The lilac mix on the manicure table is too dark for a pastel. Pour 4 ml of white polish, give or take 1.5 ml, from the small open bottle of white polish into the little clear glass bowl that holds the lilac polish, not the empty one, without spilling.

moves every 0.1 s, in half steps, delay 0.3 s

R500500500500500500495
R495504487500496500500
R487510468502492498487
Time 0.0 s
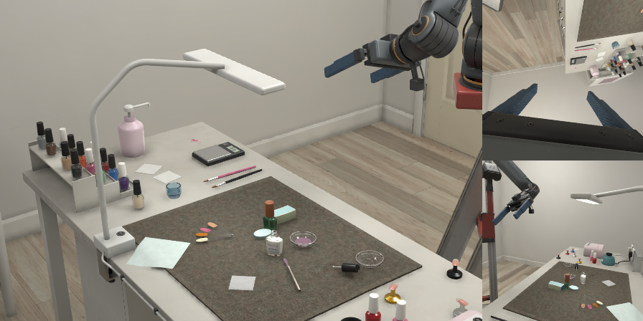C524 R557650696449552568414472456128e640546717

R479518446503488497500
R472524430503484495493
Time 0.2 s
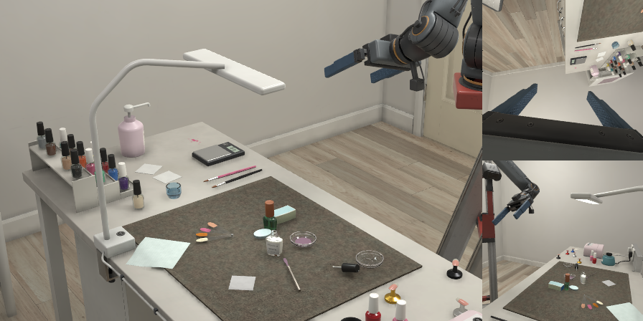C524 R557650696448552568414472456128e640546717

R467528419505482495500
R464532412505482495492
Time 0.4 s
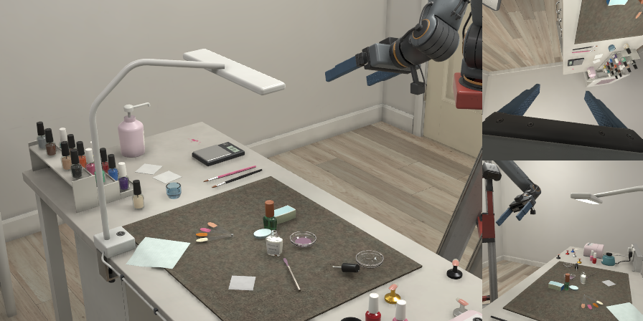C524 R555651692446552567416474453115e639547715

R465534410503482495500
R462534412503482495493
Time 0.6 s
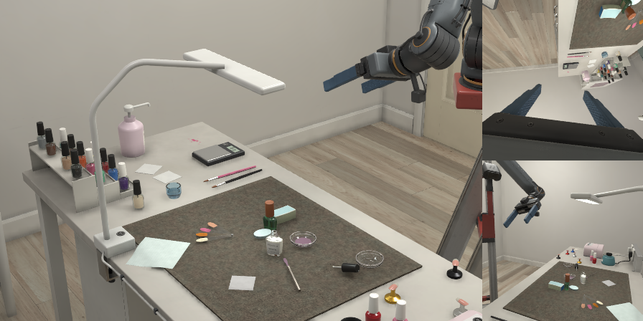C524 R552654683443552564418476447108e637549710

R462534412503482495500
R462536412503480497492
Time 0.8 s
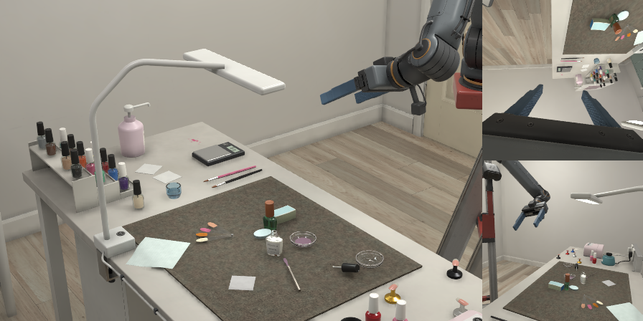C524 R548658674441552561422479442100e633552702

R462538414503480497500
R460540413503482495493
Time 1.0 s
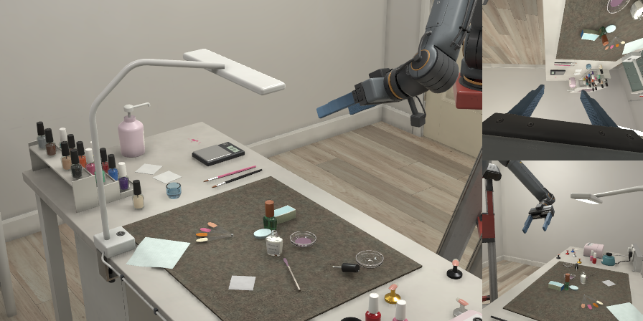C524 R544662664438552558425482436093e630556696

R459540415503482495500
R461540420503480497494
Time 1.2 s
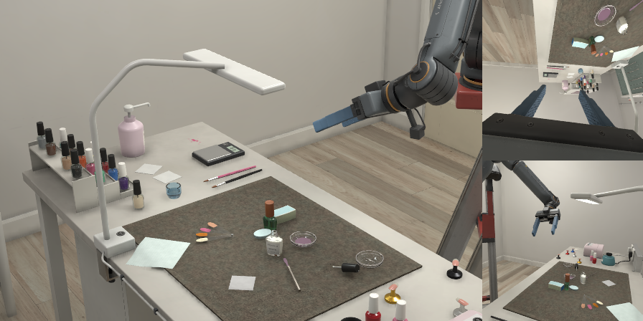C524 R540666654435553554429484431085e627561689

R463540428503482497500
R465540437503484497500
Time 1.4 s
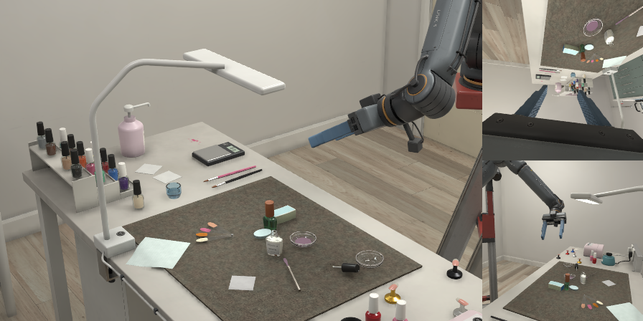C524 R536670645433553551433487427078e625566683

R475528456503488497500
R488512481
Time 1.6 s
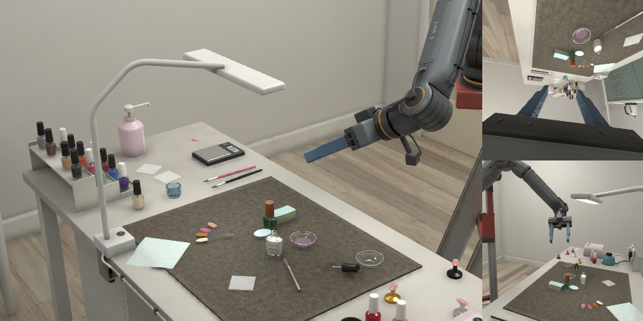C524 R531675636430554548438489422072e622571678

hold
hold
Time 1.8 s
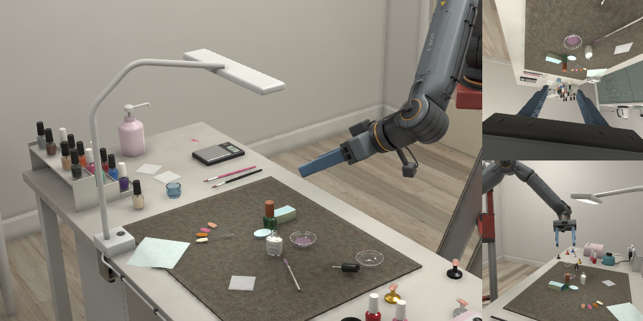C524 R528679630429554545442491419072e620576673

hold
hold
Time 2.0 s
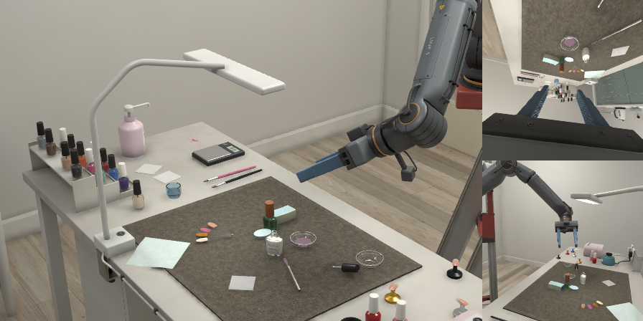C524 R527680629429554544443492418072e619578672

R483520474502490498491
R466542449503482497484
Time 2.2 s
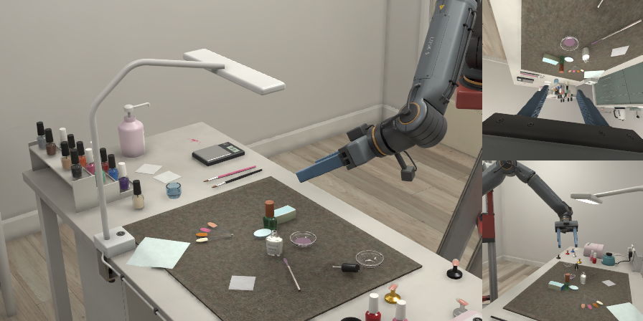C524 R527680629428554544443491418072e619578672

R458556448505480495500
R459554456505480495500
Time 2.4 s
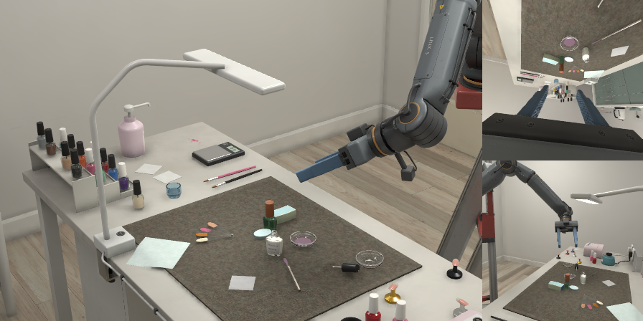C524 R527680628428554543444491418072e619577672

R463554465503482495500
R468546479503482495500
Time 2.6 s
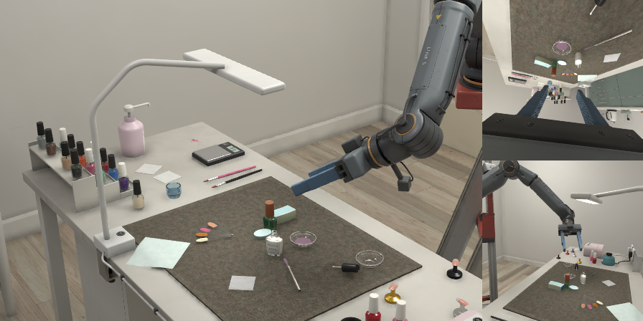C524 R522686622426555539450494414072e617582669

R474540490503484497500
R480532496502488498500
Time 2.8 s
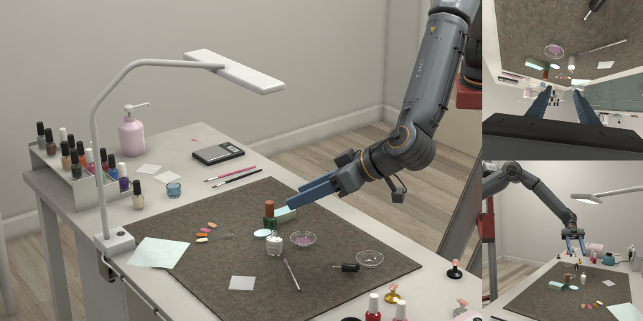C524 R518692617425556535456497410056e614587666

R490520500500494498500
hold
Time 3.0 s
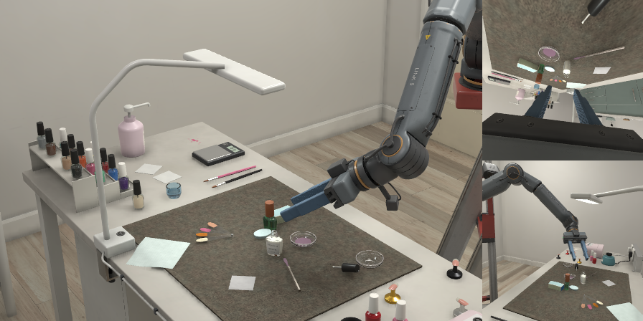C524 R515697616424557531462499408056e612590665

hold
hold
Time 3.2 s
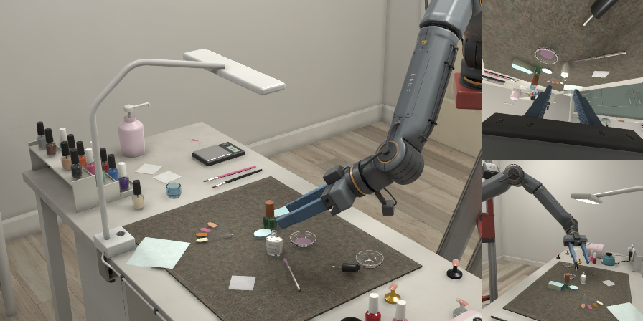C524 R513700615423557529465500406056e610592665

R493518503
R485538505
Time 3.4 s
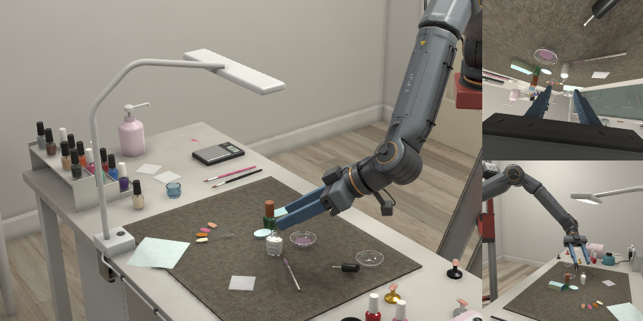C524 R513700616423557528465500406056e610592665

R480550508
R480552508
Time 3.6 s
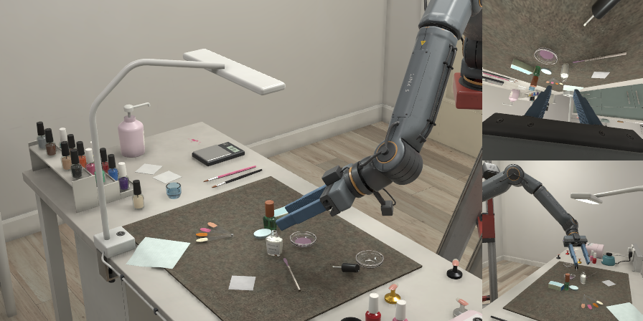C524 R512701616423557528465500406056e610592665

R479550510
R480542508
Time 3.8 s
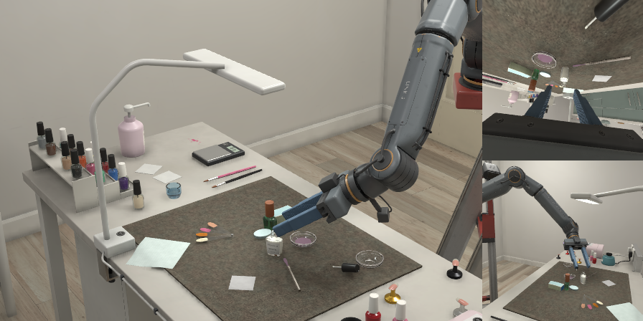C524 R510706616423557529465500406056e608594664

R482532506
R487526505500498500500
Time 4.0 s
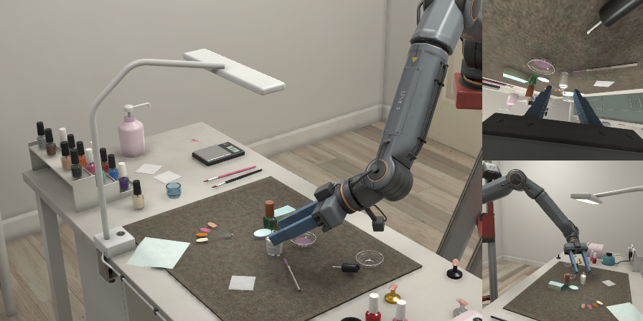C524 R508712617423557529465500406056e606598663

R493514503
hold
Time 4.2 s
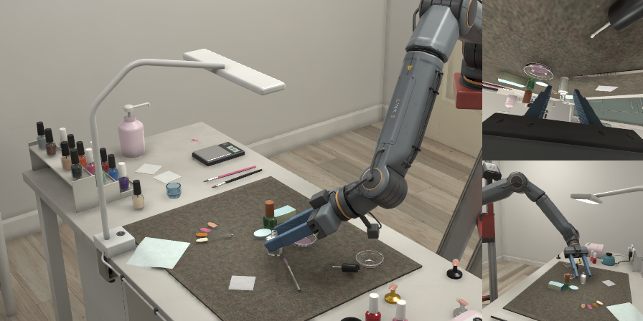C524 R506716618423557529465500406056e604602662

hold
R500500502500500500463
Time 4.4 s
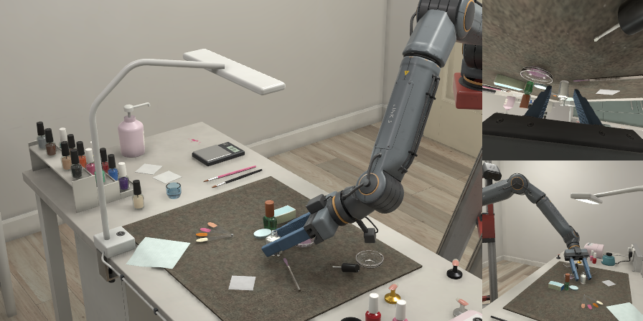C524 R505718619423557528466500406056e603604662

hold
hold
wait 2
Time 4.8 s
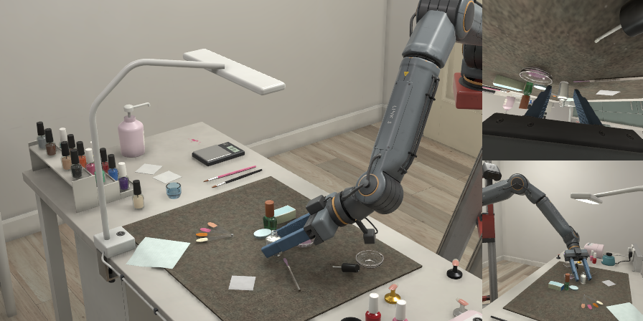C524 R505719619423557528466500406056e603604662

R500498500500500500492
hold
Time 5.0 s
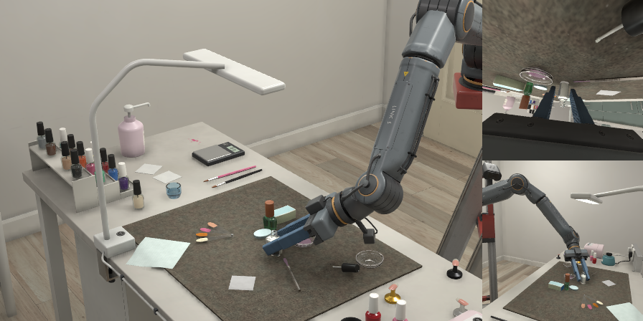C524 R505719619423557528466500406027e603604662

R500500500
hold
hold
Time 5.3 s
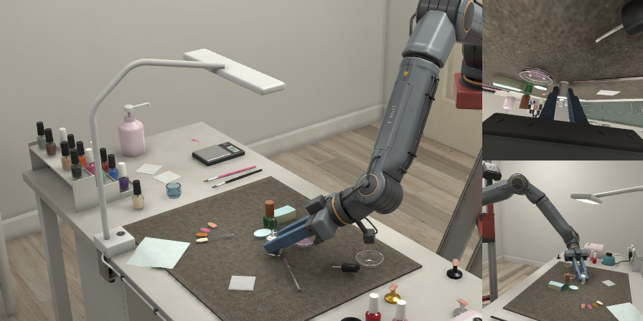C524 R505719619423557528466500406024e603604662

hold
R504474501498502500500
R508452502493504496500
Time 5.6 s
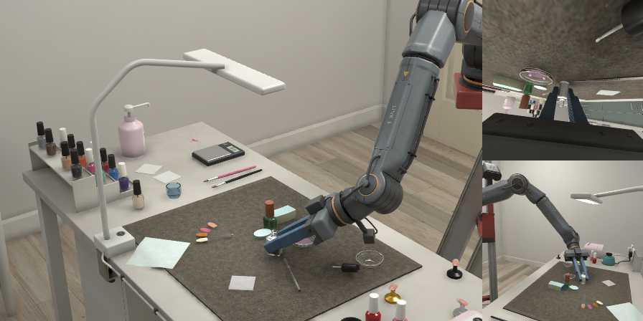C524 R505719619423557528466500406024e603604662

R520460504483506492500
R527484508474510488500
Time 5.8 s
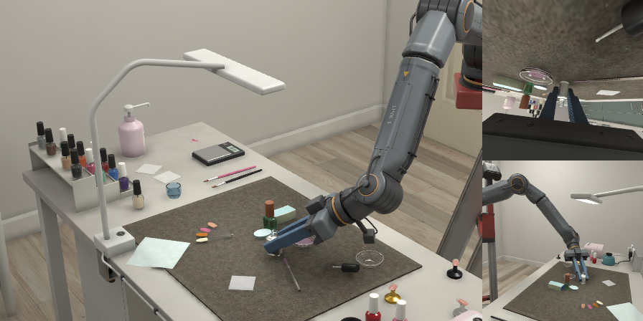C524 R505718619423557528466500406024e603604662

R533496507470514485500
R536500506470516485500
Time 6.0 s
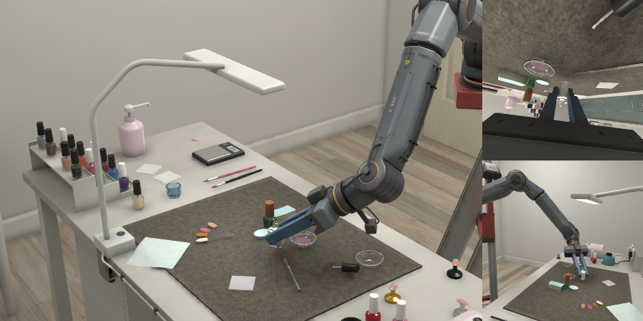C524 R506712619425560527464497407024e604600664

R536502502470516485500
R534500502470514485500
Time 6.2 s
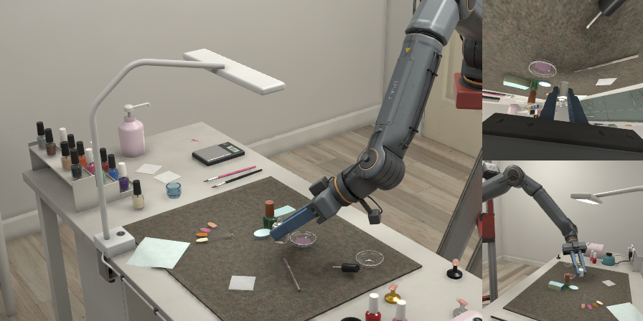C524 R509711620428566523460488409024e605594667

R531500501470516487500
R529500498470516487500
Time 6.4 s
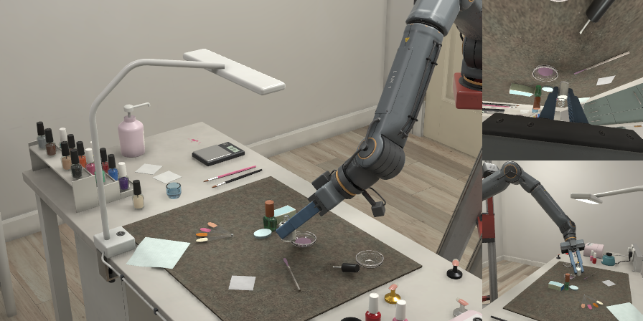C524 R513712620433572520454481414024e606590669

R525502497470518487500
R519502496472518488500
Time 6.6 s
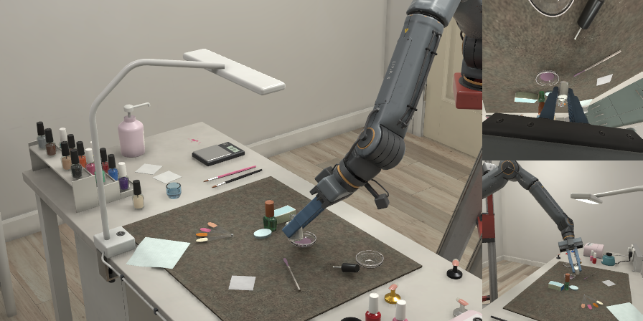C524 R517712620438577515448474419024e607586672

R513506495472518488500
R510504494472520490500
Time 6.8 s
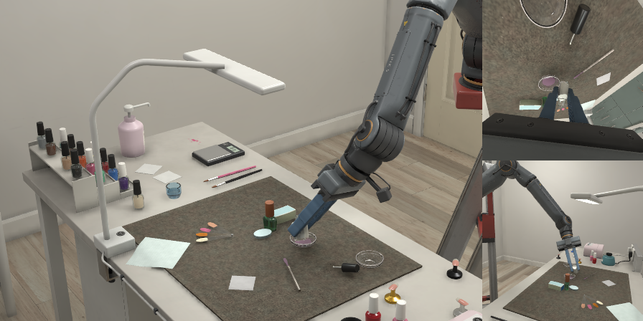C524 R520712620442581510441467426024e607582675

R505504495472520490500
R501504494474520490500
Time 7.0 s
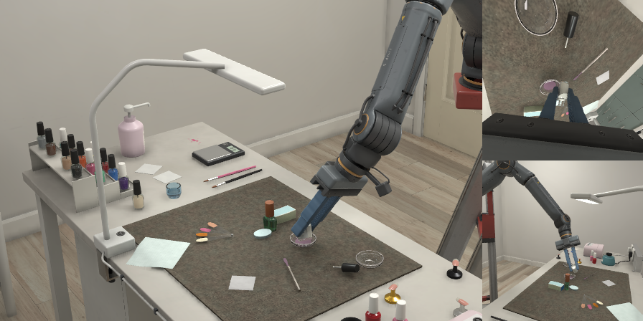C524 R522712619447584505435462434024e607580677

R499502496477518491500
R498502498481514494500
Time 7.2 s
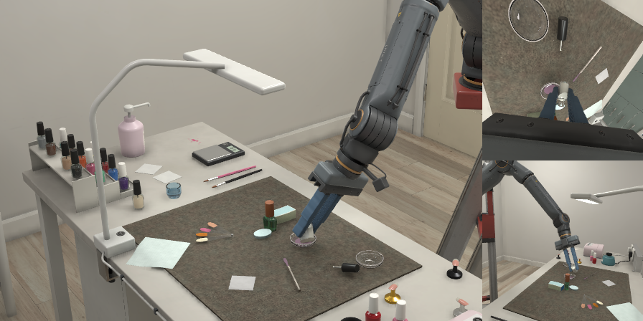C524 R523713619450587500428458444024e607579679

R498500498488508497500
hold
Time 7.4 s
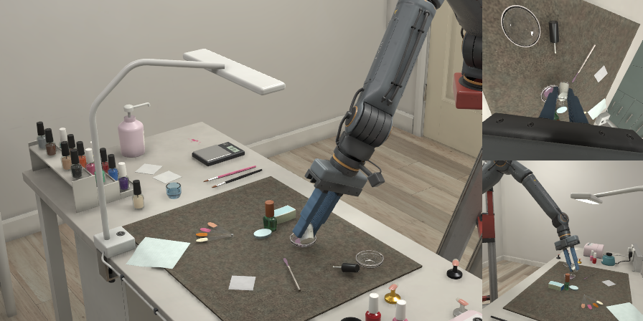C524 R523713618453588495423456454024e606578681

hold
R500500502500500500500
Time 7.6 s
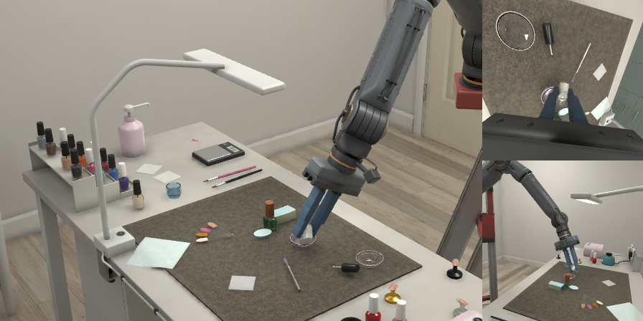C524 R522713618454588491420455460024e605577682

hold
hold
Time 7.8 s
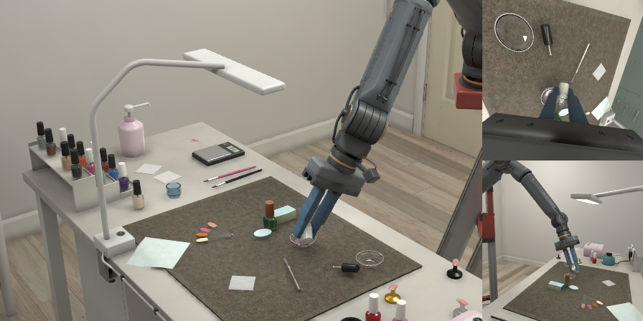C524 R522713617454588491420455461024e605577682

hold
hold
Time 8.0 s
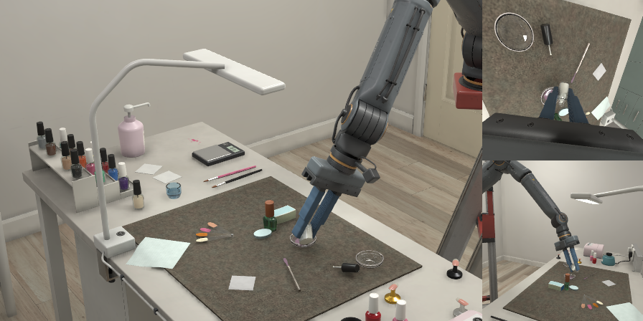C524 R522714618454588491420455461024e605577682

hold
hold
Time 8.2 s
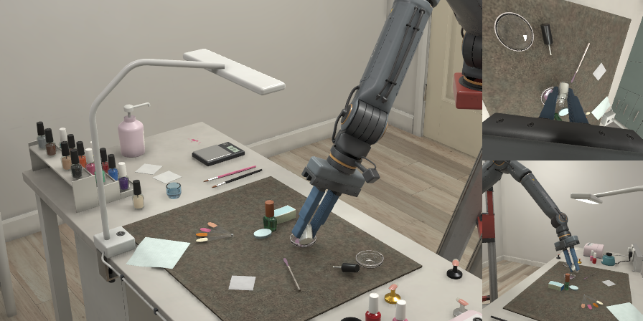C524 R522713618454588491420455461024e605577682

hold
hold
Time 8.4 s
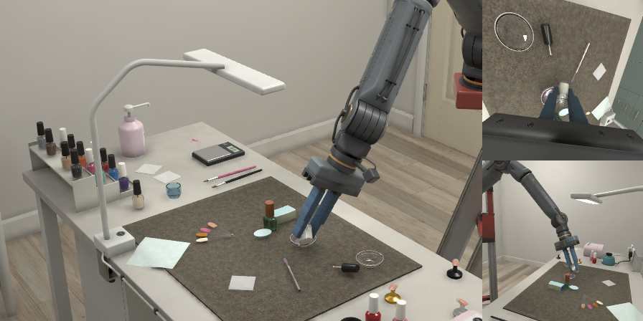C524 R522713618454588491420455461024e605577682

R500498498491508496500
R498498498479518493500
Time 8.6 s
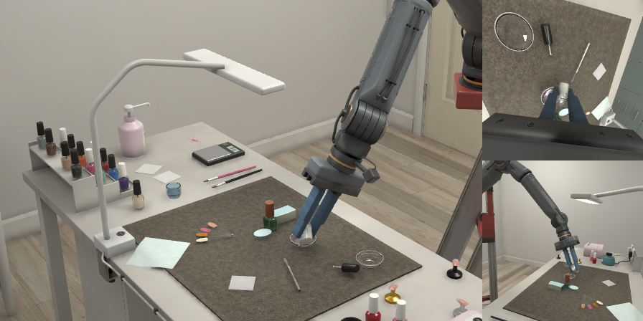C524 R522713618454588491420455461024e605577682

R497500497475522492500
R497500497474522490500
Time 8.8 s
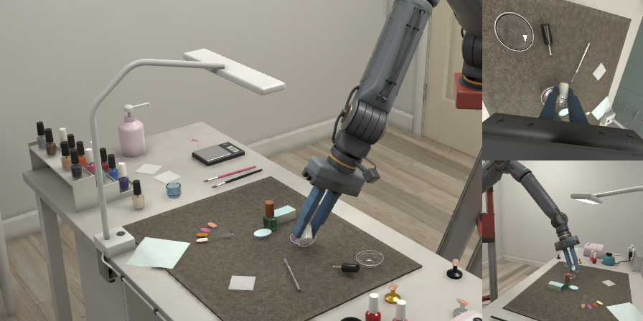C524 R522714617454589490420455462024e605577682

R496498499474522490500
R496498501473524492500
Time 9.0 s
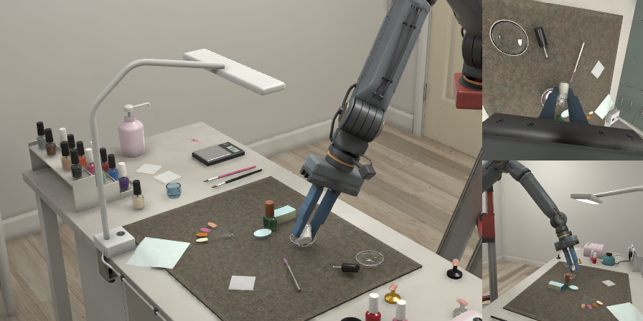C524 R522713617456589486416454473024e605576683

R496500499473526492500
R496502499474524490500
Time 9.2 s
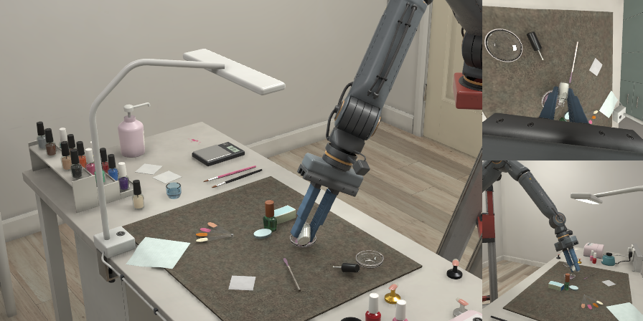C524 R522713617458589481412455484024e604576685

R496502501474524490500
R495502503474526490500
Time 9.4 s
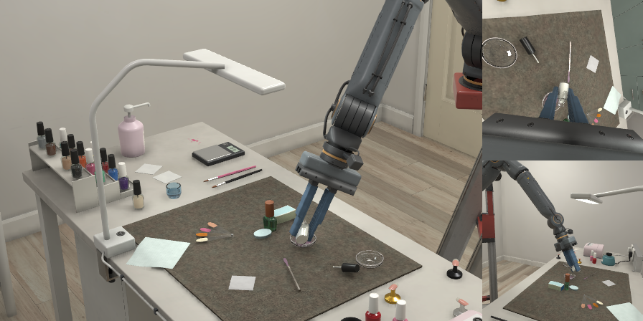C524 R521713617458588476410457497024e603575687

R495500503475526492500
R493502503475526492500
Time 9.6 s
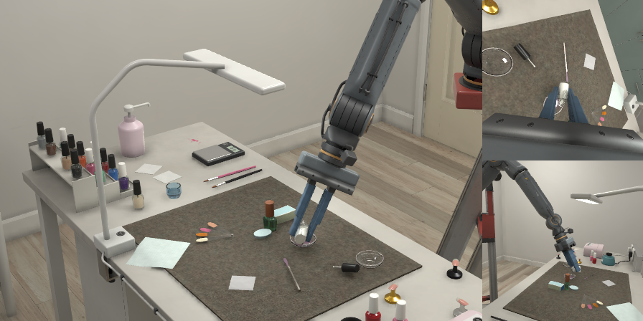C524 R521714617459587471409460510024e602575688

R495502503475526492500
R496502501475526492500
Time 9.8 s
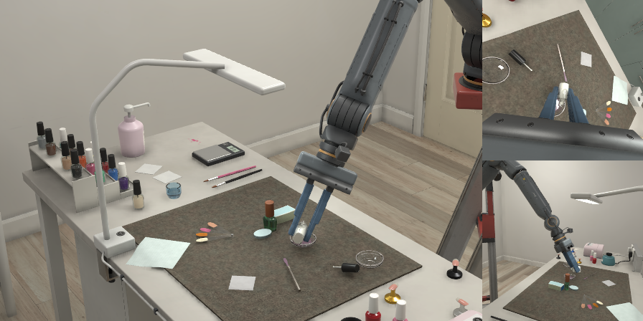C524 R520714617459585467409465523024e601574689

R495502503475526492500
R493502505475526492500
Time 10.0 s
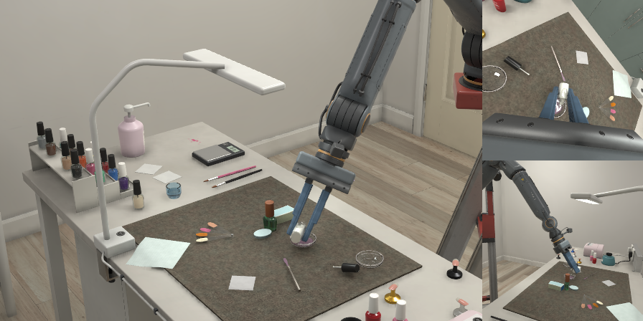C524 R519714617458583463411471535024e601574690

R495500505475526492500
R495500503475526494500
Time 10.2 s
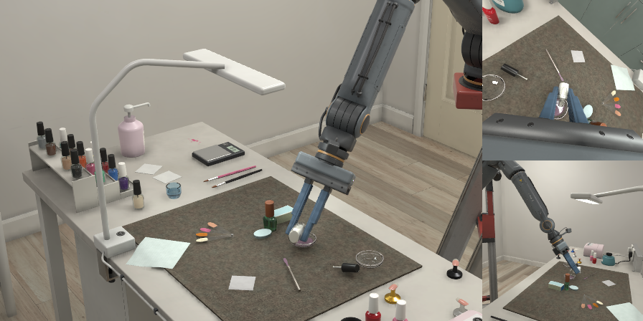C524 R519714617457581459414477546024e600574691

R495500503475528494500
R495498505477528495500
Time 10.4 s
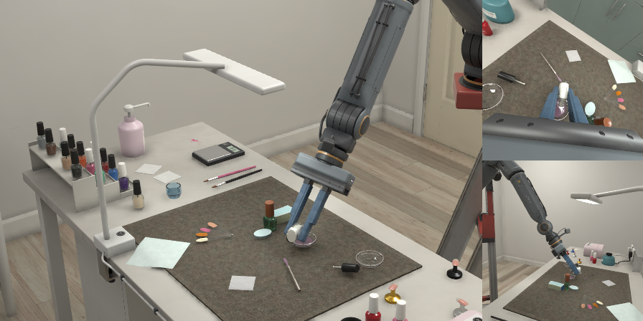C524 R518714618455578456419485557024e599575691

R494496507477526495500
R496498507479524495500
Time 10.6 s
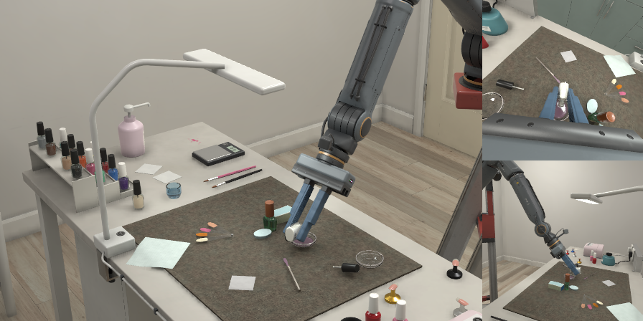C524 R518714618452574454425492566024e599575692

R495498505480522496500
R497498503482518498500
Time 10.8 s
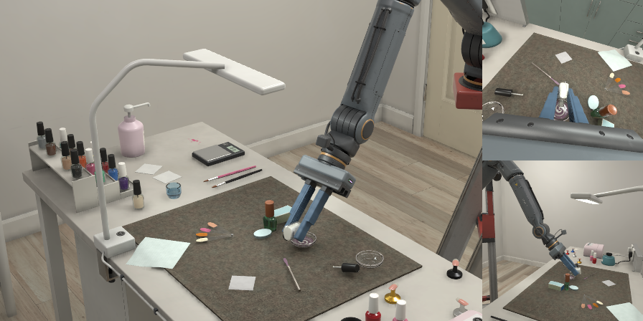C524 R517714619448571453433500574024e599575691

R497498503486514499500
R498498502490512498500
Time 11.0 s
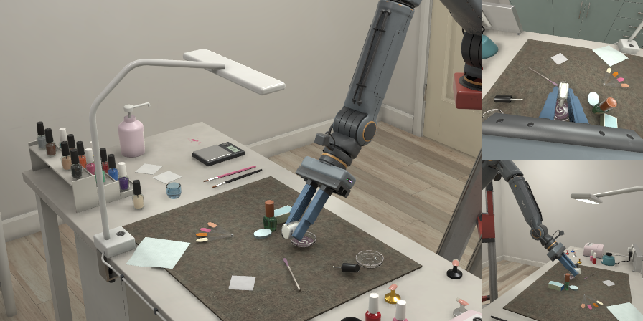C524 R516714620445568452440508579024e598575691

R500500502494508499500
hold
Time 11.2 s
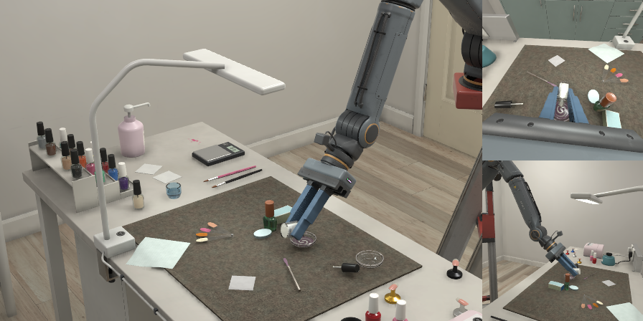C524 R516714620443566451445513582024e598576691

hold
hold
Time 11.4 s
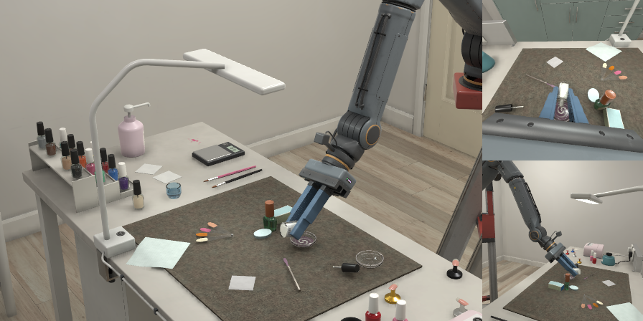C524 R516714620441565451449516584024e598576690

hold
hold
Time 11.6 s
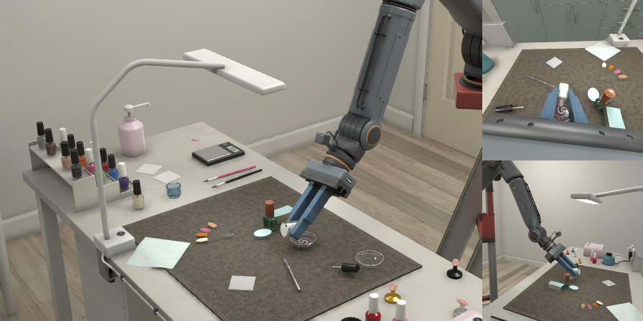C524 R516714620441564451449517584024e598576690

hold
hold
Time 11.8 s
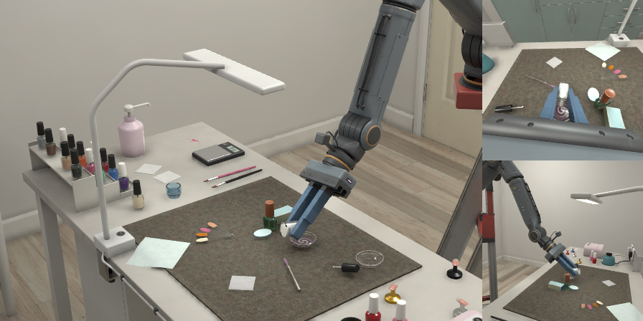C524 R516714620441564451449517584024e598576690

R500498500497500503500
R500498500496500507500
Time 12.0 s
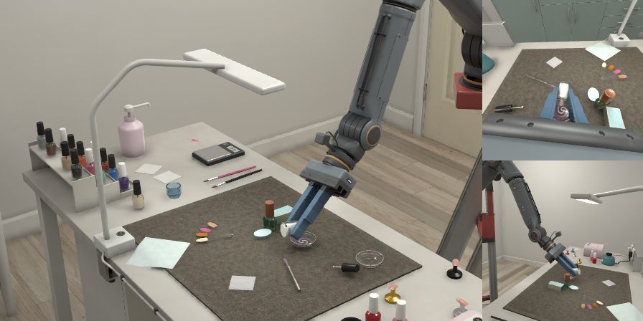C524 R516714620441564451449517584024e598576690

R500498500493500513500
R500498500490500516500
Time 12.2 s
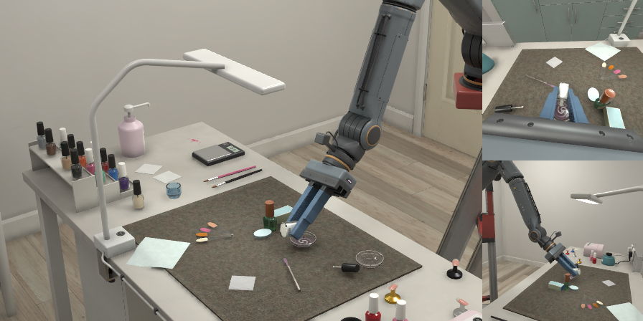C524 R516714620441564451449517584024e598576690

R502494500490500516500
R502490500491500514500
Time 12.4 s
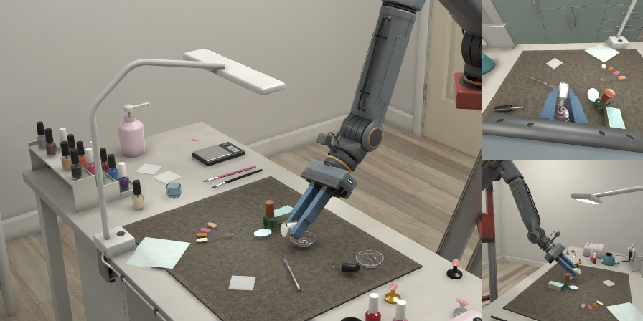C524 R516714620438561450448516584024e598577690

R500490500493500511500
R500496500496500507500
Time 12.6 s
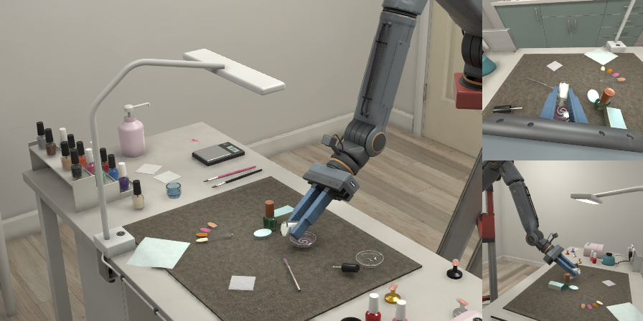C524 R516714621435555448447516583024e597578689

R502498500
hold
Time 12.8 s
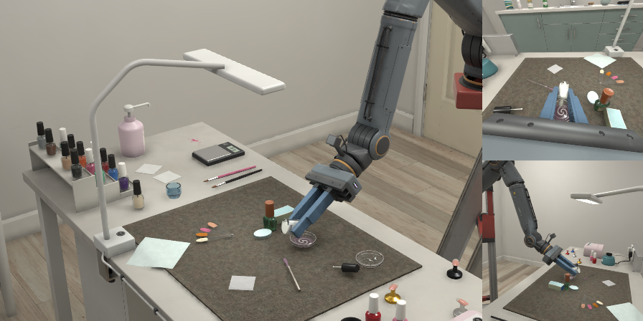C524 R516712621432550446447516583024e597579688

R500498500
hold
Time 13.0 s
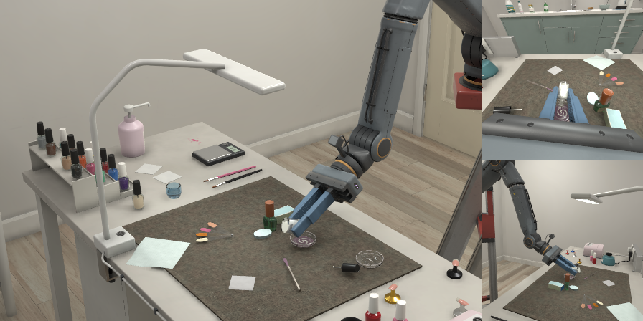C524 R516712621431548446446516583024e596580687

R500498500500500502500
hold
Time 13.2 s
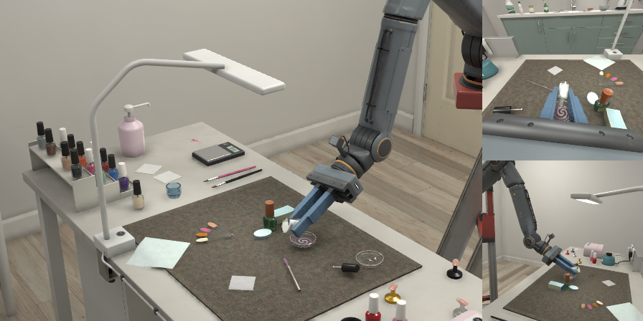C524 R516712621431548446446516583024e596580687

hold
hold
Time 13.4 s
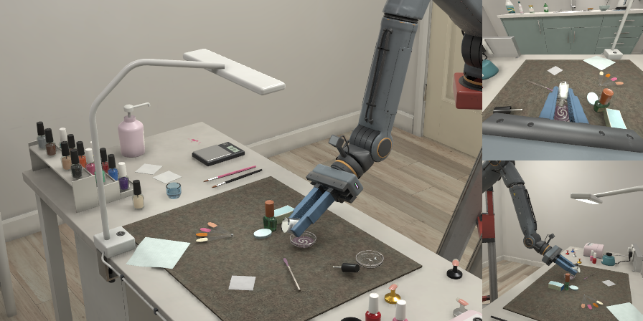C524 R516712621431548446446516583024e596580687

hold
R500498500
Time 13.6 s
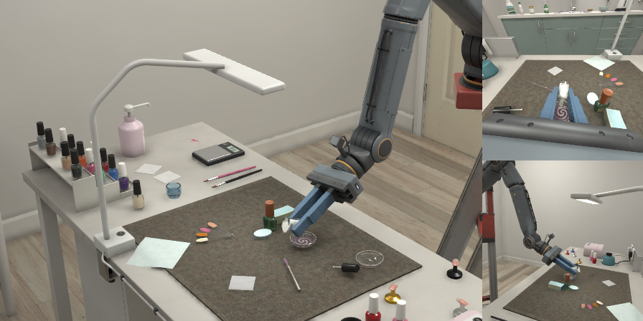C524 R516712621431548446446515583024e596580687

hold
R500498500500500502500
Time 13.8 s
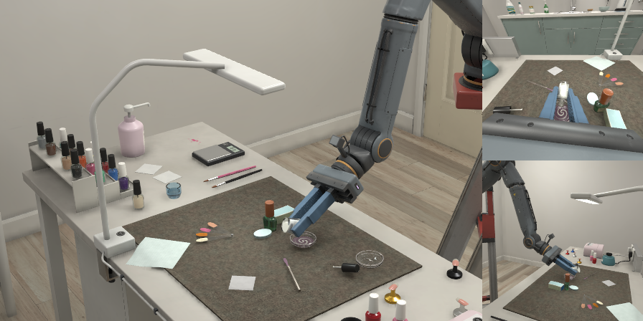C524 R516712621431548446446515583024e596580687

hold
hold
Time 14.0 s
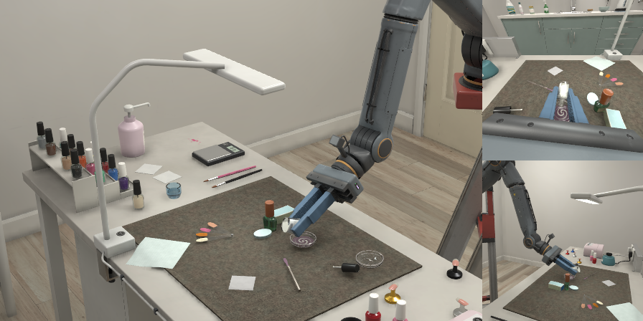C524 R516712620431548446446515583024e596580687

hold
hold
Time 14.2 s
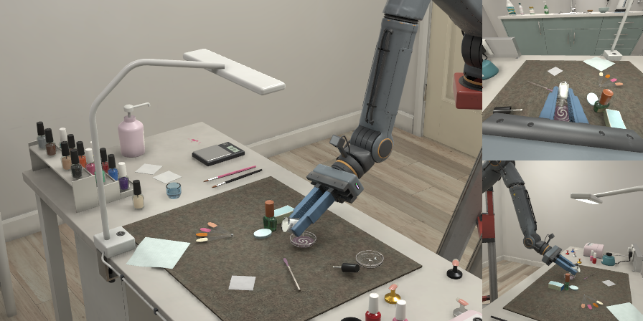C524 R516712620430547446446515583024e596580687

R500498500498500502500
hold
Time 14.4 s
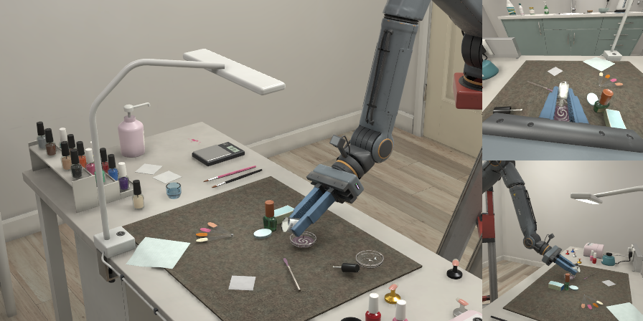C524 R516711620430547446446515583024e596580687

hold
hold
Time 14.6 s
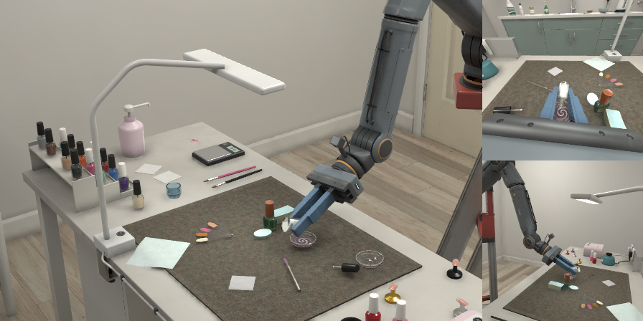C524 R516711620430547446446515583024e596580687

hold
hold
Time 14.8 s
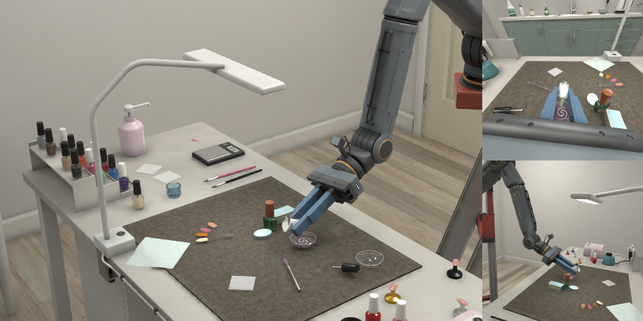C524 R516711620430546445446516583024e596581687

hold
hold
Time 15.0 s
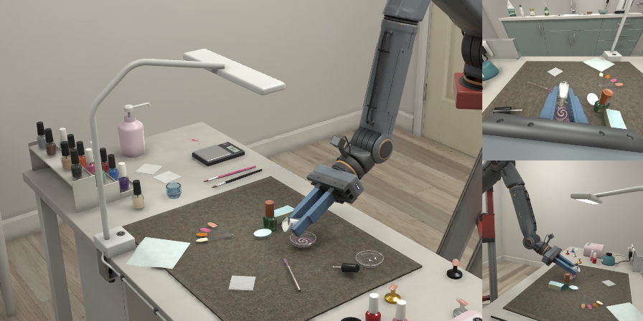C524 R516711620430546445446516583024e596581687

hold
R500502500502500498500
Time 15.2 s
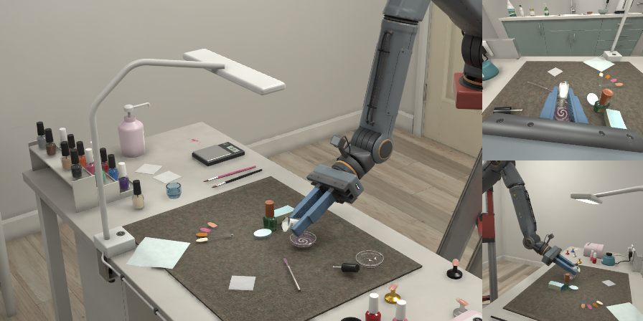C524 R516711620430546445446516583024e596581687

R500506500506500491500
R500510500508500483500
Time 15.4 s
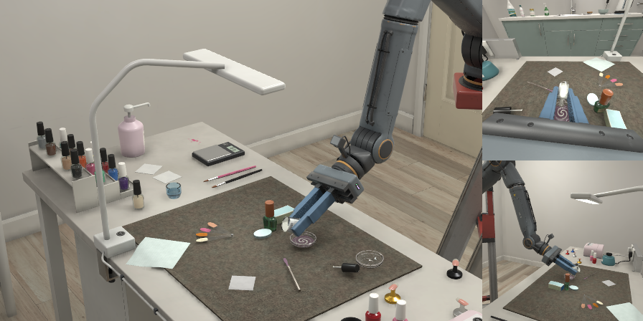C524 R516711620430546445446516583024e596581687

R500510502511500480500
R500510500513500480500
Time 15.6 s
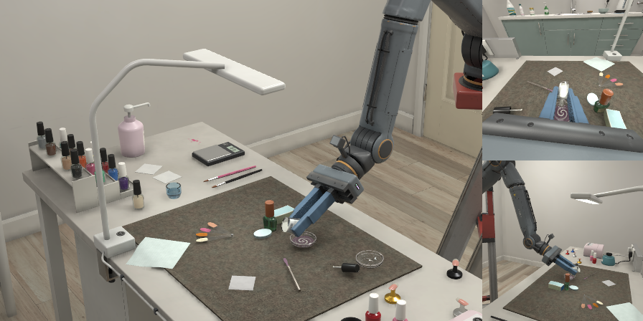C524 R516712620431548446446515583024e596580687

R498504500510500484500
R500502500507500487500
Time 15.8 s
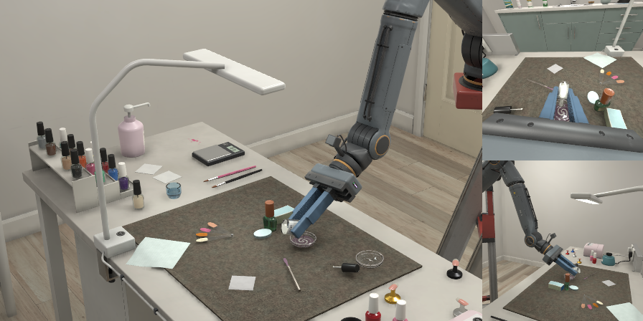C524 R516713620434554448447516583024e597579688

R500500500504500493500
hold
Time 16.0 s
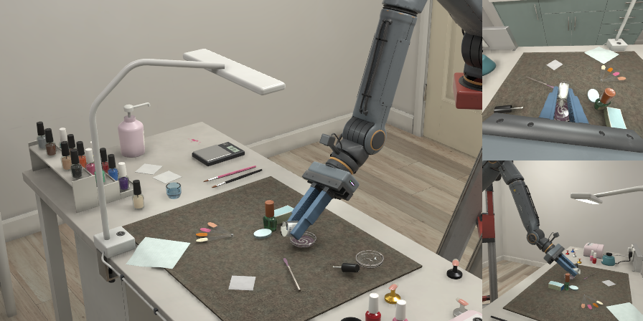C524 R516714620438561450448516584024e598577689

hold
R500498502
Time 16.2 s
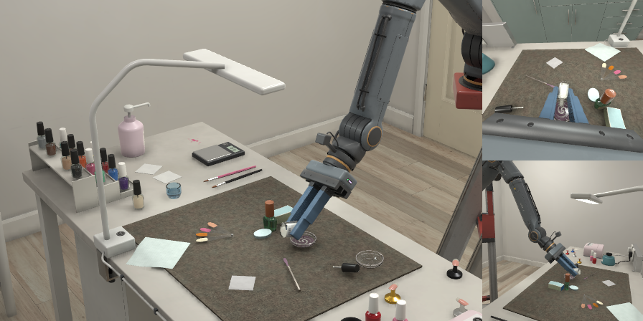C524 R516714620441564451449517584024e598576690

hold
hold
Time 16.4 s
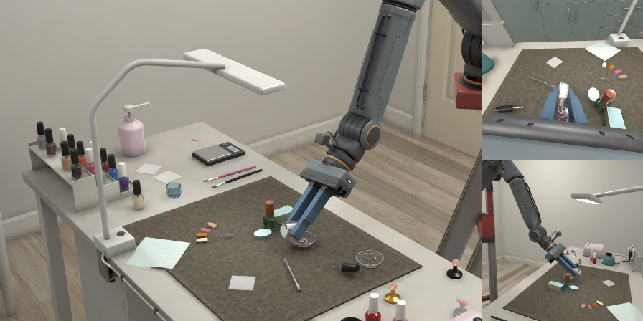C524 R516714620441565452449517584024e598576690

hold
R500502498507500487500
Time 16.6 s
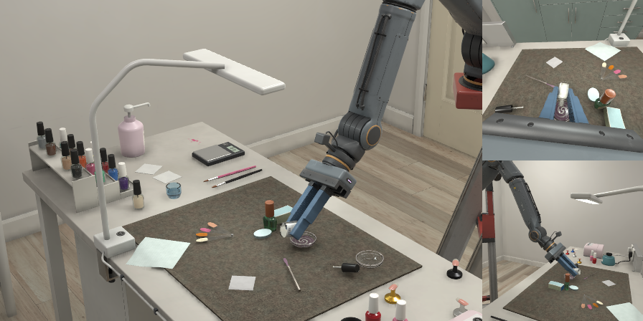C524 R516714620441564452449517584024e598576690

R500504498516498475500
R502500498522492476500
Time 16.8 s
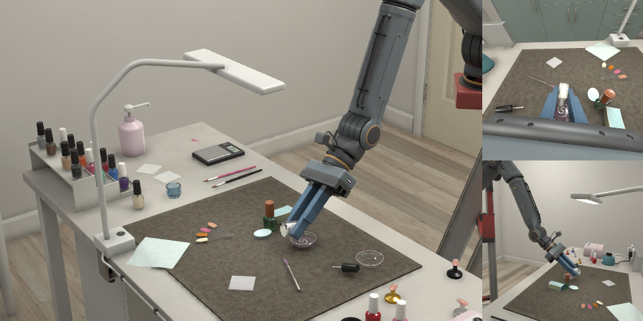C524 R516714620441564452449517584024e598576690

R504500499524484485504
R505500497525478497500
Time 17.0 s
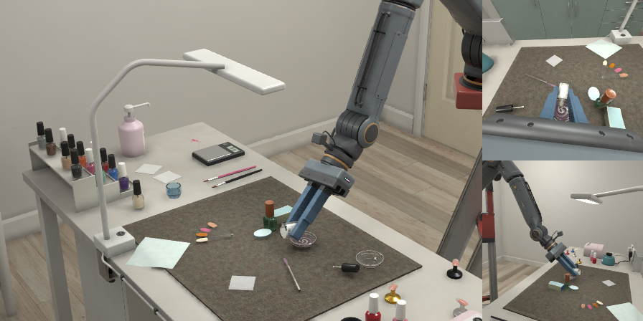C524 R516714620445570454450517585024e598576690

R503498497523474505500
R503498495523472509500
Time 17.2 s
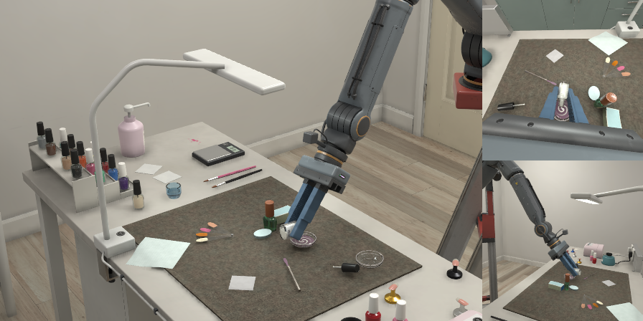C524 R516714620453578458448514584024e599575692

R503498497523472509500
R505500495523472509500
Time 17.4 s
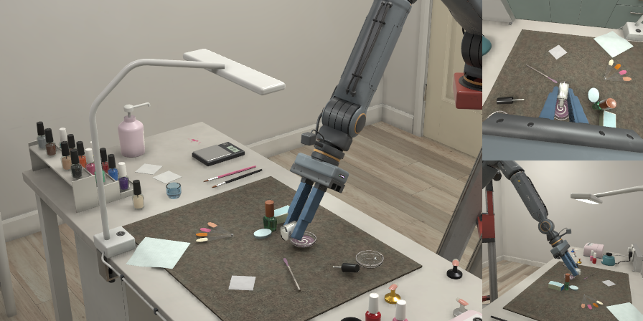C524 R517714620456581461440506580024e599575692

R505498495523472509500
R505498497525472510500
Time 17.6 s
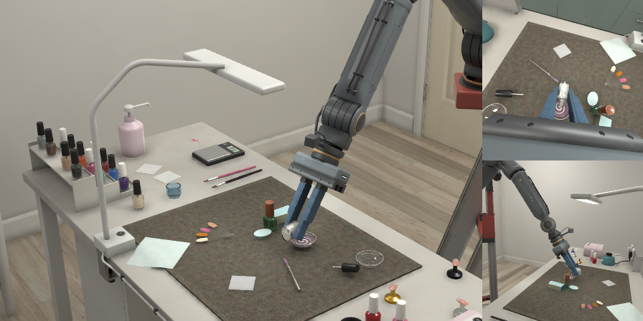C524 R517714619458583464432497573024e599575691

R505498497525474510500
R505498497523474509500
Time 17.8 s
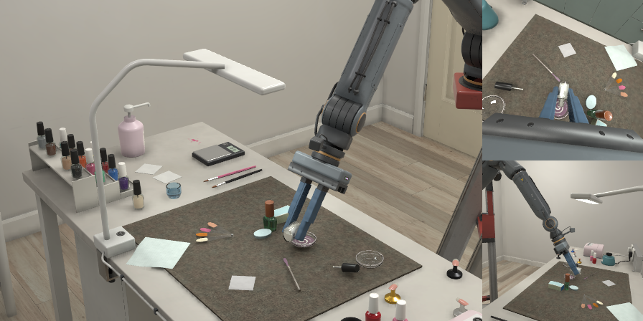C524 R518714619459585467425489565024e600575690

R505498497523472507500
R505496497525472508500
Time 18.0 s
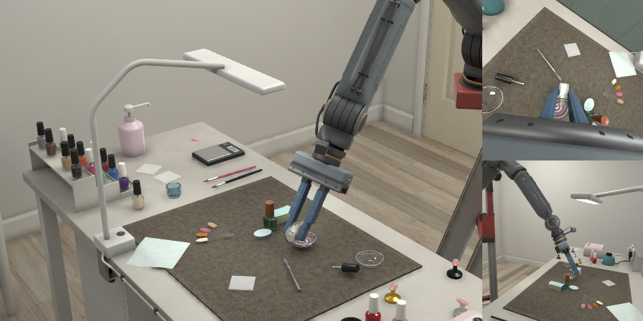C524 R518714618459586470419480555024e600575689

R505498497525474510500
R506498499525474510500
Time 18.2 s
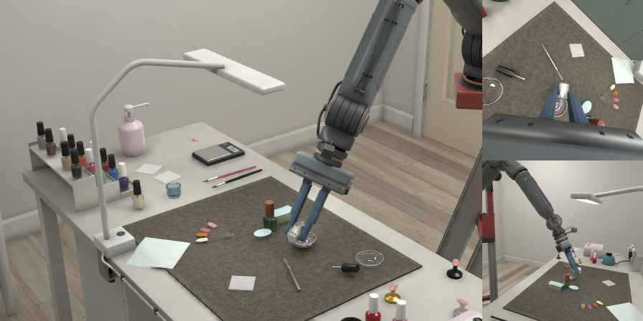C524 R519714618459587473414473544024e601575688

R504498499525474510500
R505498497525474510500
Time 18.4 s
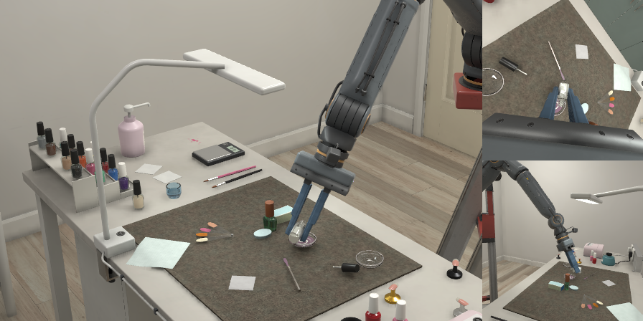C524 R519714618459588478411467532024e602576687

R504500499525474508500
R504498501525474508500
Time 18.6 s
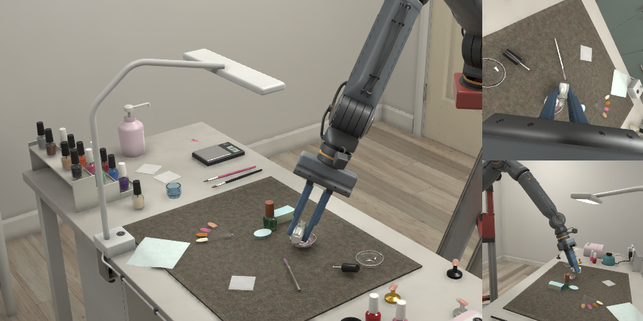C524 R520714618458589482410462520024e602576686

R504498501525474508500
R506500501527474508500
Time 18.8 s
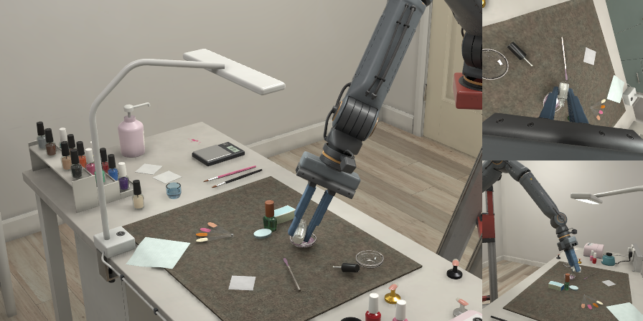C524 R520713617457589486410457507024e603577684

R505500503527474508500
R503498503526476510500
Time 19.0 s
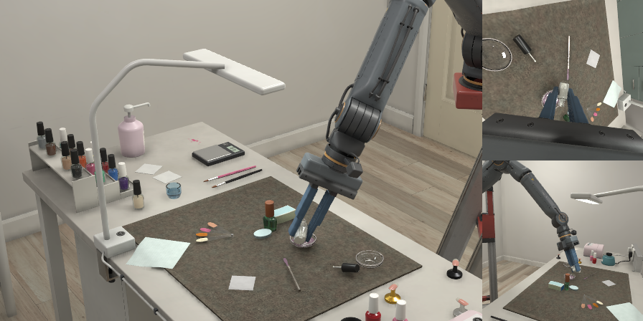C524 R521713617455589490411455493024e604577683

R503498503527476508500
R503498505527476508500
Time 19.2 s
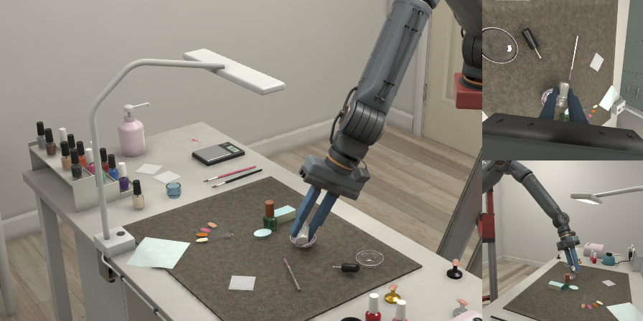C524 R521714618454588494414454480024e605578681

R503496507527476508500
R499494506527476508500
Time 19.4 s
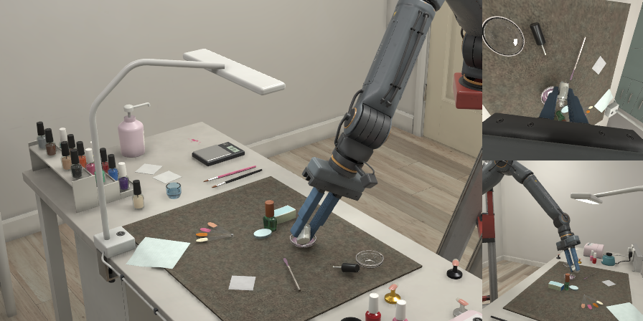C524 R522713618451587499418453467024e606579680

R492494507529478508500
R489494506529478508500
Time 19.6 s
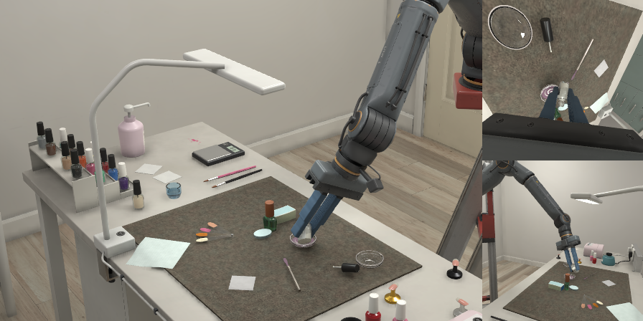C524 R522713619449586503423455455024e606580678

R485496503528478510500
R481496504528480510500
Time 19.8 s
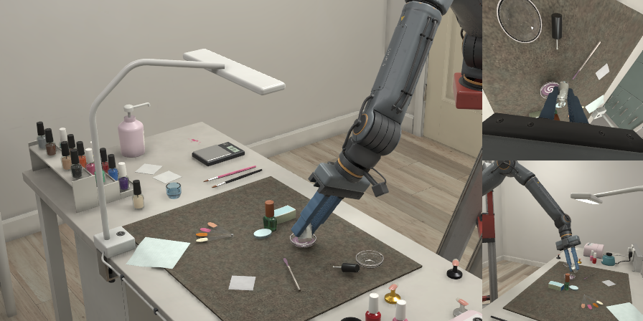C524 R522712619446584507429458444024e607580677

R475498503530480511500
R469498501530480511500
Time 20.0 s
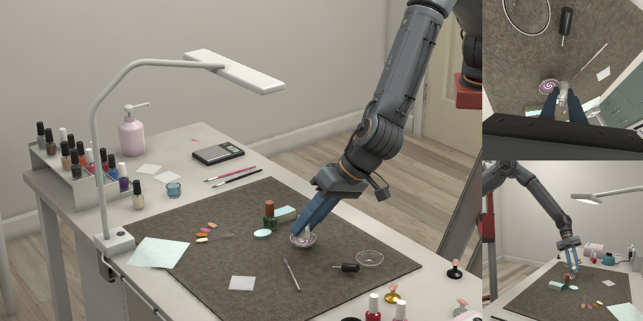C524 R520712620442581511435463433024e608582675

R467500499530482511500
R468498497530482511500
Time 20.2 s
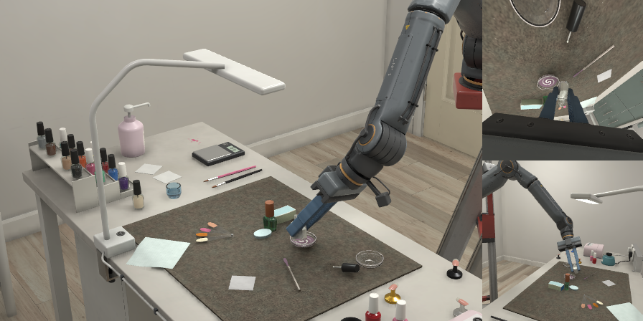C524 R518711620438577516442469425024e607584673

R466498495530482511500
R468500495528484510500
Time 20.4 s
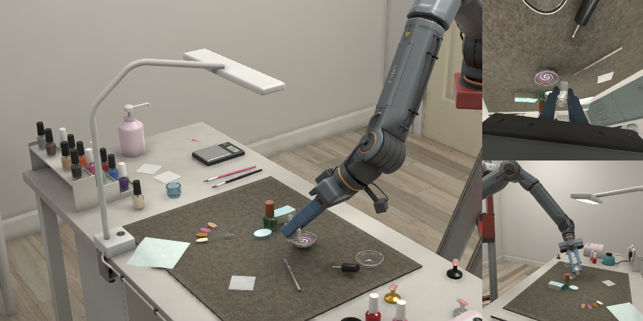C524 R514712620434573520449476417024e607587671

R475506494525488510500
R480516496521490509500
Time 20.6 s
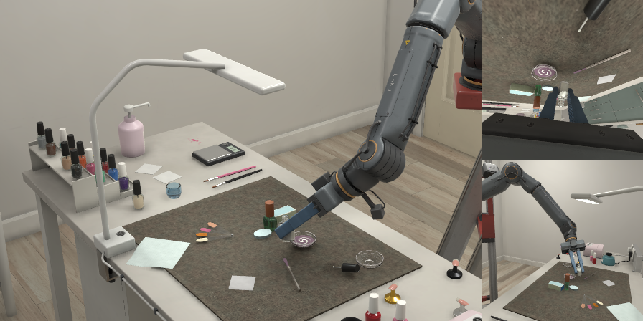C524 R511712620430568523455484412024e606591668

R484528497515492505500
R490530498507496504500
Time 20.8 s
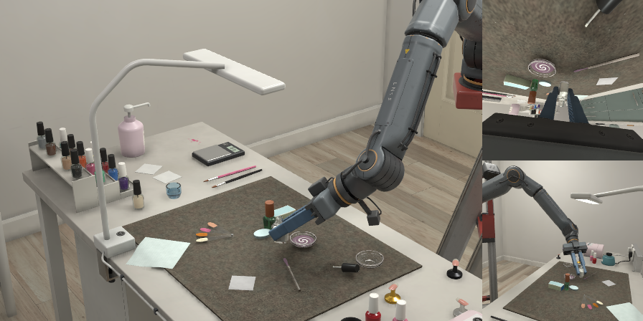C524 R507712619427563526461492408024e605595666

R498526500502498502500
R502514500
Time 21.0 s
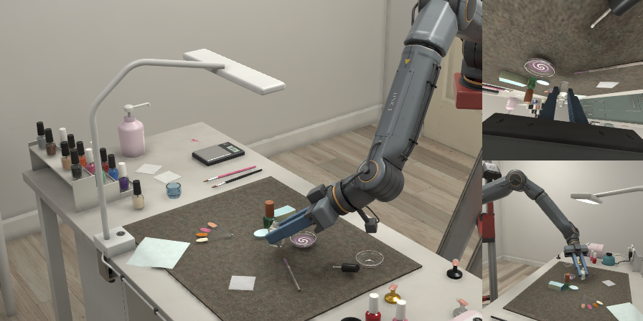C524 R505714619424559528464498407024e604599664

R500504500
hold
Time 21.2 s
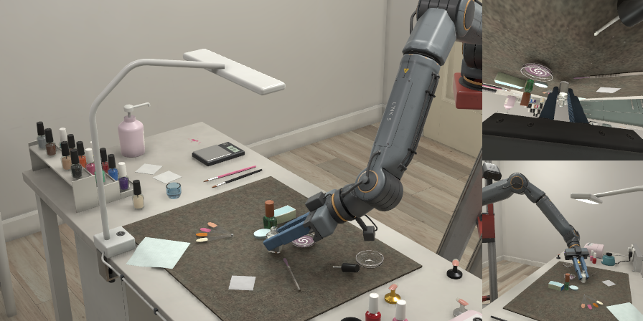C524 R505717619423557529465500406024e603603662

hold
hold
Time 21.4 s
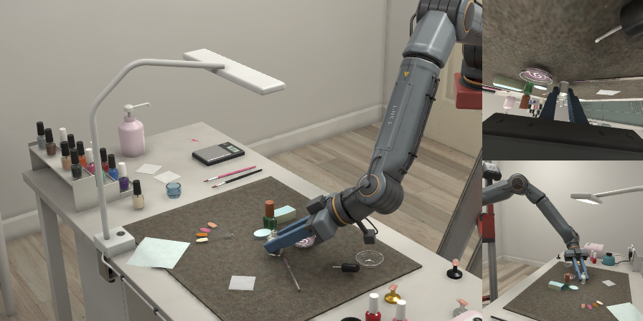C524 R505719618423557528466500406024e603604662

hold
hold
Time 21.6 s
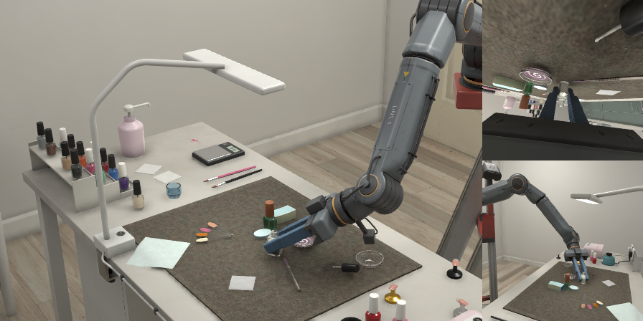C524 R505719618423557528466500406024e603604662

R500500500500500500533
hold
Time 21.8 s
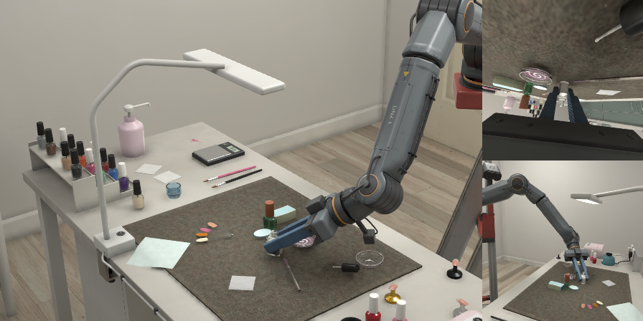C524 R505719618423557528466500406024e603604662

hold
hold
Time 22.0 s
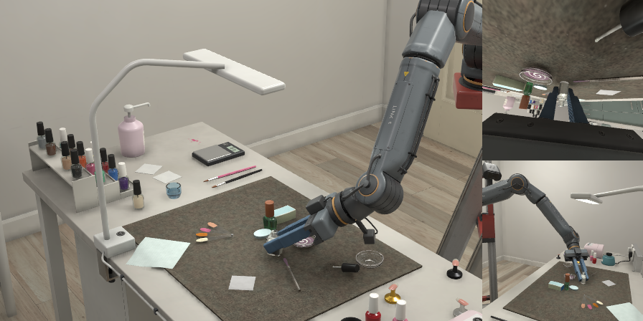C524 R505719618423557528466500406024e603604662

hold
hold
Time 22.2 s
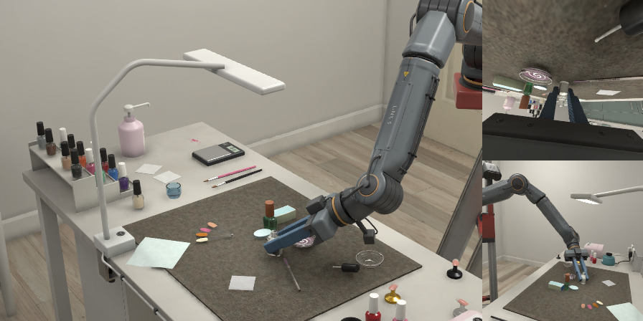C524 R505719618423557528466500406024e603604662

hold
hold
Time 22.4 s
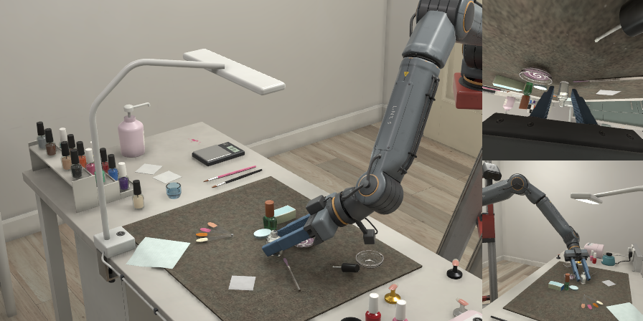C524 R505719618423557528466500406055e603604662

R504492501
R511478496
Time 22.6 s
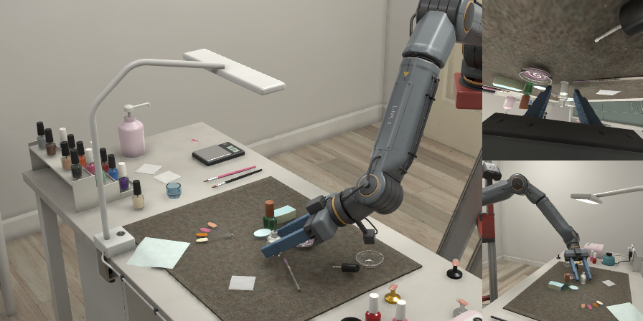C524 R505719618423557528466500406057e603604662

R520462494
R525446491
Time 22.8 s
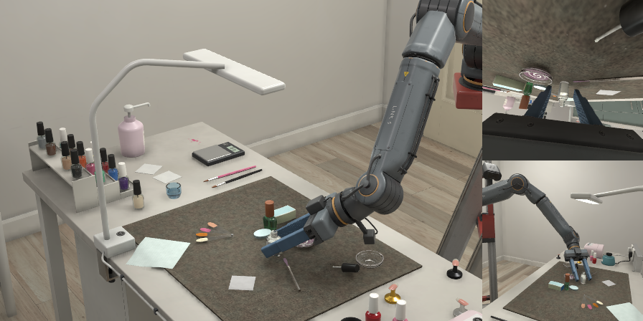C524 R505719618423557528466500406057e603604662

R529434490
R531428489
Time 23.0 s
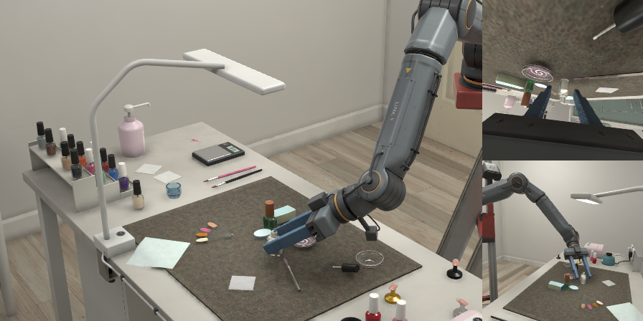C524 R506715618423557528466500406057e604603662

R531432490
R533440489
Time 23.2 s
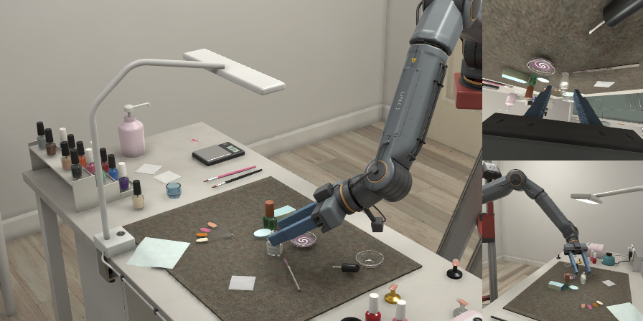C524 R509709617423557528466499406057e606598663

R533450489
R531456489
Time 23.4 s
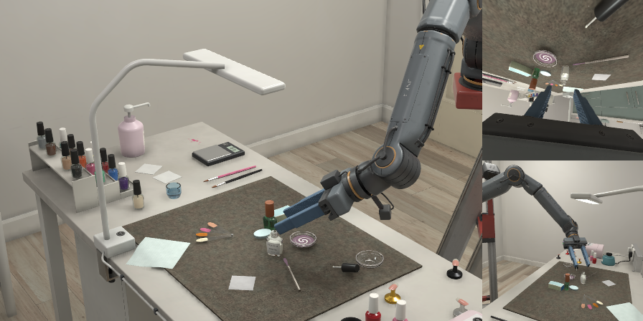C524 R512701616423557528466499406057e609593665

R523468491
R511484496
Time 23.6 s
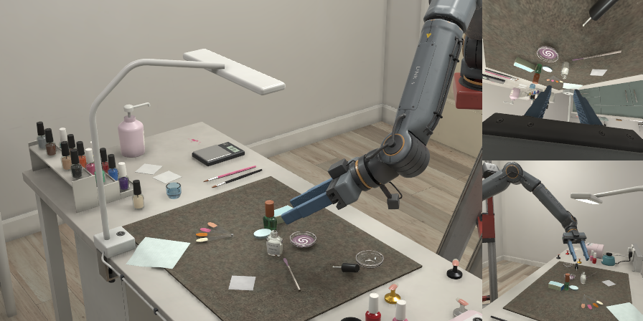C524 R516695614423557528466499406057e612589666

hold
hold
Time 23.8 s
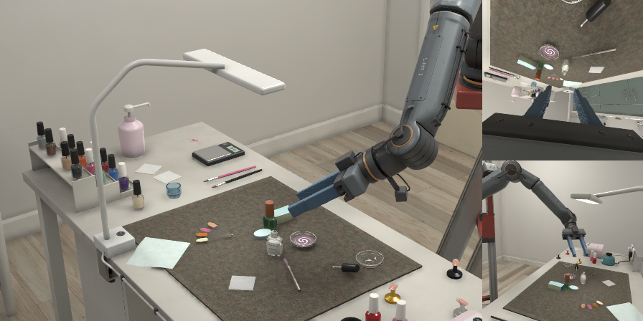C524 R519691613423557528466499406057e615586667

hold
hold
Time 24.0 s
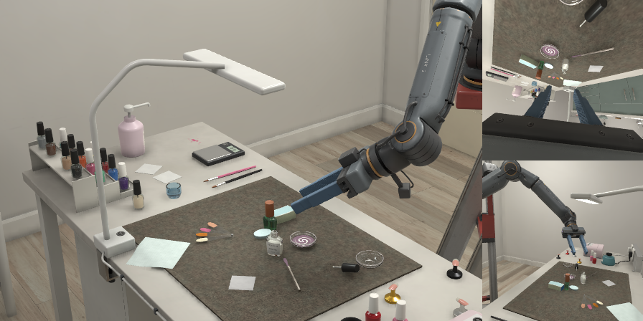C524 R520689613423557528466499406057e616585667

hold
hold
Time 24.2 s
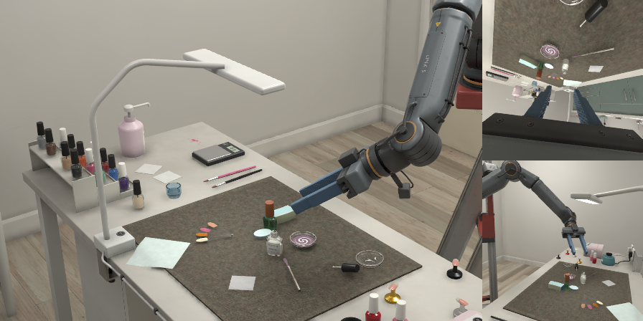C524 R520690613423557528466500406057e616585667

hold
hold
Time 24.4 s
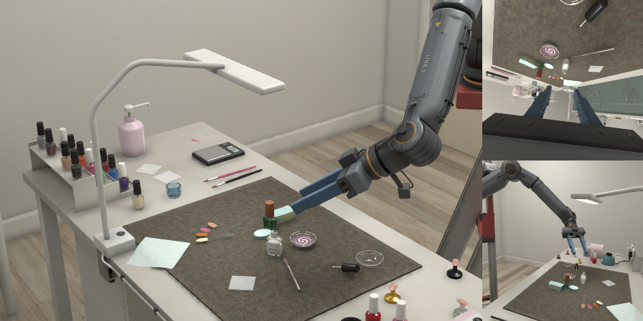C524 R520690613423557528466500406057e616585667

hold
hold
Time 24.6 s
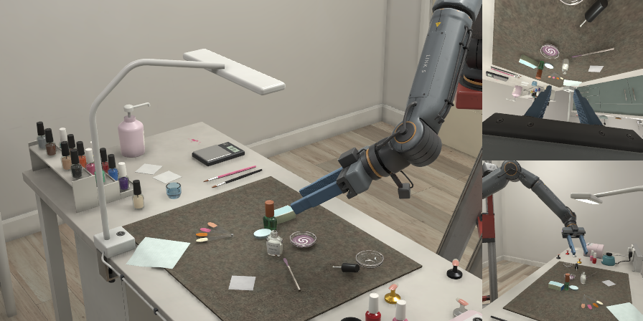C524 R520690613423557528466500406057e616585667

hold
hold
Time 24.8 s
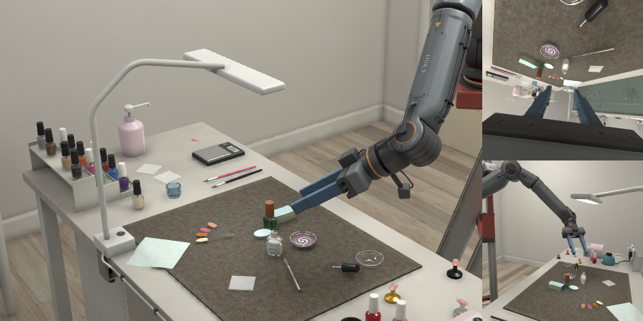C524 R520690613423557528466500406057e616585667

hold
hold
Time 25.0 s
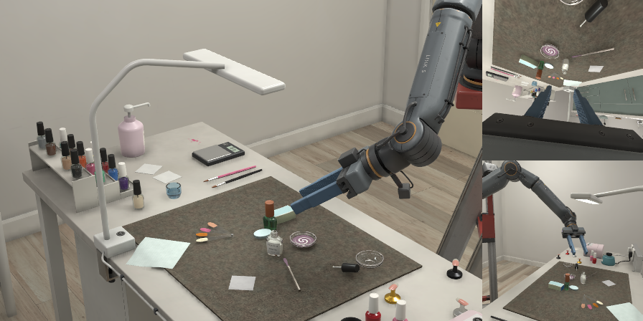C524 R520690613423557528466500406057e616585667

hold
hold
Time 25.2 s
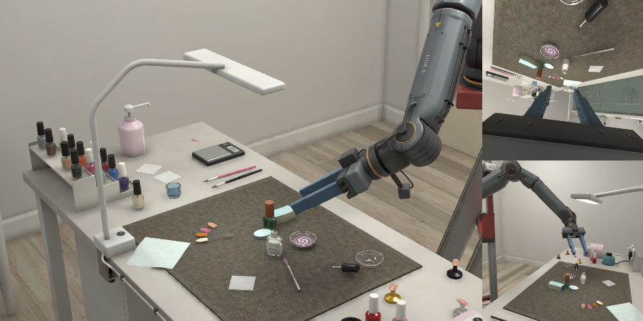C524 R520690613423557528466500406057e616585667

hold
hold
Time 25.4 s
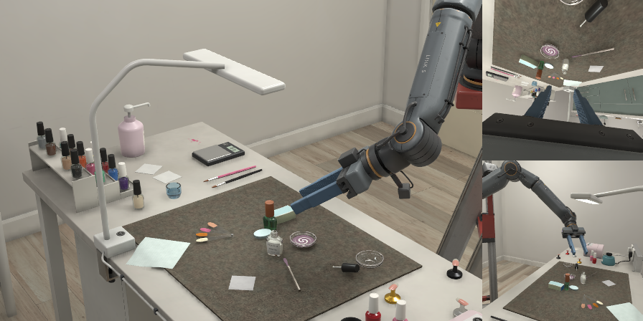C524 R520690613423557528466500406057e616585667

done
